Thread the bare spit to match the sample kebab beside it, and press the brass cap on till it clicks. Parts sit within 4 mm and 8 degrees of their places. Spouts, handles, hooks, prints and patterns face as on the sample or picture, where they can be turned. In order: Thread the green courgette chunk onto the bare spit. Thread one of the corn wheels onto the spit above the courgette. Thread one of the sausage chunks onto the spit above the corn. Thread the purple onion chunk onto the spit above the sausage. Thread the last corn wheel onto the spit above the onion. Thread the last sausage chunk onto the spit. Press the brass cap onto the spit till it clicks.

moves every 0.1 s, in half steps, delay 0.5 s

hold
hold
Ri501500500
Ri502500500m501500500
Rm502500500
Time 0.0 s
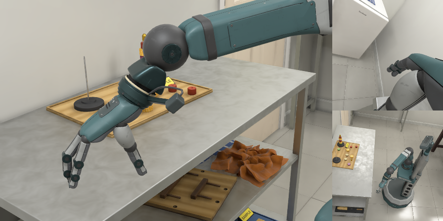C523 R475602420500600500403500477096t515488623i524605624m506606625e588543452

Rm502500500
hold
Ri501500500
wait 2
R500494500
R500480500e500482500
R500464500e500464500
R502452500e500454500
R502450500e500456500
R500452500e500458500
R500462500e500458500
R500478502e500466500
hold
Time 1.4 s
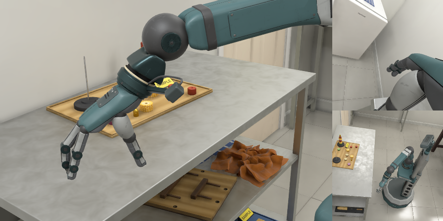C523 R475595420500600500403500477096t515488623i524605624m506606625e588537452

hold
hold
hold
hold
B504500500
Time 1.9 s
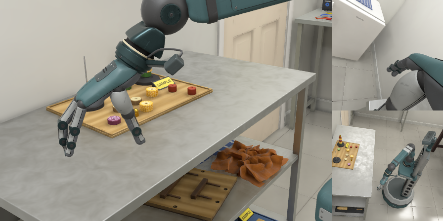C523 R475587420500600500403500477096t515488623i524605624m506606625e588528452

B514500500
B527500500
B540500500
B551500500
B558500500
B562500500
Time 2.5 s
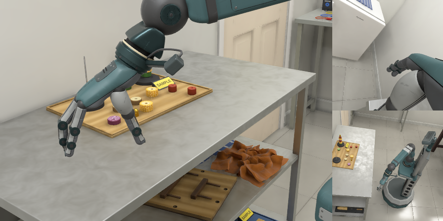C523 R475587421500600500403500477096t515488623i524605624m506606625e587528454

B564500500
B562500500
B556500500
B547500500
B535500500
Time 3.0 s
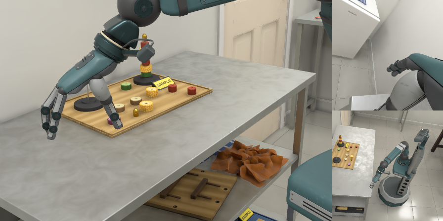C523 R460587442500600500403500477096t515488623i524605624m506606625e572528476

B523500500
hold
hold
hold
hold
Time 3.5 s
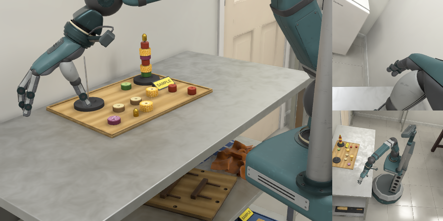C523 R444587466500600500403500477096t515488623i524605624m506606625e556528498

hold
hold
hold
R514506522500504500500t500511501i500485501m500488500
R529512545500508502500
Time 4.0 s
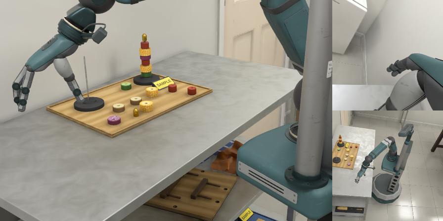C523 R442587469500600500403500477096t515488623i524605624m506606625e555528500

R546514571500510502500t500514501i500487500m500488500
R556518587500514502500t500512500i500490500m500488500
R560522595500516502500t500512500i500495500m500488500
R560524597500518502500t500505500i500495500m500495500
R560524597500518502500t500504500i500497500m500495500
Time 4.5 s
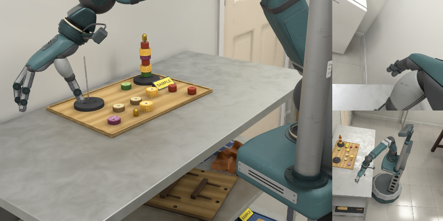C523 R443588472500600500402500479090t515494624i524597626m506600625e558526502

R558524597500520502500t500504500m500498500
R560522599500520502500t501517499i499492500m500492499
R560524599502522502500t500506500i500497500m500497500
R560524599502522502500t500497500i500501500m501500500
R560524601502524502500m500503500
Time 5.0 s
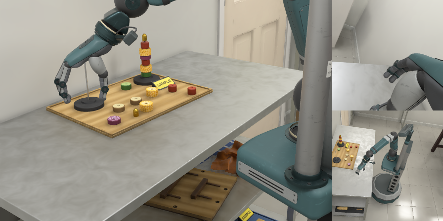C523 R458594495497600499400497493061t515509624i524584625m506585625e575521508

R560522601502526502500m500502500
R560522601502526502500
R560522601502528502500
R560524601502528502500
R562524601502528502500
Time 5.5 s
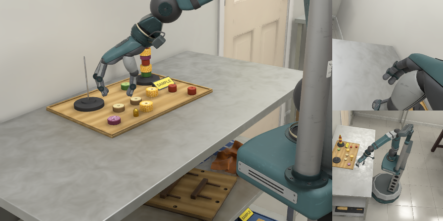C523 R474600519494600500401494512050t515515624i524581626m506581625e590519510

R562524603502530502500
R562524603502530502500
R562522603502530500500
R562522603502530500500
R562524603504530502500
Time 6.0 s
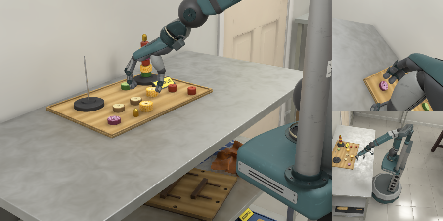C523 R490606544492600502407492536055t515512624i524582626m506582625e597519507

R564524603504530502500
R564524603504530502500
R564524601504530502500
R562522597502528500500
R552518581502522500500
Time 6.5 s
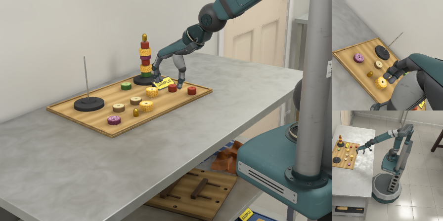C523 R505613569491599506421490560055t515511624i524582626m506582625e596519507

R539514563504516500500
R525508535
R510502514
hold
hold
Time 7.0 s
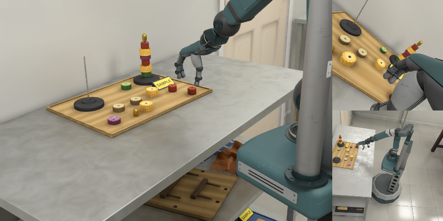C523 R520619594491599510439487578055t515511624i524582626m506582625e589519513

hold
hold
R482500512498498500500t500505500i500498500m500498500
R461502527498496498500t501517498i499493499m500493499
R437504541496494498500t500508500i500497500m500497500
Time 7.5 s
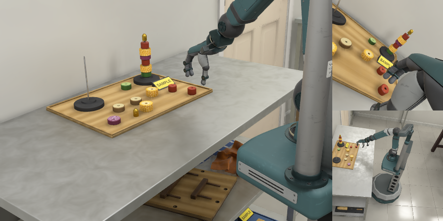C523 R524620600492599512443486581055t515511624i524582626m506582625e588519515

R421504548496492498500t501518497i499490499m500490498
R411506552496492498500t499492501i501501501m500502501
R409506552496492496500i501502500
R411506552496492496500t499488501i501505500m500505501
R411504552498494498500
R409504552498494498500
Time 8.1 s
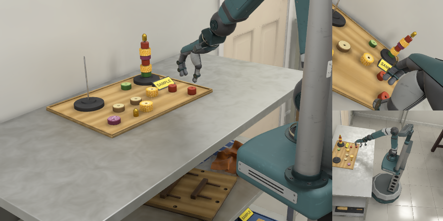C523 R515621606493599509440489580040t516522624i523578625m506577625e580521525

R409504554496494498500
R411506554496494498500
R411506552498494498500
R413510552498496498500
R421518548498496498500
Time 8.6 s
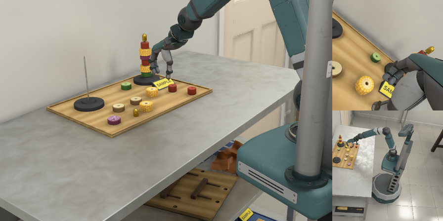C523 R491622620496600505435494575048t515515624i524579625m506579625e564531542

R445530533498498498500
R472536517
R490524504
R498508500
hold
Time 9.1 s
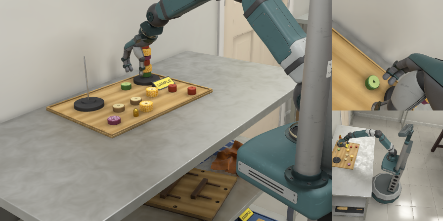C523 R468625634500600501431499572049t515515624i524579625m506579625e548548556

hold
hold
R504516498t500506500i500495500m500495500
R506532498
R504536498i500495500m500495500
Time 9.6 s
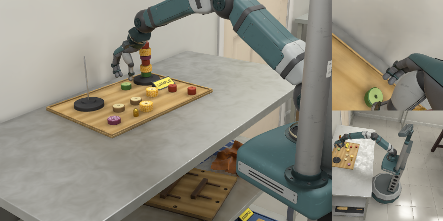C523 R462630638500600500430500572049t515515624i524579625m506579625e544554559

R502532500t500504500i500495500m500495500
R500520500t500504500i500495500m500495500
Ri500496500m500495500
Rt500499500i500495500m500495500
Rt500503500i499499500m500499500
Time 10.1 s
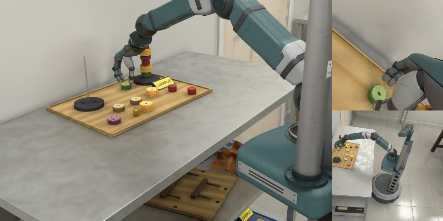C523 R463635637500600500431500572039t515520624i524574625m506574625e544554559

Rt501504499m500500499
Rt501507499i500499500m500499499
hold
hold
R500478500
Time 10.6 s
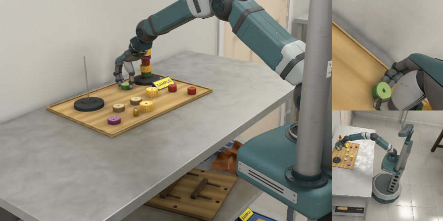C523 R463638637500600500431500572033t515521625i524569625m506569626e544555559

R500452500
R500422500
R502406498
R500396500
R500394500
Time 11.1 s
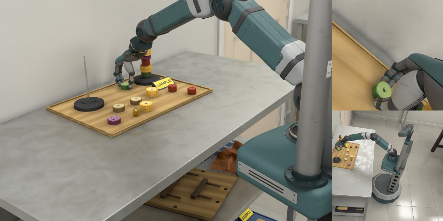C523 R463637637500600500431500572032t515523624i524570626m506570625e544555559

R498396498
R496398492500498500500
R479412470500494500500
R463432449500490500500
R448460429500486500500
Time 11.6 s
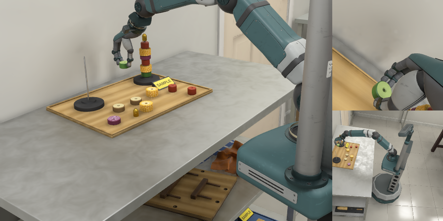C523 R463612637500600500431500572032t515523624i524570626m506570625e547549556

R440484419500484500500
R436496413500484500500
R436498413500484500500
R438502413500484500500
R440506417500484500500
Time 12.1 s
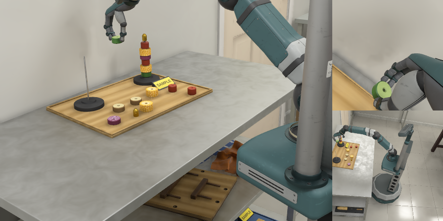C523 R456592627500600500426500567032t515523624i524570626m506570625e546546551

R450510431500486500500t499504499i499497499
R465510451500490500500
R481506474
R494502490
hold
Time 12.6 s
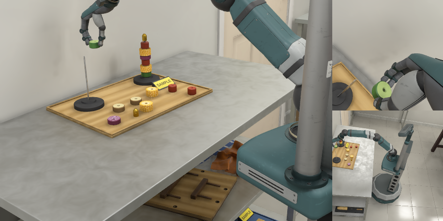C523 R440592605500600500416500555032t515523624i524570626m506570625e540546544

hold
R500506500
R500514500
R502516500
R502516500
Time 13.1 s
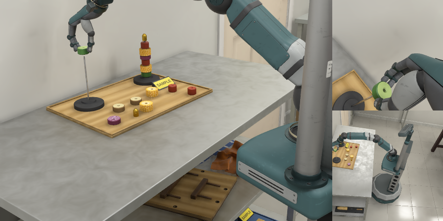C523 R435593599500600500414500551032t514523624i524569625m506570625e538547542

R500514500
R500514500
R500510500t501504500i500498500
hold
hold
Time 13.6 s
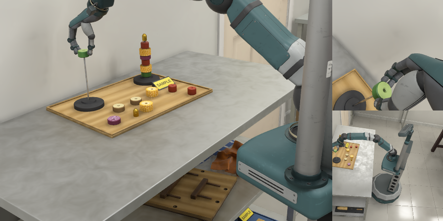C523 R436596599500600500414500551032t514523624i524569625m506570625e538546541

hold
R500518500
R500536500
R500546500
R500548500
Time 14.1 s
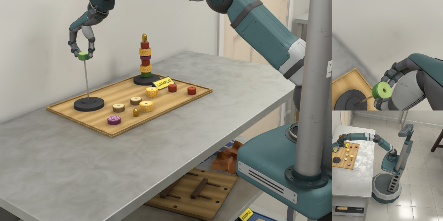C523 R436598599500600500414500551032t515523624i524569626m506570625e538546541

R500546500
R500540500t501504500m500497500
R502522500t500503500i500499500
Rt500503500i500496500m500497500
Rt500504500i500495500m500496500
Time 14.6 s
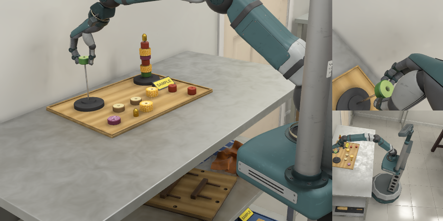C523 R436606598500600500414500551030t515524624i524569625m506569625e538547542

Rt500504500i500495500m500496500
R500500500i500495500m500496500
Rt500492500i500507500m500507500
Rt500485500i500515500m500515500
hold
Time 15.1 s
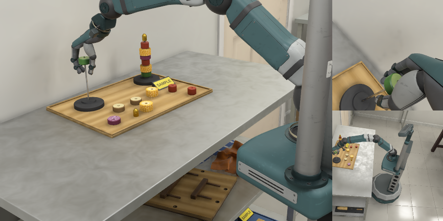C523 R436611598500600500414500551020t515529624i524565625m506565625e538547542

hold
hold
hold
hold
hold
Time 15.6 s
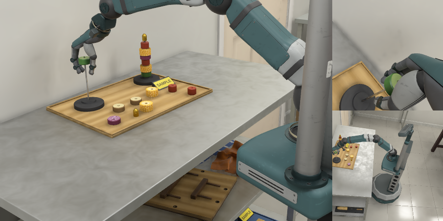C523 R436611598500600500414500551039t515520624i524574625m506574625e538547542

R500496500
R500482500
R500466500
R500454500
R500450500
R500450500
R500456500
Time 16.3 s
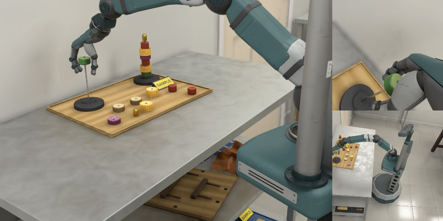C523 R436611598500600500414500551045t515517624i524577625m506577625e538547542

R500474500
hold
hold
hold
R500498500t500507500i500494500m500495500
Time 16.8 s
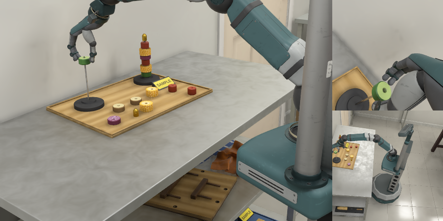C523 R436599598500600500414500551045t515517624i524577625m506577625e539546541

Rt500513500i500488500m500489500
R500496500i500488500m500489500
Rt500510500m500489500
Rt500503500i500494500m500495500
Rt500503500m500496500
Rt499500500i500499500m500499500
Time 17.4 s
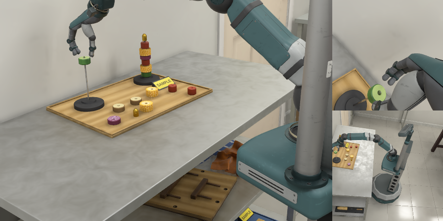C523 R435596598500600500414500551039t516520624i524574625m506575625e538546541

Rt500504499i499498499m500497499
Rt500501500i500499500m500499500
R502502500t500504499i500497499m500498499
R502504500m500499500
R500506500t500500501i500501500m500500501
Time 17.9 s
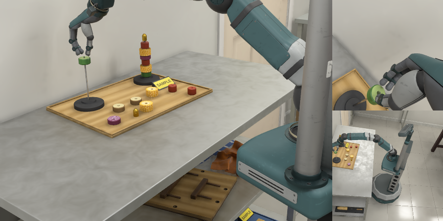C523 R435596598500600500414500551016t515531624i524561626m506562625e538546541

R500514500t500498501m500501501
R500522500
R500524500
R500530500
R500536500
R500538500
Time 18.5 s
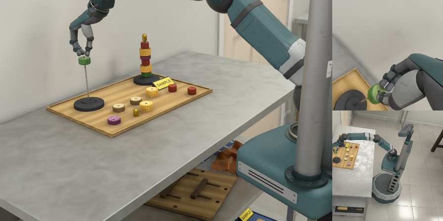C523 R436598598500600500414500551012t515533624i524560625m506561625e539546541

R500534500
R500526500
R500514500i500501501
hold
Rm501500500
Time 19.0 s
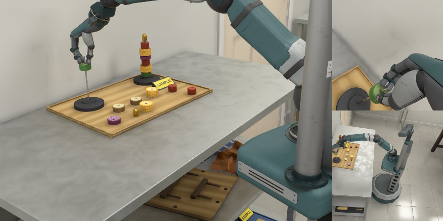C523 R436605598500600500414500551013t515532625i524561625m506561625e538546541

hold
R502500502t500494500i500506500m500506500
R506488512500502500500t500480499i501516499m500518500
R516476522500504500500t500473498i501526498m499520500
R539482527500508500500t500483499i500517499
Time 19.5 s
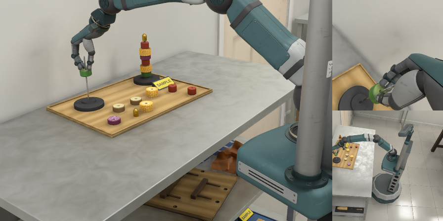C523 R436608598500600500414500551013t515533624i524561626m506561625e538547542

R561498525500510500500t500494500i499507500
R578518502m500502500
R585532476500504500500
R589538460500504500500i500499500
R591538458
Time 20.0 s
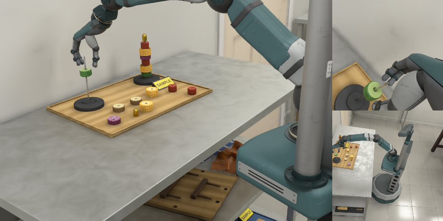C523 R440605602500600500416500554057t515510623i524583625m506580625e541545542

R591540458500502498500
R589542458498504498500
R585546460498504498500
R577550464
R553550477500502498500
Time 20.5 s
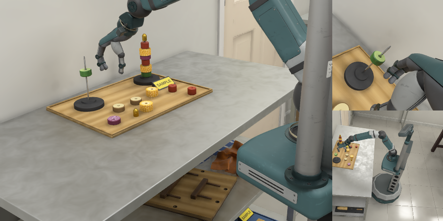C523 R462613596499600501418499558056t515511624i524583625m506582625e556531535

R528546489
R508530496
hold
R500500500
hold
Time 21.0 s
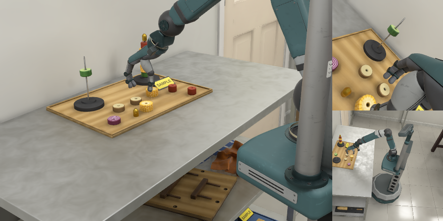C523 R482625587499600501420499560056t515511624i524582625m506582625e567525528

R500502502t500505500i500495500m500495500
R500516500
R502532500t500505500i500495500m500495500
R500538500t500504500i500495500m500495500
R500534500t500504500i500495500m500495500
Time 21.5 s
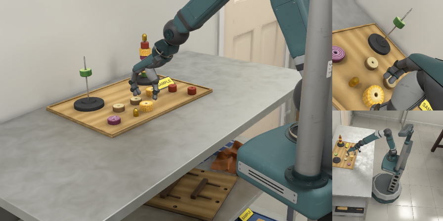C523 R483629586500600500420500560056t515511624i524582625m506582625e566525529

R500520500t500504500i500496500m500495500
Rt500504500i500496500m500495500
Rt500499500i500496500m500495500
Ri500496500m501500500
Rt500503500i500501500m500499499
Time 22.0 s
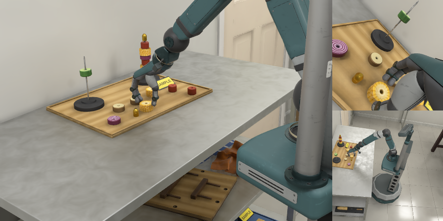C523 R483636586500600500420500560042t515517624i524575625m506574625e563527531

Rt500511499i500499500m500498499
Rt501514498i500498499m500495498
Rt500509499m500495499
R500496500t500509498i499495499m500493498
R500474500
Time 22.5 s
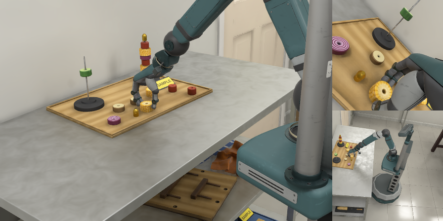C523 R483637586500600500420500560039t515517624i524571625m507571625e563527531

R494448502t500510498
R476424507500498500500
R456412511500496500500
R436412515500494500500i500496499
R424418520500494500500t501511498
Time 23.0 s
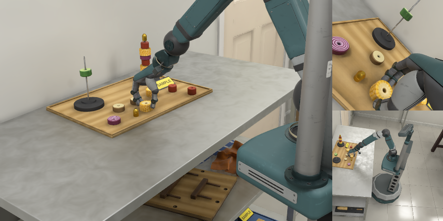C523 R483635586500600500420500560035t515520624i523571625m507570625e564527531

R418424520500494500500i500495499
R418426520500494500500t501512498m500493498
R418424520
R418426520500496502500
R412438522502494502500t501512498i499495499m499493498
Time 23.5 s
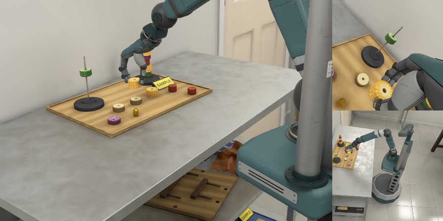C523 R471613590500600500418500557034t515521624i524570625m507570625e563527530

R409454524
R418478520500496502500
R438498515
R468502509
hold
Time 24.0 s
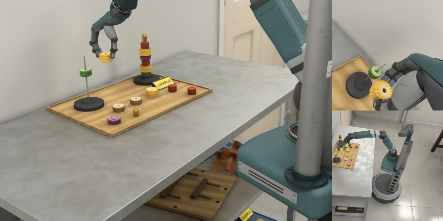C523 R449594595501600500415501553034t515521624i524570625m507570625e550536536

hold
hold
R498508500
R498516500
R500520500
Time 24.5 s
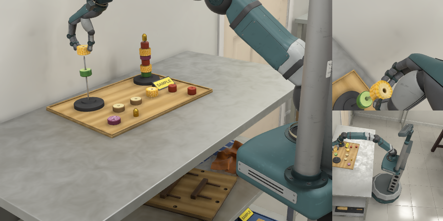C523 R435592599500600500414500551034t515521624i524570625m506570625e538547542

R500516500
R500516500
R500522500
hold
hold
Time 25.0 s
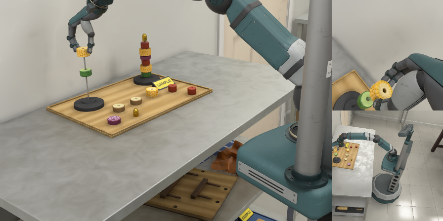C523 R435595599500600500414500551034t515521624i524570625m506570625e538547542

R500514500
hold
Rt501509498i500496499m500496499
R500514500t500503500i500499500m500498500
R500516500t500499500i500501500m500501500
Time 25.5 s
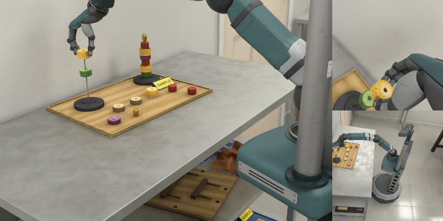C523 R435596599499600500414499551033t515521624i524570625m506569625e538546541

Rt500497500i500503500m500503500
R500504500t500495500i500505500m500505500
R500486500t500493500i500509500m500510500
R500470500t500495500i500507500
R500462500m500505500
R500464500
R500480500
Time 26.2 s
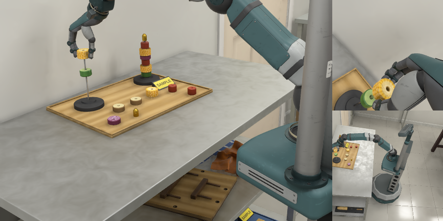C523 R435598599500600500414500551040t515518624i524573625m506573625e538547542

hold
hold
R502498502496510506500t500507500i500494500m501495500
R502496502490520512500t500513500i500488500m501489500
R504494502490522516500t500513500m500489500
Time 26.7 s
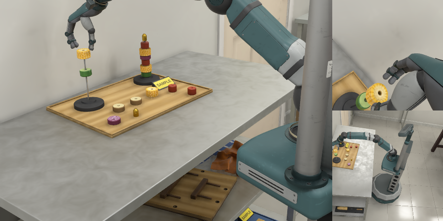C523 R435590599500600500414500551052t515513624i524580625m506580625e538547542

R504498502490522516500t500511500i500490500m500489500
R504498500490522518500t500506499i499498500m500497499
R504500500490520518500t500501500i500498500m500497500
R504500500492518518500t500504499i500498500m500497500
R504500502492518518500t501517495i499491498m499491498
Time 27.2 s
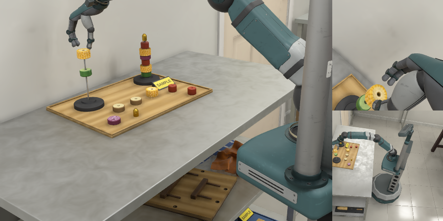C523 R435590599492600495420497560032t515523624i524570625m507571625e540544541

R504502500492516518500t500503500i500499500m500499500
R502504500492516518500t501514495i499493498m500493497
R502504498494514518500t499491503i501503502m500503502
R502506500496512518500
R502514500
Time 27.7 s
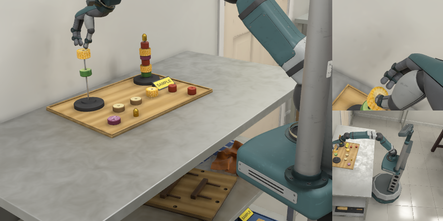C523 R435590598474596490434490575015t516533623i524564625m506563624e546539538

R502524500498502504500
R500534500
R500550500t499497500
R496574500t498496501m500501501
R496598500t497495501
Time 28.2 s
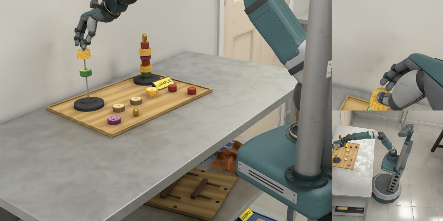C523 R435591598459591490445484582017t515531624i524564626m506564625e549536536

R494612500t496493502
R496618500m501503502
R496618500t494492502
R496610498t493491502
R496590498t492490502m500504503
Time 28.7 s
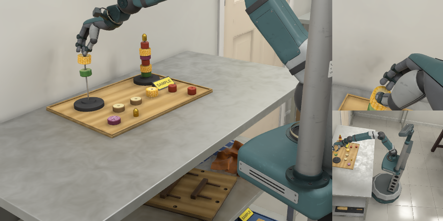C523 R436600598458590490446483582015t518533623i524564626m506563624e548537537

R496570498t492490502
Rt493489502m499505504
R498538500t493489502
hold
Rt494489501m499506502
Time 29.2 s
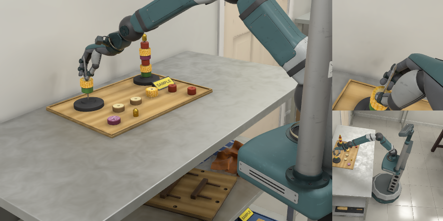C523 R436618598457590490446483582016t517532624i524564626m507563624e544541540

hold
R498532498
R498538498
R498538498m500504502
R498536500
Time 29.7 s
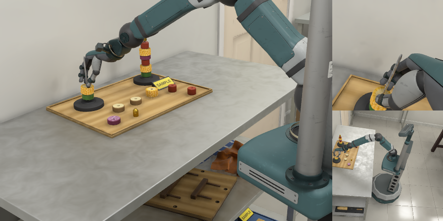C523 R435621598458590490446483582019t515530625i524564626m506564625e543542540

R498534500
Rt495492501m500503502
Rt495491501i500502500m500505503
R498518500t496481500i500511500m500515502
R498498500t496479500m500517502
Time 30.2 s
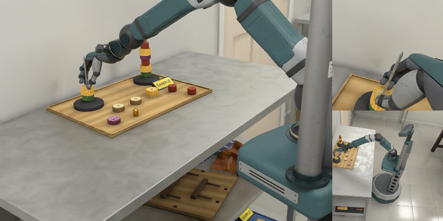C523 R436622598458590490446484582022t514528624i524564626m506565625e543542540

R514486512500502498500m500517501
R543472529500506500500t503501500m500502499
R571480536500508496500t504508500m500495499
R587494534502506490500t504509500m500493499
R597502526504504486500m500496499
R603504522504502484500
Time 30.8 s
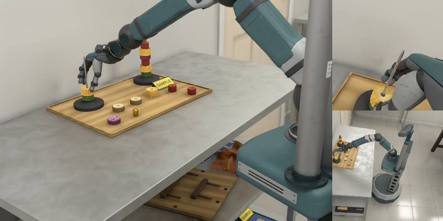C523 R436622599459591490446485583053t511510625i524574626m506581627e544541540

R605504522502502484500
R603506522502502482500
R605506522502502482500
R605506524504500482500
R605506524504500482500
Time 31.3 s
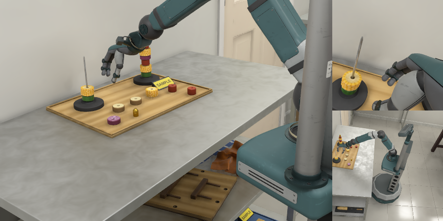C523 R459619607466594494449487585042t515518625i524575626m506575625e555533539

R605506522502500482500
R605506522502500482500
R605506524504500482500
R605510524504500482500
R601514522502500484500
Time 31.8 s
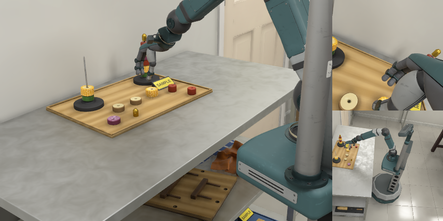C523 R487621613481598497449493585042t515518625i524575626m506575625e567527536

R580524518502500488500
R550536513502500492500
R522534508500500496500
R508518504
hold
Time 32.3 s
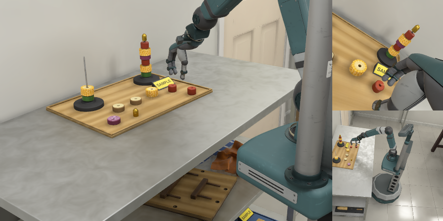C523 R515623618496600500448498586042t515518625i524575626m506575625e576524534

hold
R502502500t500501500i500497500m500499500
R500516500t500505500i500493500m500495500
R500530500
R500538500t500505500i500493500m500495500
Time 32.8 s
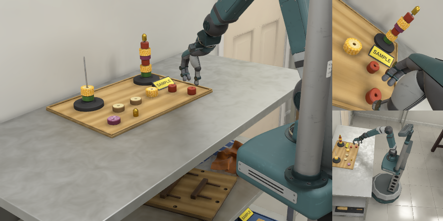C523 R521629620500600500448500586042t515518625i524575626m506575625e576525536

R500534500t500505500i500493500m500495500
R500520500t500505500i500493500m500495500
Rt500505500m500495500
Rt500500499i499499499m500495500
Rm500495500
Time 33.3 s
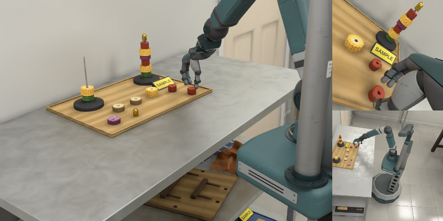C523 R521635620500600500448500586031t515523625i524568626m506570625e575526538

Rt501506499i499494499m500499499
Rt501508499
hold
hold
R500474500m500499500
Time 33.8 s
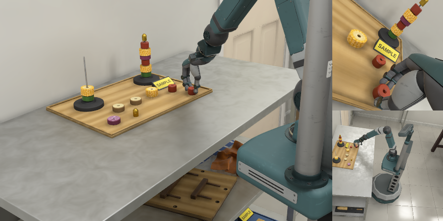C523 R521637620500600500448500586025t515524624i524564626m506564626e574527540

R498446500
R490418496500498500500
R476404495500494500500
R448412487500490500500
R422432482500484500500
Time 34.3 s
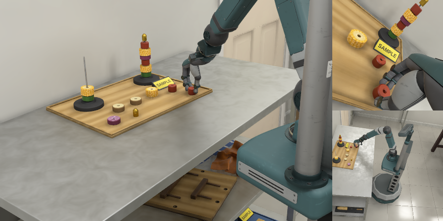C523 R521635620500600500448500586023t515525625i524563626m506565625e575526539

R401450476500480500500
R393460474500480500500
R393462472500480500500
R393464472500482500500
R391464472500482502500
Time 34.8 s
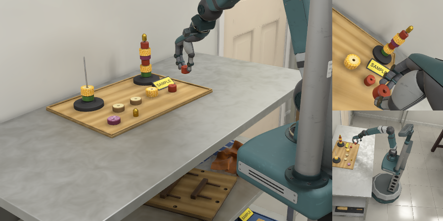C523 R511614617500600500442500581023t515525625i524563626m506565625e577523531

R391464472500484502500
R391462470500484502500
R393462470500484500500
R393464472500484500500
R393466472500486502500
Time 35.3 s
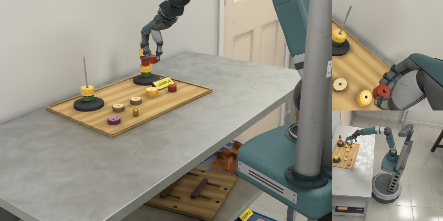C523 R484603611500600500428500570023t515525625i524563626m506565625e567526534

R391472470500486502500
R395482472500486502500
R411498478500490502500
R436506483500492502500
R466504489
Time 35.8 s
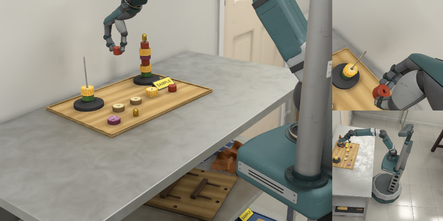C523 R455594604500600500419500559023t515525625i524563626m506565625e552535538

hold
hold
hold
R498508500
R496516502
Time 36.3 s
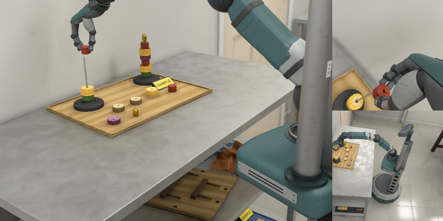C523 R436593599500600500414500551023t515525625i524563626m506565625e538547542

R496518502
R498518500
R500516500
R500516500
R500512500
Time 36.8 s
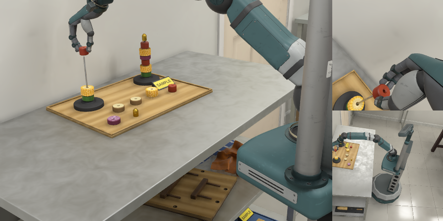C523 R435594599500600500414500551023t515525625i524563626m506565625e538547542

hold
hold
hold
R500502500t500503500i500498500
R500504500t500501500i500500501m500499500
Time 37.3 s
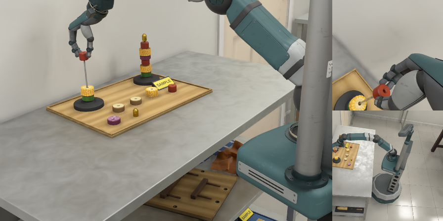C523 R435598599500600500414500551023t515526625i524563626m506565625e538547542

Rt500498500i500502500m500502500
R500498502t500496500i500504499m500505500
R500480502t500492500i500512499m500509500
R502462500t501493500i499511499m500507500
R502468500t501499500i499506499m500504500
R500488500
Ri500499500
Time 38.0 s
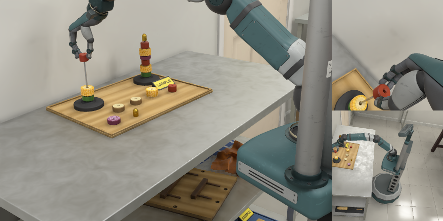C523 R435598599500600500414500551026t514524625i524564627m506565625e538547542

hold
Rt500508500i500494500m500494500
R500498500t500513500i500487500m500488500
R500496500t500513500i500487500m500488500
Rt500503499i500498499m500499499
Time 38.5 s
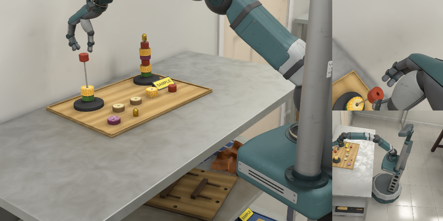C523 R435593599500600500414500551039t515520625i523574625m506573625e538547542

R502498500t500506498i500497499m500497499
Rt500501500i500498500m500499500
Rt500505499i500495500m500495500
R502502500
Rt500501500
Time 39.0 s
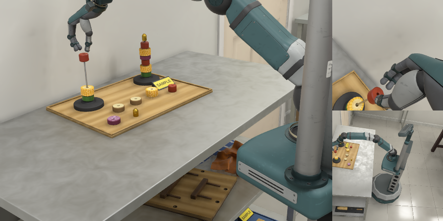C523 R435593599500600500414500551015t515532625i524562626m506562626e538547542

R502504500t500501500
R502508500t500499501
R502516500t500501500i500499500m500499500
R500524500t500498500i500501500m500501500
R500530500t500503499i500499500m500499500
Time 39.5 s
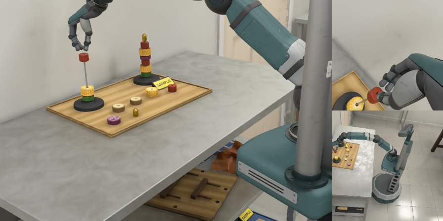C523 R435593599500600500414500551008t515536623i524558625m506559625e538547542

R500536500t500499501i500501501m500500501
R500546500t500501500i500499500m500499500
R500552500t500503499
R500546500t500504499i500498499m500498499
R500532500t500503500m500499500
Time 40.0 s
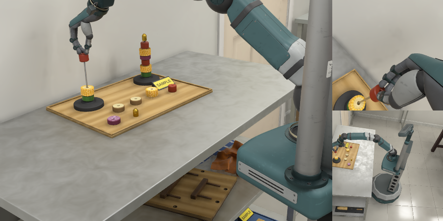C523 R435596599499600500414499551007t515536624i524558625m506559625e538546541

R500518500t501503500m500499500
Rt501503499
Rt501501499
Ri500501500m500501500
R498498498t500499500
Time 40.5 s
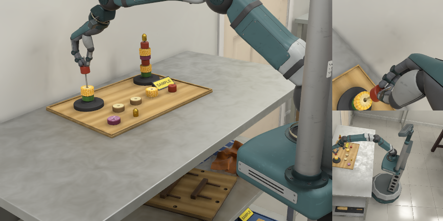C523 R435607599500600500414500551004t515537624i524556625m506557624e538547542

R494486492500498500500t500494501i500507501m500507501
R490474480500496500500t500483502i501516502m500516502
R489480458500492500500t500477501i500521501m500521501
R493498438500490500500t500481500i500518500m500517500
R518520432500492500500
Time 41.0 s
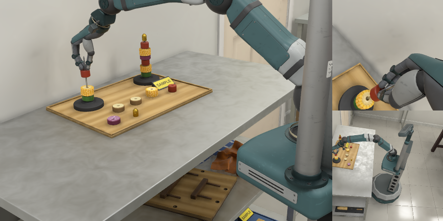C523 R435608598500600500414500551004t515538623i524556624m506557624e538547542

R549536435500494500500
R565544439
R565546441498496500500
R563546441500496498500
R565546441500496498500
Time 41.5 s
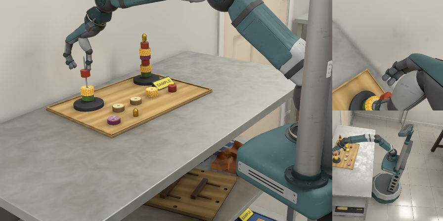C523 R435607587500600500411500546050t515515625i524580626m506579626e540542536

R561550445500496498500
R551556451500496498500
R533554467
R516544484
R504526494
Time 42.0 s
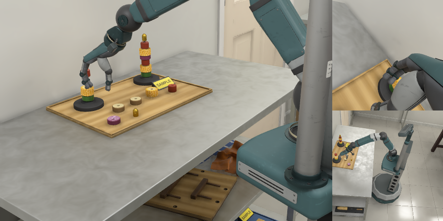C523 R452619571499600500409499542052t515513624i524581626m506580626e553531528

R500508498500500500500
hold
hold
R500516500t500506500i500495500m500495500
R500532500
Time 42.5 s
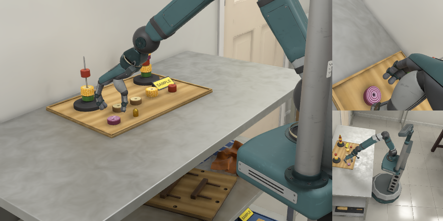C523 R460631564500600500409500541052t515513624i524581626m506580626e555529526

R500540500t500506500i500495500m500495500
R498534500t500504500i500495500m500495500
R500520500t500504500i500494500m500495500
Rt500504500i500495500m500495500
Rt500504500i500494500m500494500
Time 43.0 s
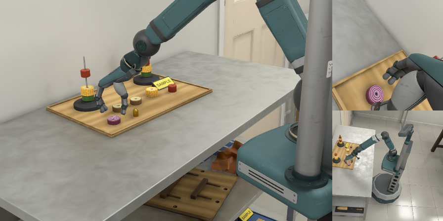C523 R460634563500600500409500540045t515517624i524577626m506577626e554530526

Rt500501500i500499500m500499500
Rt500505499i500498499m500498499
Rt500508498i499498499
Rt500509498i499496499m500496498
hold
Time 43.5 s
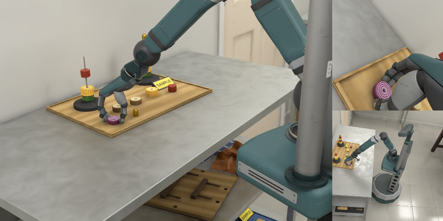C523 R460639564500600500409500540035t515521625i524570626m506570626e551532527

R500496500t501507499i500495499m500495499
R500476500
R498452504
R490428514500502500500
R481414528500504500500
R469412545500506500500
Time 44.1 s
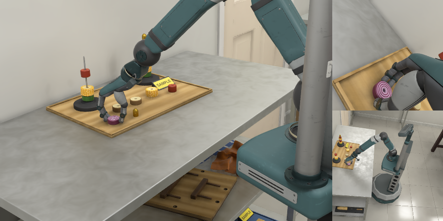C523 R460639564500600500409500540033t515522624i524570625m506570625e552531527

R463418555500506500500
R459422559500506500500
R459422561500506500500
R461422561500506500500
R459424561500506500500
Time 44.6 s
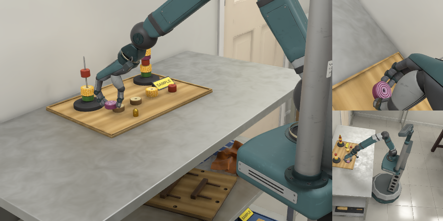C523 R457622568499600500409499542032t515522624i524570625m506570625e556529526

R455438567500506502500
R452456571502506502500
R457482563
R469500547500504500500
R485502526
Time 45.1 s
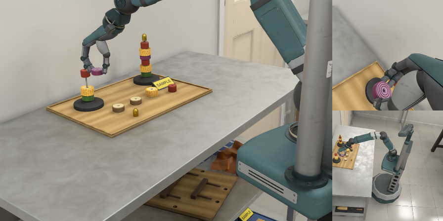C523 R446601583500600500412500547032t515522624i524570625m506570625e549535533

hold
R500498502502500502500
R500500500
hold
hold
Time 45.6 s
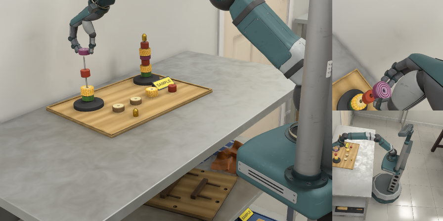C523 R436594598500600500414501551032t515522624i524570625m506570625e538547542

R500508500
R498516500
R498520500
R500518500
hold
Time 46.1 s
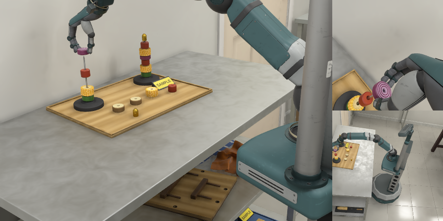C523 R435594599500600500414499551032t515522624i524570625m506570625e538546541

R500506500
hold
hold
Rt501505499i499498500m500498499
R500504500t500502500i500499500m500499500
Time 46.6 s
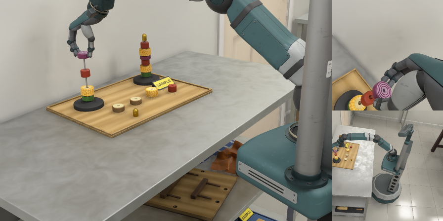C523 R435598599499600500414499551032t515522624i524569625m506570625e538546541

Rt500499500i500501500m500501500
R500500500t500497500i500503500m500503500
R500482500t500495500i500505500m500505500
R500464500t500493500i500507500m500508500
R502470500t500496500m500506500
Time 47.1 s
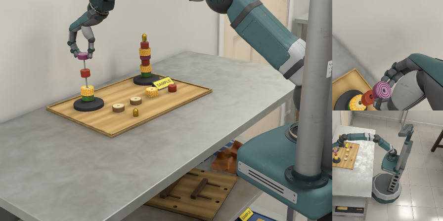C523 R435598599499600500414499551033t515522624i524570625m506570625e538546541

R502488500m500503500
R500498500
hold
Rt500507500i500494500m500494500
R500498500t500513500i500488500m500488500
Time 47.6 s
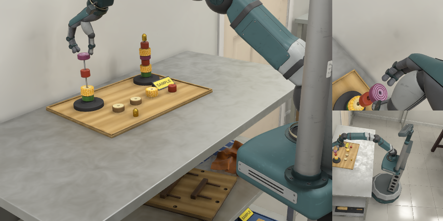C523 R435593599499600500414499551047t515515624i524577625m506578625e538547542

Ri500488500m500488500
R500498500t500511500i500490500
R500496500t500508498i499496499m500496498
Rt500502500i500497500m500496500
Rt501507498i499495499m500495499
Rt502519493i498489497m499490496
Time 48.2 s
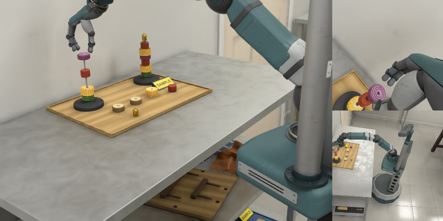C523 R435593599499600500414499551032t515523624i524570625m506570626e538547541

R500502500t500502500i500498500m500498500
Rt501509497i500495498m500495498
R502504500t499488504i501506502m501505503
R502504500t499491503
R500506500m500505502
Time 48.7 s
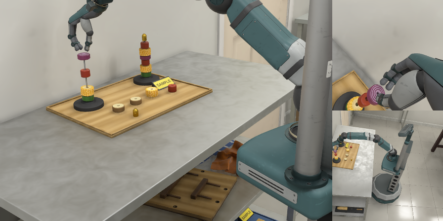C523 R435592599499600500414499551012t516534623i523561625m506562625e538547542

R500514500
R500522498
R500526500
R500532500500500498500
R500548500
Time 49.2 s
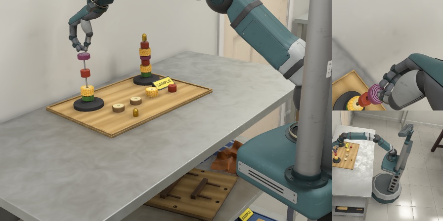C523 R435593599499600500414499551012t515534624i523561625m507561625e538546541

R500560500i501501500
R500564500
R500562500
R500552500
R500536500
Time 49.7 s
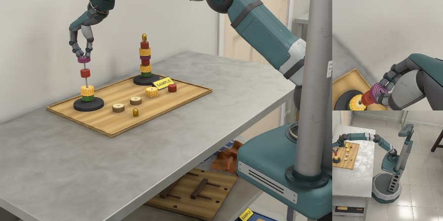C523 R435599598500600500414500551016t515531624i523562625m506562625e538547541

R500520500
Ri500501501m500501501
hold
hold
R506490510500502500500t501494500i500508501m500507501
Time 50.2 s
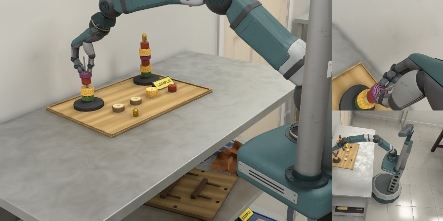C523 R435612598500600500414500551016t515531624i524562625m506562625e537548542

R514478522500504500500t501479500i501522500m500519500
R535478539500508500500t500479499i499521499m500521499
R557490551500512500500t500486500i499513499m500513499
R577508546500514500500i499503500
R593522536500514500500t500499500i500499500
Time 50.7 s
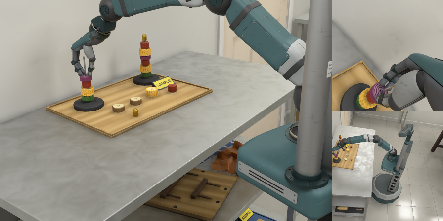C523 R435613599500600500414500551016t515531624i524562626m506562625e538547542

R601528528500514498500
R603528526500514498500
R601528528500514500500
R601530528500514500500
R599534528500516498500
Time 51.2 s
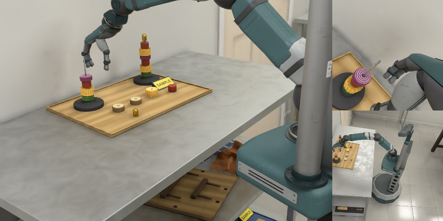C523 R449612609499600500419499559057t515511625i523583626m506583625e547541543

R591540526498514498500
R562544519500510498500
R532544509
R512528504500502500500
hold
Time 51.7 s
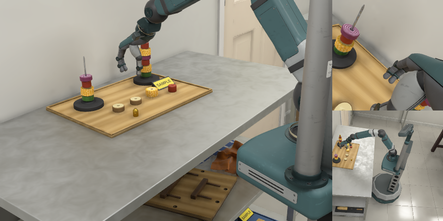C523 R476619615499600500428499569056t515511624i524582625m506583625e559533542

hold
R502500502
hold
hold
R500516500t500505500i500495500m500495500
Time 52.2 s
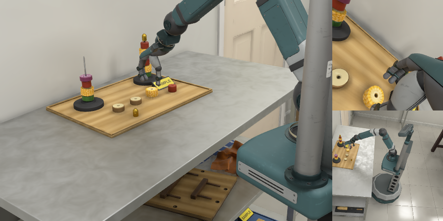C523 R487629618500600500433500574056t515511624i524582625m506583625e561532543

R500532500
R500538500t500505500i500495500m500495500
R500534500t500504500i500495500m500495500
R500522500t500504500i500495500m500495500
Rt500504500i500495500m500495500
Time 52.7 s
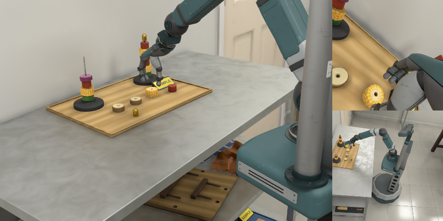C523 R487629619500600500433500574056t515511624i524582625m506582625e561533544

Rt500504500i500495500m500495500
Rt500499500i500499500m500495500
Rt500502500i500499500m500499500
Rt500508499i500497499m500498499
Rt501514498i499494499m500497499
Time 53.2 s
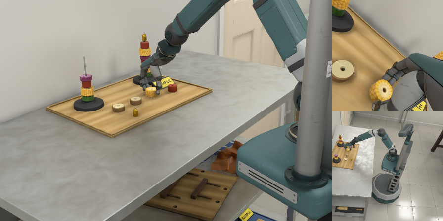C523 R487637619500600500433500574040t516518624i524573625m506574625e559535546

Rt501512498m500496498
R500496500t501512498i499493499m500494498
R500478500
R496454498i500493499m500494499
R482430492500496500500t501512498
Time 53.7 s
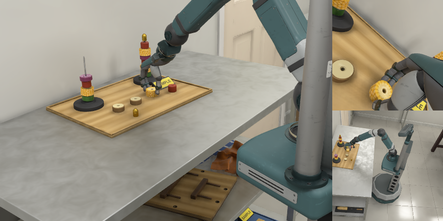C523 R487637619500600500433500574036t515520624i524571625m506572625e559535546

R464418485500494500500
R444422479500490500500
R429430474500488500500t501513497i499493498
R423436470500486500500
R423436468500486500500
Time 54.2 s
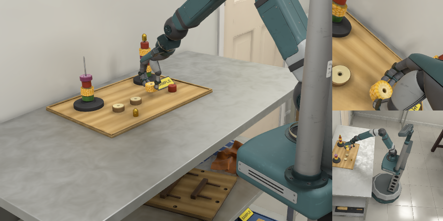C523 R485628618500600500432500573034t515521624i524570626m506570625e561533543

R421436470500488500500
R421436470500488500500
R421436468500488500500
R421438468500488502500
R417452466500488502500
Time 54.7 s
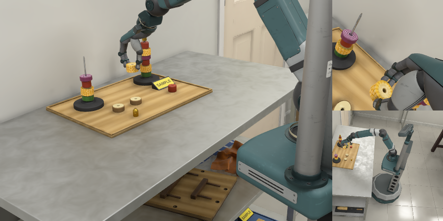C523 R468609611500600500424500565034t515521624i524570625m507570625e557533540

R415468466500488500500
R427488472500490500500
R448502479500494502500
R472506487500496502500
hold
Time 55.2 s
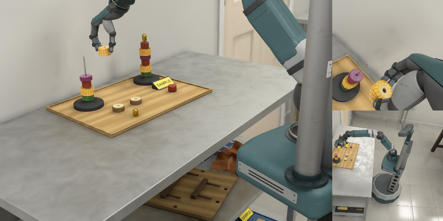C523 R447593603500600500417500556034t515521624i524570625m507570625e546539540

hold
hold
R500506500
R500516502
R500520502
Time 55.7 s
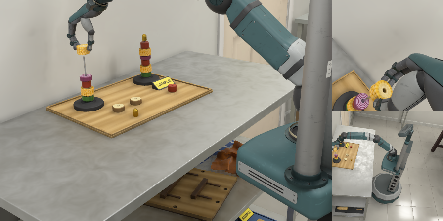C523 R435592599500600500414500551034t515521624i524570625m507570625e538547542

R500518500
R500516500
R500520500
R500518500
hold
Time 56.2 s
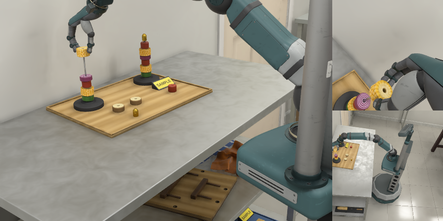C523 R435595599500600500414500551034t515521624i524570625m507570625e538547542

hold
R500516502t501506499i499497499m500497499
Rt501500500i500500501m500499500
R500516500t500498500i500502500m500502500
R500508500t499496500i500504500m500505500
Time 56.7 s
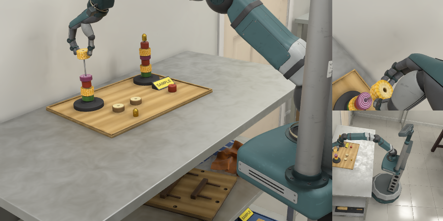C523 R435596599499600500414499551033t515522624i524570625m506570625e538547541

R500488500t499493500i500509499m500510500
R500470500t499492500i500509500m500509500
R502464500t500496500i500505500m500505500
R502466500
R500478500
hold
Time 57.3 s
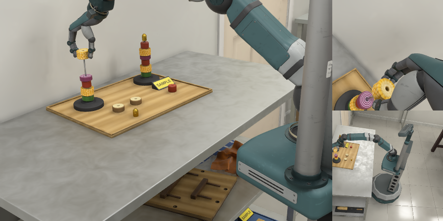C523 R435598599500600500414500551040t515518624i524573625m506573625e538547542

hold
hold
R500498500t500512500i500488500m500488500
hold
R502496500t500512500i500488500m500488500
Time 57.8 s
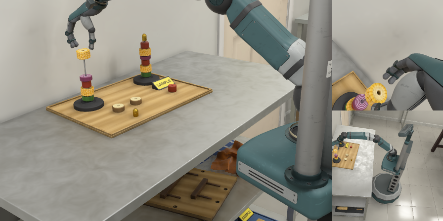C523 R435590599500600500414500551052t515513624i524580625m506580625e538547542

Rt500509500i500495500m500495500
Rt500501500i500496500m500495500
Rt500502500m500497500
Ri499499500m500499500
Rt501514497i499494499m500494498
R502502500t500503499i499498499m500498499
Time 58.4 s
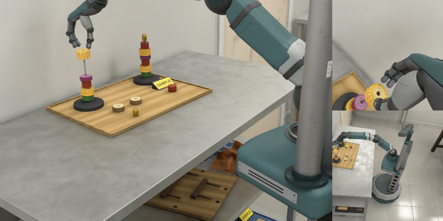C523 R435590599500600500414500551028t515525624i524567625m506568625e538547542

Rt501513496i499493498m500493497
R502502500t499495502i501503501m500503501
R500506498
R500514498
R500520500
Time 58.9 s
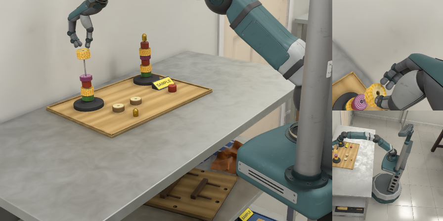C523 R435590599500600500414500551014t516533623i523562625m506562624e538547542

R500526502
R500536502
R500554502m500501501
R500570502t501499500i499501500
R500578502t501498500
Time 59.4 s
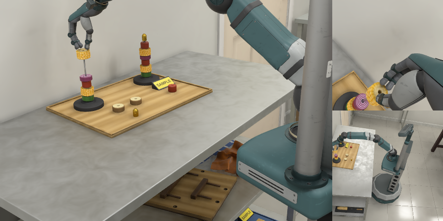C523 R435592598499600500414499551018t515530624i524564625m506564625e538546541

R500576500m500502501
R500564500
R500550500m500503502
R500538502498500496500t500498501i501502501
Rt500501500i501501501m500500501
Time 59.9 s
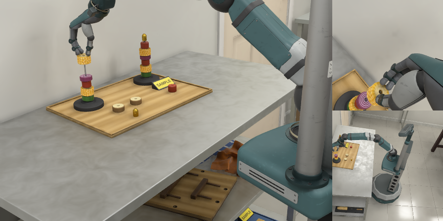C523 R436599598498600501414498551019t515530624i524564625m506563625e539546541

Rt500507498i500498499m500497499
R500522500t501510497i500496499m500496498
Rt500506499i500498500m500498500
R500522500i500499500
R500524500t500499501m500501501
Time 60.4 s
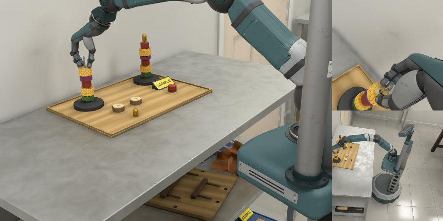C523 R436606598499600501414499551018t516530624i523563625m506563625e538547542

Rt499497501
Rt499495502i500501501m500502501
Rm500503501
Rt499494502i500502501
hold
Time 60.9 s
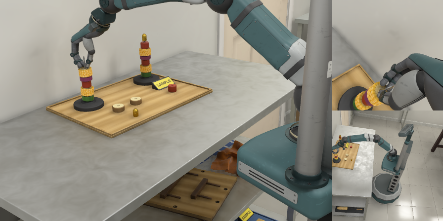C523 R435607598499600501414499551008t516538622i523561624m506560624e538547542

Rt499493502
R500528502
hold
Ri501503501m500503502
R502528502
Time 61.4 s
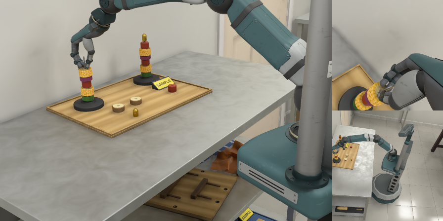C523 R435607598499600500414499551008t516538622i523561624m506561624e538547542

hold
Rm500503501
R500518502t499492502
R500498502t499489502i500506501m500506501
R510482514500502498500t499486502i500510501m500509501
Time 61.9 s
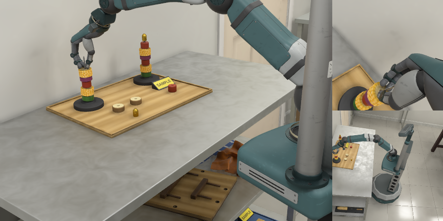C523 R435607598499600501414498551008t516537622i523561624m506561624e538547542

R527474539500506500500t500488501i500510501m500509501
R551480553500512500500i500506500
R573506550500514500500
R591522542500514500500
R599526536500514500500
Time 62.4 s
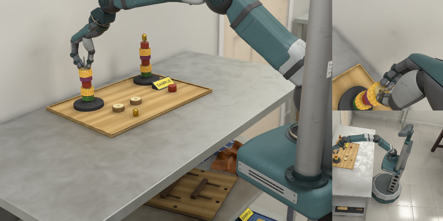C523 R436606599500600500414500552023t515528624i524566625m506567625e539547542

R601530536500514498500
R601532534500514498500
R603532534500516500500
R605530536500518500500
R603532536500518498500
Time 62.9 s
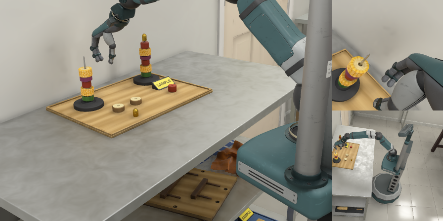C523 R455607611499600500421499562035t515522624i524572625m506572625e549539543

R603532536500518498500
R601534534500518498500
R599538534500518498500
R583542528500514498500
R552546519500510498500
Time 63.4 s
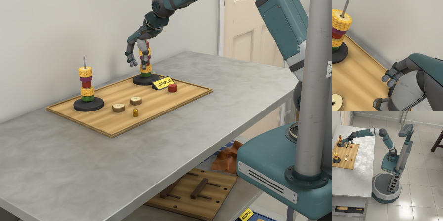C523 R482616620499600500431499573035t515522624i524572625m506572625e562532541

R526540509
R510522506
hold
hold
R500500500
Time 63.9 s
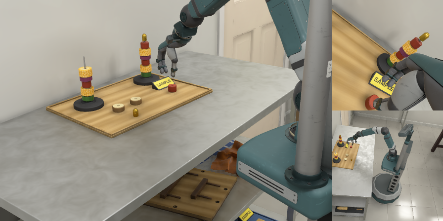C523 R504626627500600500442500581035t515522624i524572625m506572625e568530543

R500508500t500506500i500495500m500495500
R500524500
R500536500t500506500i500495500m500495500
R500538500t500505500i500495500m500495500
R500528500t500504500i500495500m500495500
R500516500t500499500i501500500m500495500
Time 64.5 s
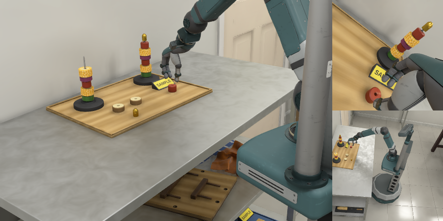C523 R505629627500600500442500582035t515522624i524572625m506572625e568531544

Rt500504499i500499499m500499499
hold
hold
hold
R500500500i499498500
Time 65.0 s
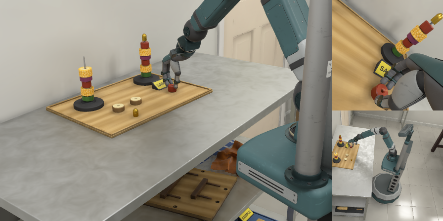C523 R505636628500600500442500582023t515527625i524566626m506565626e566533547

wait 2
R498476500
R494450498
R474430489500494500500
R452424479500490500500
R429430472500486500500
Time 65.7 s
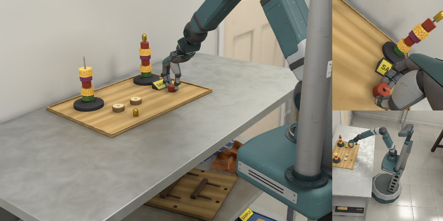C523 R505637627500600500442500582024t515527625i524567625m506566625e565533547

R417440466500484500500
R409446462500482500500
R407448462500482500500
R409448462500484500500
R409448460500484500500
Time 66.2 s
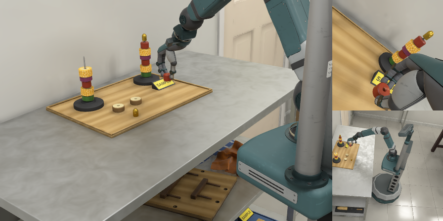C523 R498622625500600500438500579024t515527625i524567625m506566625e566530541

R409448460500486500500
R409446460500486502500
R409446460500486502500
R409450460500486500500
R405462460500486500500
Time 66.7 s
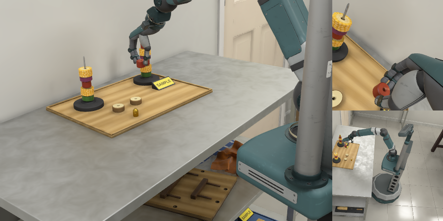C523 R475608615501600500427501568024t515527625i524567625m506566625e559532540

R407476460500486500500
R423492466500490502500
R443502475500492502500t501505499i500497499m500499500
R470504487
hold
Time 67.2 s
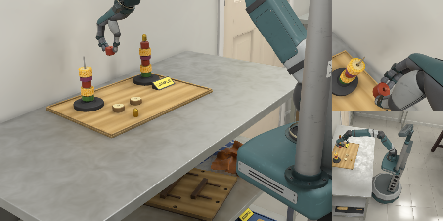C523 R451594605501600500418501558024t515527625i524567625m506566625e547539541

R500500498
R500498498
R500500500
R500508502
R502516502
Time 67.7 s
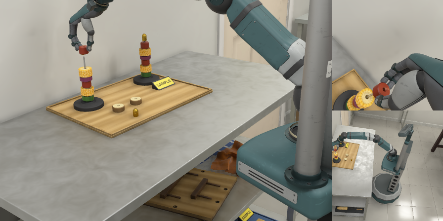C523 R436593599501600500414501551024t515528625i524567625m506566625e538547542

R502518500
R500516500
R500516500
R500518500
hold
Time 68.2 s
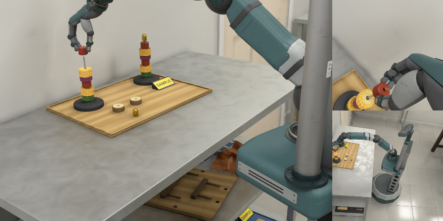C523 R436594599500600500414500551024t515528625i524567625m506566625e538547542

hold
hold
R500502500t501503500i500498500
R500504500t500501500i500499500m500499500
Rt500499500i500501500m500501500
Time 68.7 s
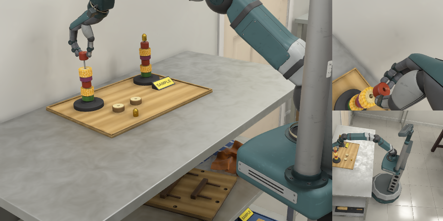C523 R436598599500600500414500551023t515528624i524567625m506566625e538547542

R500500500t500497500i500503500m500504500
R500490500t500495500i500505500m500506500
R500478500t500494500i500506500m500506500
R502472500i500503500
R502474500
R500484502
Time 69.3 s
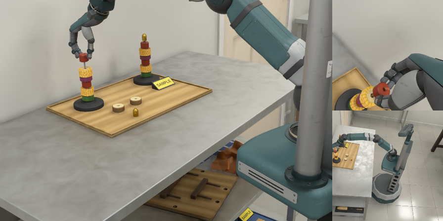C523 R436599599500600500414500551025t515527625i524568625m506567625e538547542

hold
hold
hold
R500498500t500508500i500494500m500494500
R500496500t500514500i500488500m500488500
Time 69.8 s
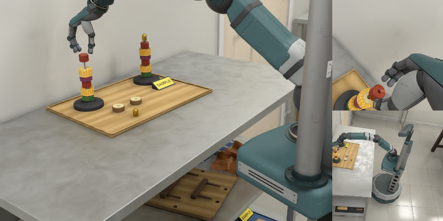C523 R436593599500600500414500551037t515521625i524573625m506573625e538547542

R500496500t500514500i500488500m500488500
Rt500503499i499498499m500499499
Rt501506498i499497499m500497499
R500500498t500502500
R500502498t500506499i500495500m500495500
Ri500497500
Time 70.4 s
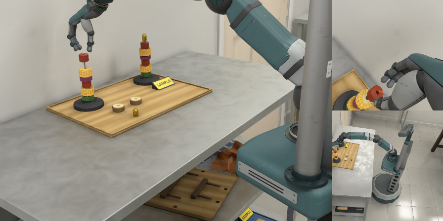C523 R436593599500600500414500551021t515529625i524565626m506565626e538547542

R500504500t500503499
R500508498t500499500i500501500m501500500
R500516498t500502500i500499500m500499500
R500522500t500498501i500501500
R500528500t500502500i500499500m500498500
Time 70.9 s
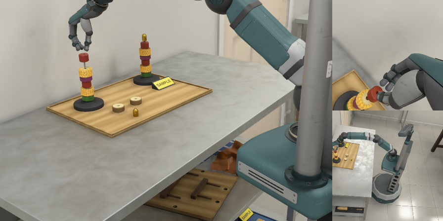C523 R436593599500600500414500551008t515537624i523559625m506560625e538547542

R500530500t500497501i500500501m500500501
R500530500t500497501
R500524500t500496501i501500501
Rm500501500
hold
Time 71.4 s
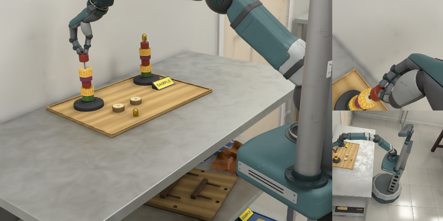C523 R435596598500600500414500551005t515538624i523558625m506558625e538547541

R500506502500500500500t500500499i500501500
Rt500501500
hold
R500500500t500494500i500508500m500507500
R500480500t500490500i501514500m500513500
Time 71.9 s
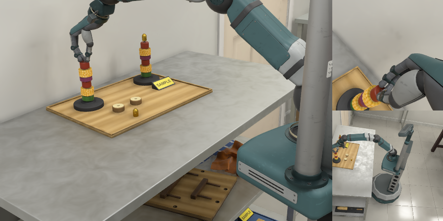C523 R436601598500600500414500551008t515535625i524557626m506558625e538546541

R504462498i500515499m500513500
R528472485i500506500m500505500
R553500471t500498500i499499500
R569528460m500498500
R575546456i500498500m500498500
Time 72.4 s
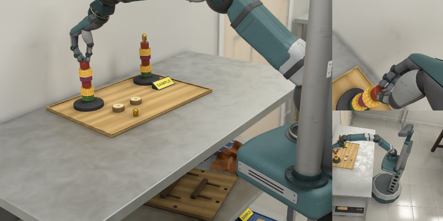C523 R435600598500600500414500551018t515531624i524564625m506564625e538546541

R577556454
R579558454
R577560454
R577560456
R573564458
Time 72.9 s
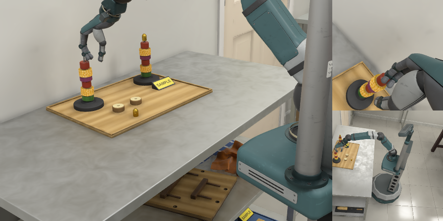C523 R449602591500600500414499551028t515525624i524568625m506569625e551534534

R565566463
R543560475
R522548488
R508530496
hold
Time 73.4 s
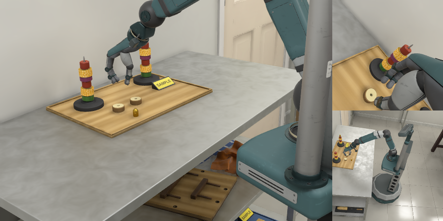C523 R469618579499600501414499551028t515525624i524568625m506568625e564526526

hold
hold
R498516500t500505500i500496500m500496500
R498534500
R498540502t500505500i500496500m500495500
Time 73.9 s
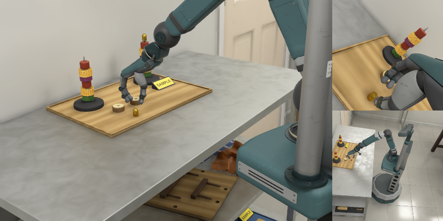C523 R475628575500600500414500551028t515525624i524568625m506568625e564526526

R500534500t500505500i500496500m500495500
R502520500t500504500i500496500m500495500
Rt500502500i500496500m500495500
Rt500498500i500495500m500495500
R500500500t500498500i500495500m500501500
Ri500495500m500501500
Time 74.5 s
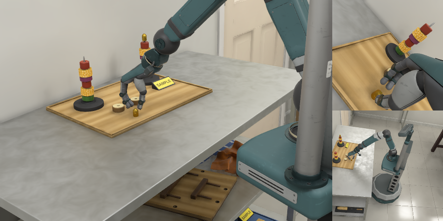C523 R475635575500600500414500551019t515530624i524564625m506563625e561528528

Ri500495500
Rt500506499i499499499m500497499
Rt501511497i499498498m500494498
hold
Ri499496498
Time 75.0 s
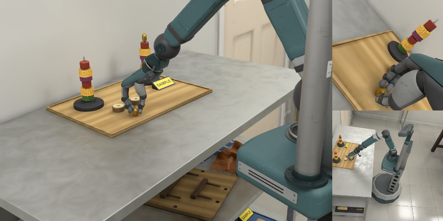C523 R475637575500600500414500551013t515530625i524558625m506559625e560528529

Rt501510497i499495498m499495498
Rt501512496i499494498m499494497
hold
Rt501511497
hold
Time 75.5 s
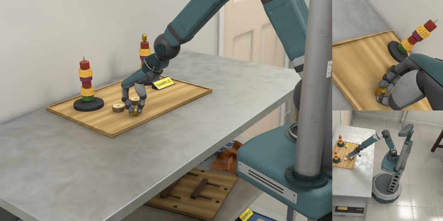C523 R475637575500600500414500551010t515533624i524557625m507558625e560528529

R500496500
R500474502
R496450504
R482426510
R464412521t501512496
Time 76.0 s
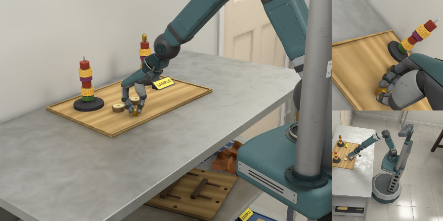C523 R475637575500600500414500551009t515533624i524557625m506558625e560528529

R449412529t501514496i498493498m500493497
R439420537t501516495i498492498m500492497
R433424540i498492497
R431424542
R431422540
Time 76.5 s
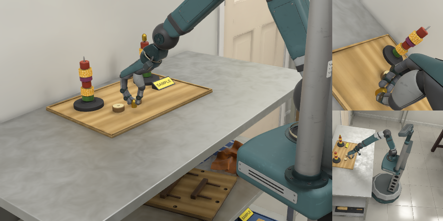C523 R472625577500600500414500551009t515533624i524557625m506558625e564526527

R431426540
R427438544
R423454546
R431478542
R447496531
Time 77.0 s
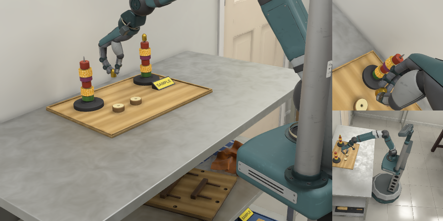C523 R456603587501600500414501551008t515534624i524556625m506558625e555531532

R472502517
hold
hold
hold
R500508500
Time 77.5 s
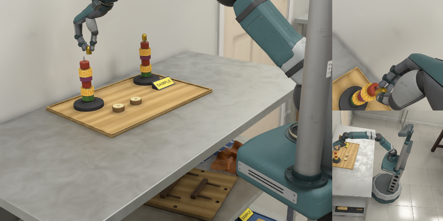C523 R437592597501600499414501551008t515534624i524556625m506558625e538546541

R502514498
R502516498
R500516500
R500516502
R500516500
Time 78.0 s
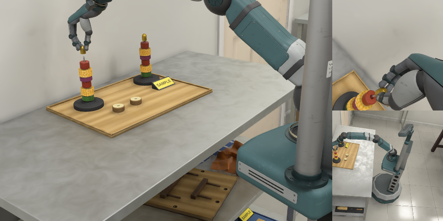C523 R435592599500600500414500551008t515534624i524556625m506558625e538547542

hold
Rt500511497i499495499m500494497
hold
Rt500512496i499495498
R500504500t501517494i498493497m500492496
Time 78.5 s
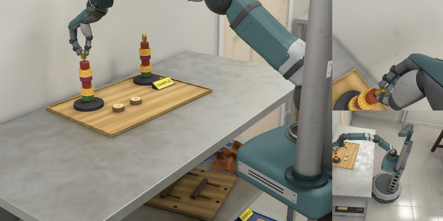C523 R435597599500600500414500551008t515534624i524556625m506558625e538547542

R500510500t502525490i498489495m499488494
R500516500
R500522500
R500528502
R500534502
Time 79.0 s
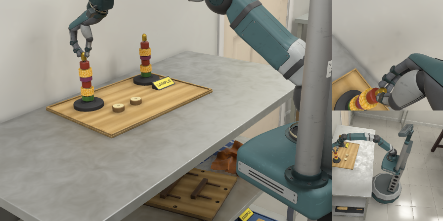C523 R435597598500600500414500551009t515533624i524556625m506557625e538547542

R500538502t503525490
R498540502
hold
hold
hold
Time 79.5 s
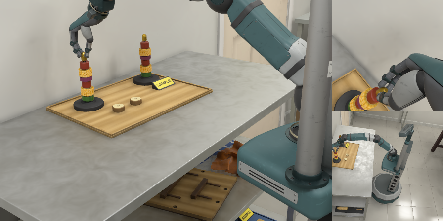C523 R435598598499600501414499551007t515534624i524555624m506557624e538546541

R498524500
R498512500
R498502502
R498494502
R498492502
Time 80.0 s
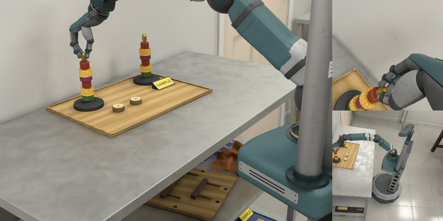C523 R435598598498600501414498551007t515535624i524555624m506557624e538546541

R500494500
hold
hold
R500496500t502518493i497491497m500490496
R500498500t501506498i499497499m500497499
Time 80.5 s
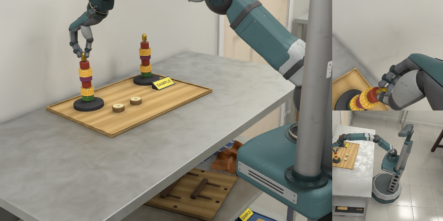C523 R435598599500600500414500551007t515535624i525556625m506558625e538547542

Rt500499500i500501500m500501500
R500496500t500497500i501503500m500503500
R500476500t500496500i500505500m500505500
R506458498t500484500i501515500m500518500
R530458483502500504500t500477500i500522500m500522500
R555466469504500508500t500482500i499521500m500519500
R579474454506500510500m501510500
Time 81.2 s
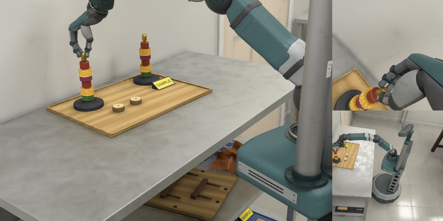C523 R435598599500600500414500551011t515532624i525557625m506559625e538547542

R593486448506500512500
R599494444506500512500
R597496446506500510500
R579498456504500508500
R555500469502500506500
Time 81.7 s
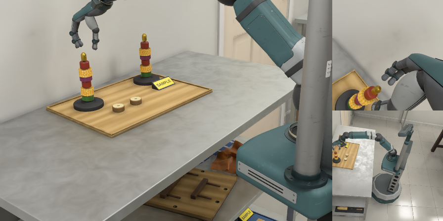C523 R443588594496600502414495551055t515511624i525581625m506582625e550534534

R530502483
hold
hold
hold
R500500500500500500500
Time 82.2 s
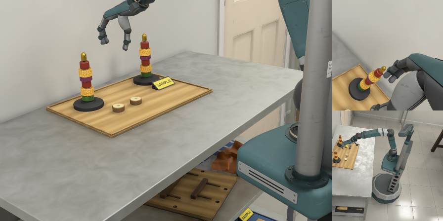C523 R466586581485598509416483551059t515509624i524584625m507584625e575522520

hold
hold
hold
hold
hold
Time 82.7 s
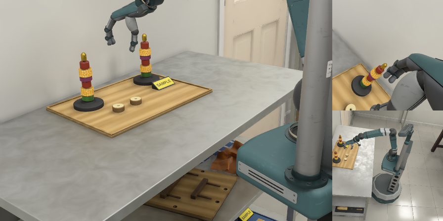C523 R468586580485598509416482551059t515510624i524584625m507584625e576521519

hold
hold
hold
hold
hold
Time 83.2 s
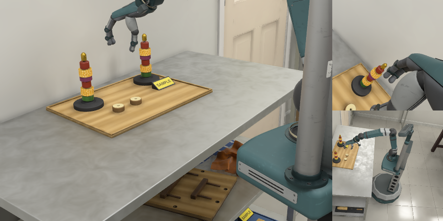C523 R468586580485598509416482551059t515510624i524584625m507584625e576521519

hold
hold
hold
hold
hold
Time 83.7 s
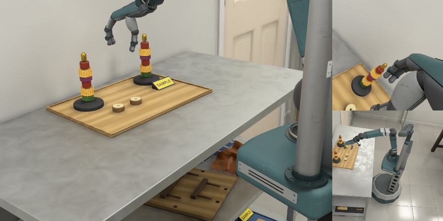C523 R468587580485598509416482551059t515510624i524584625m507584625e576521519

done
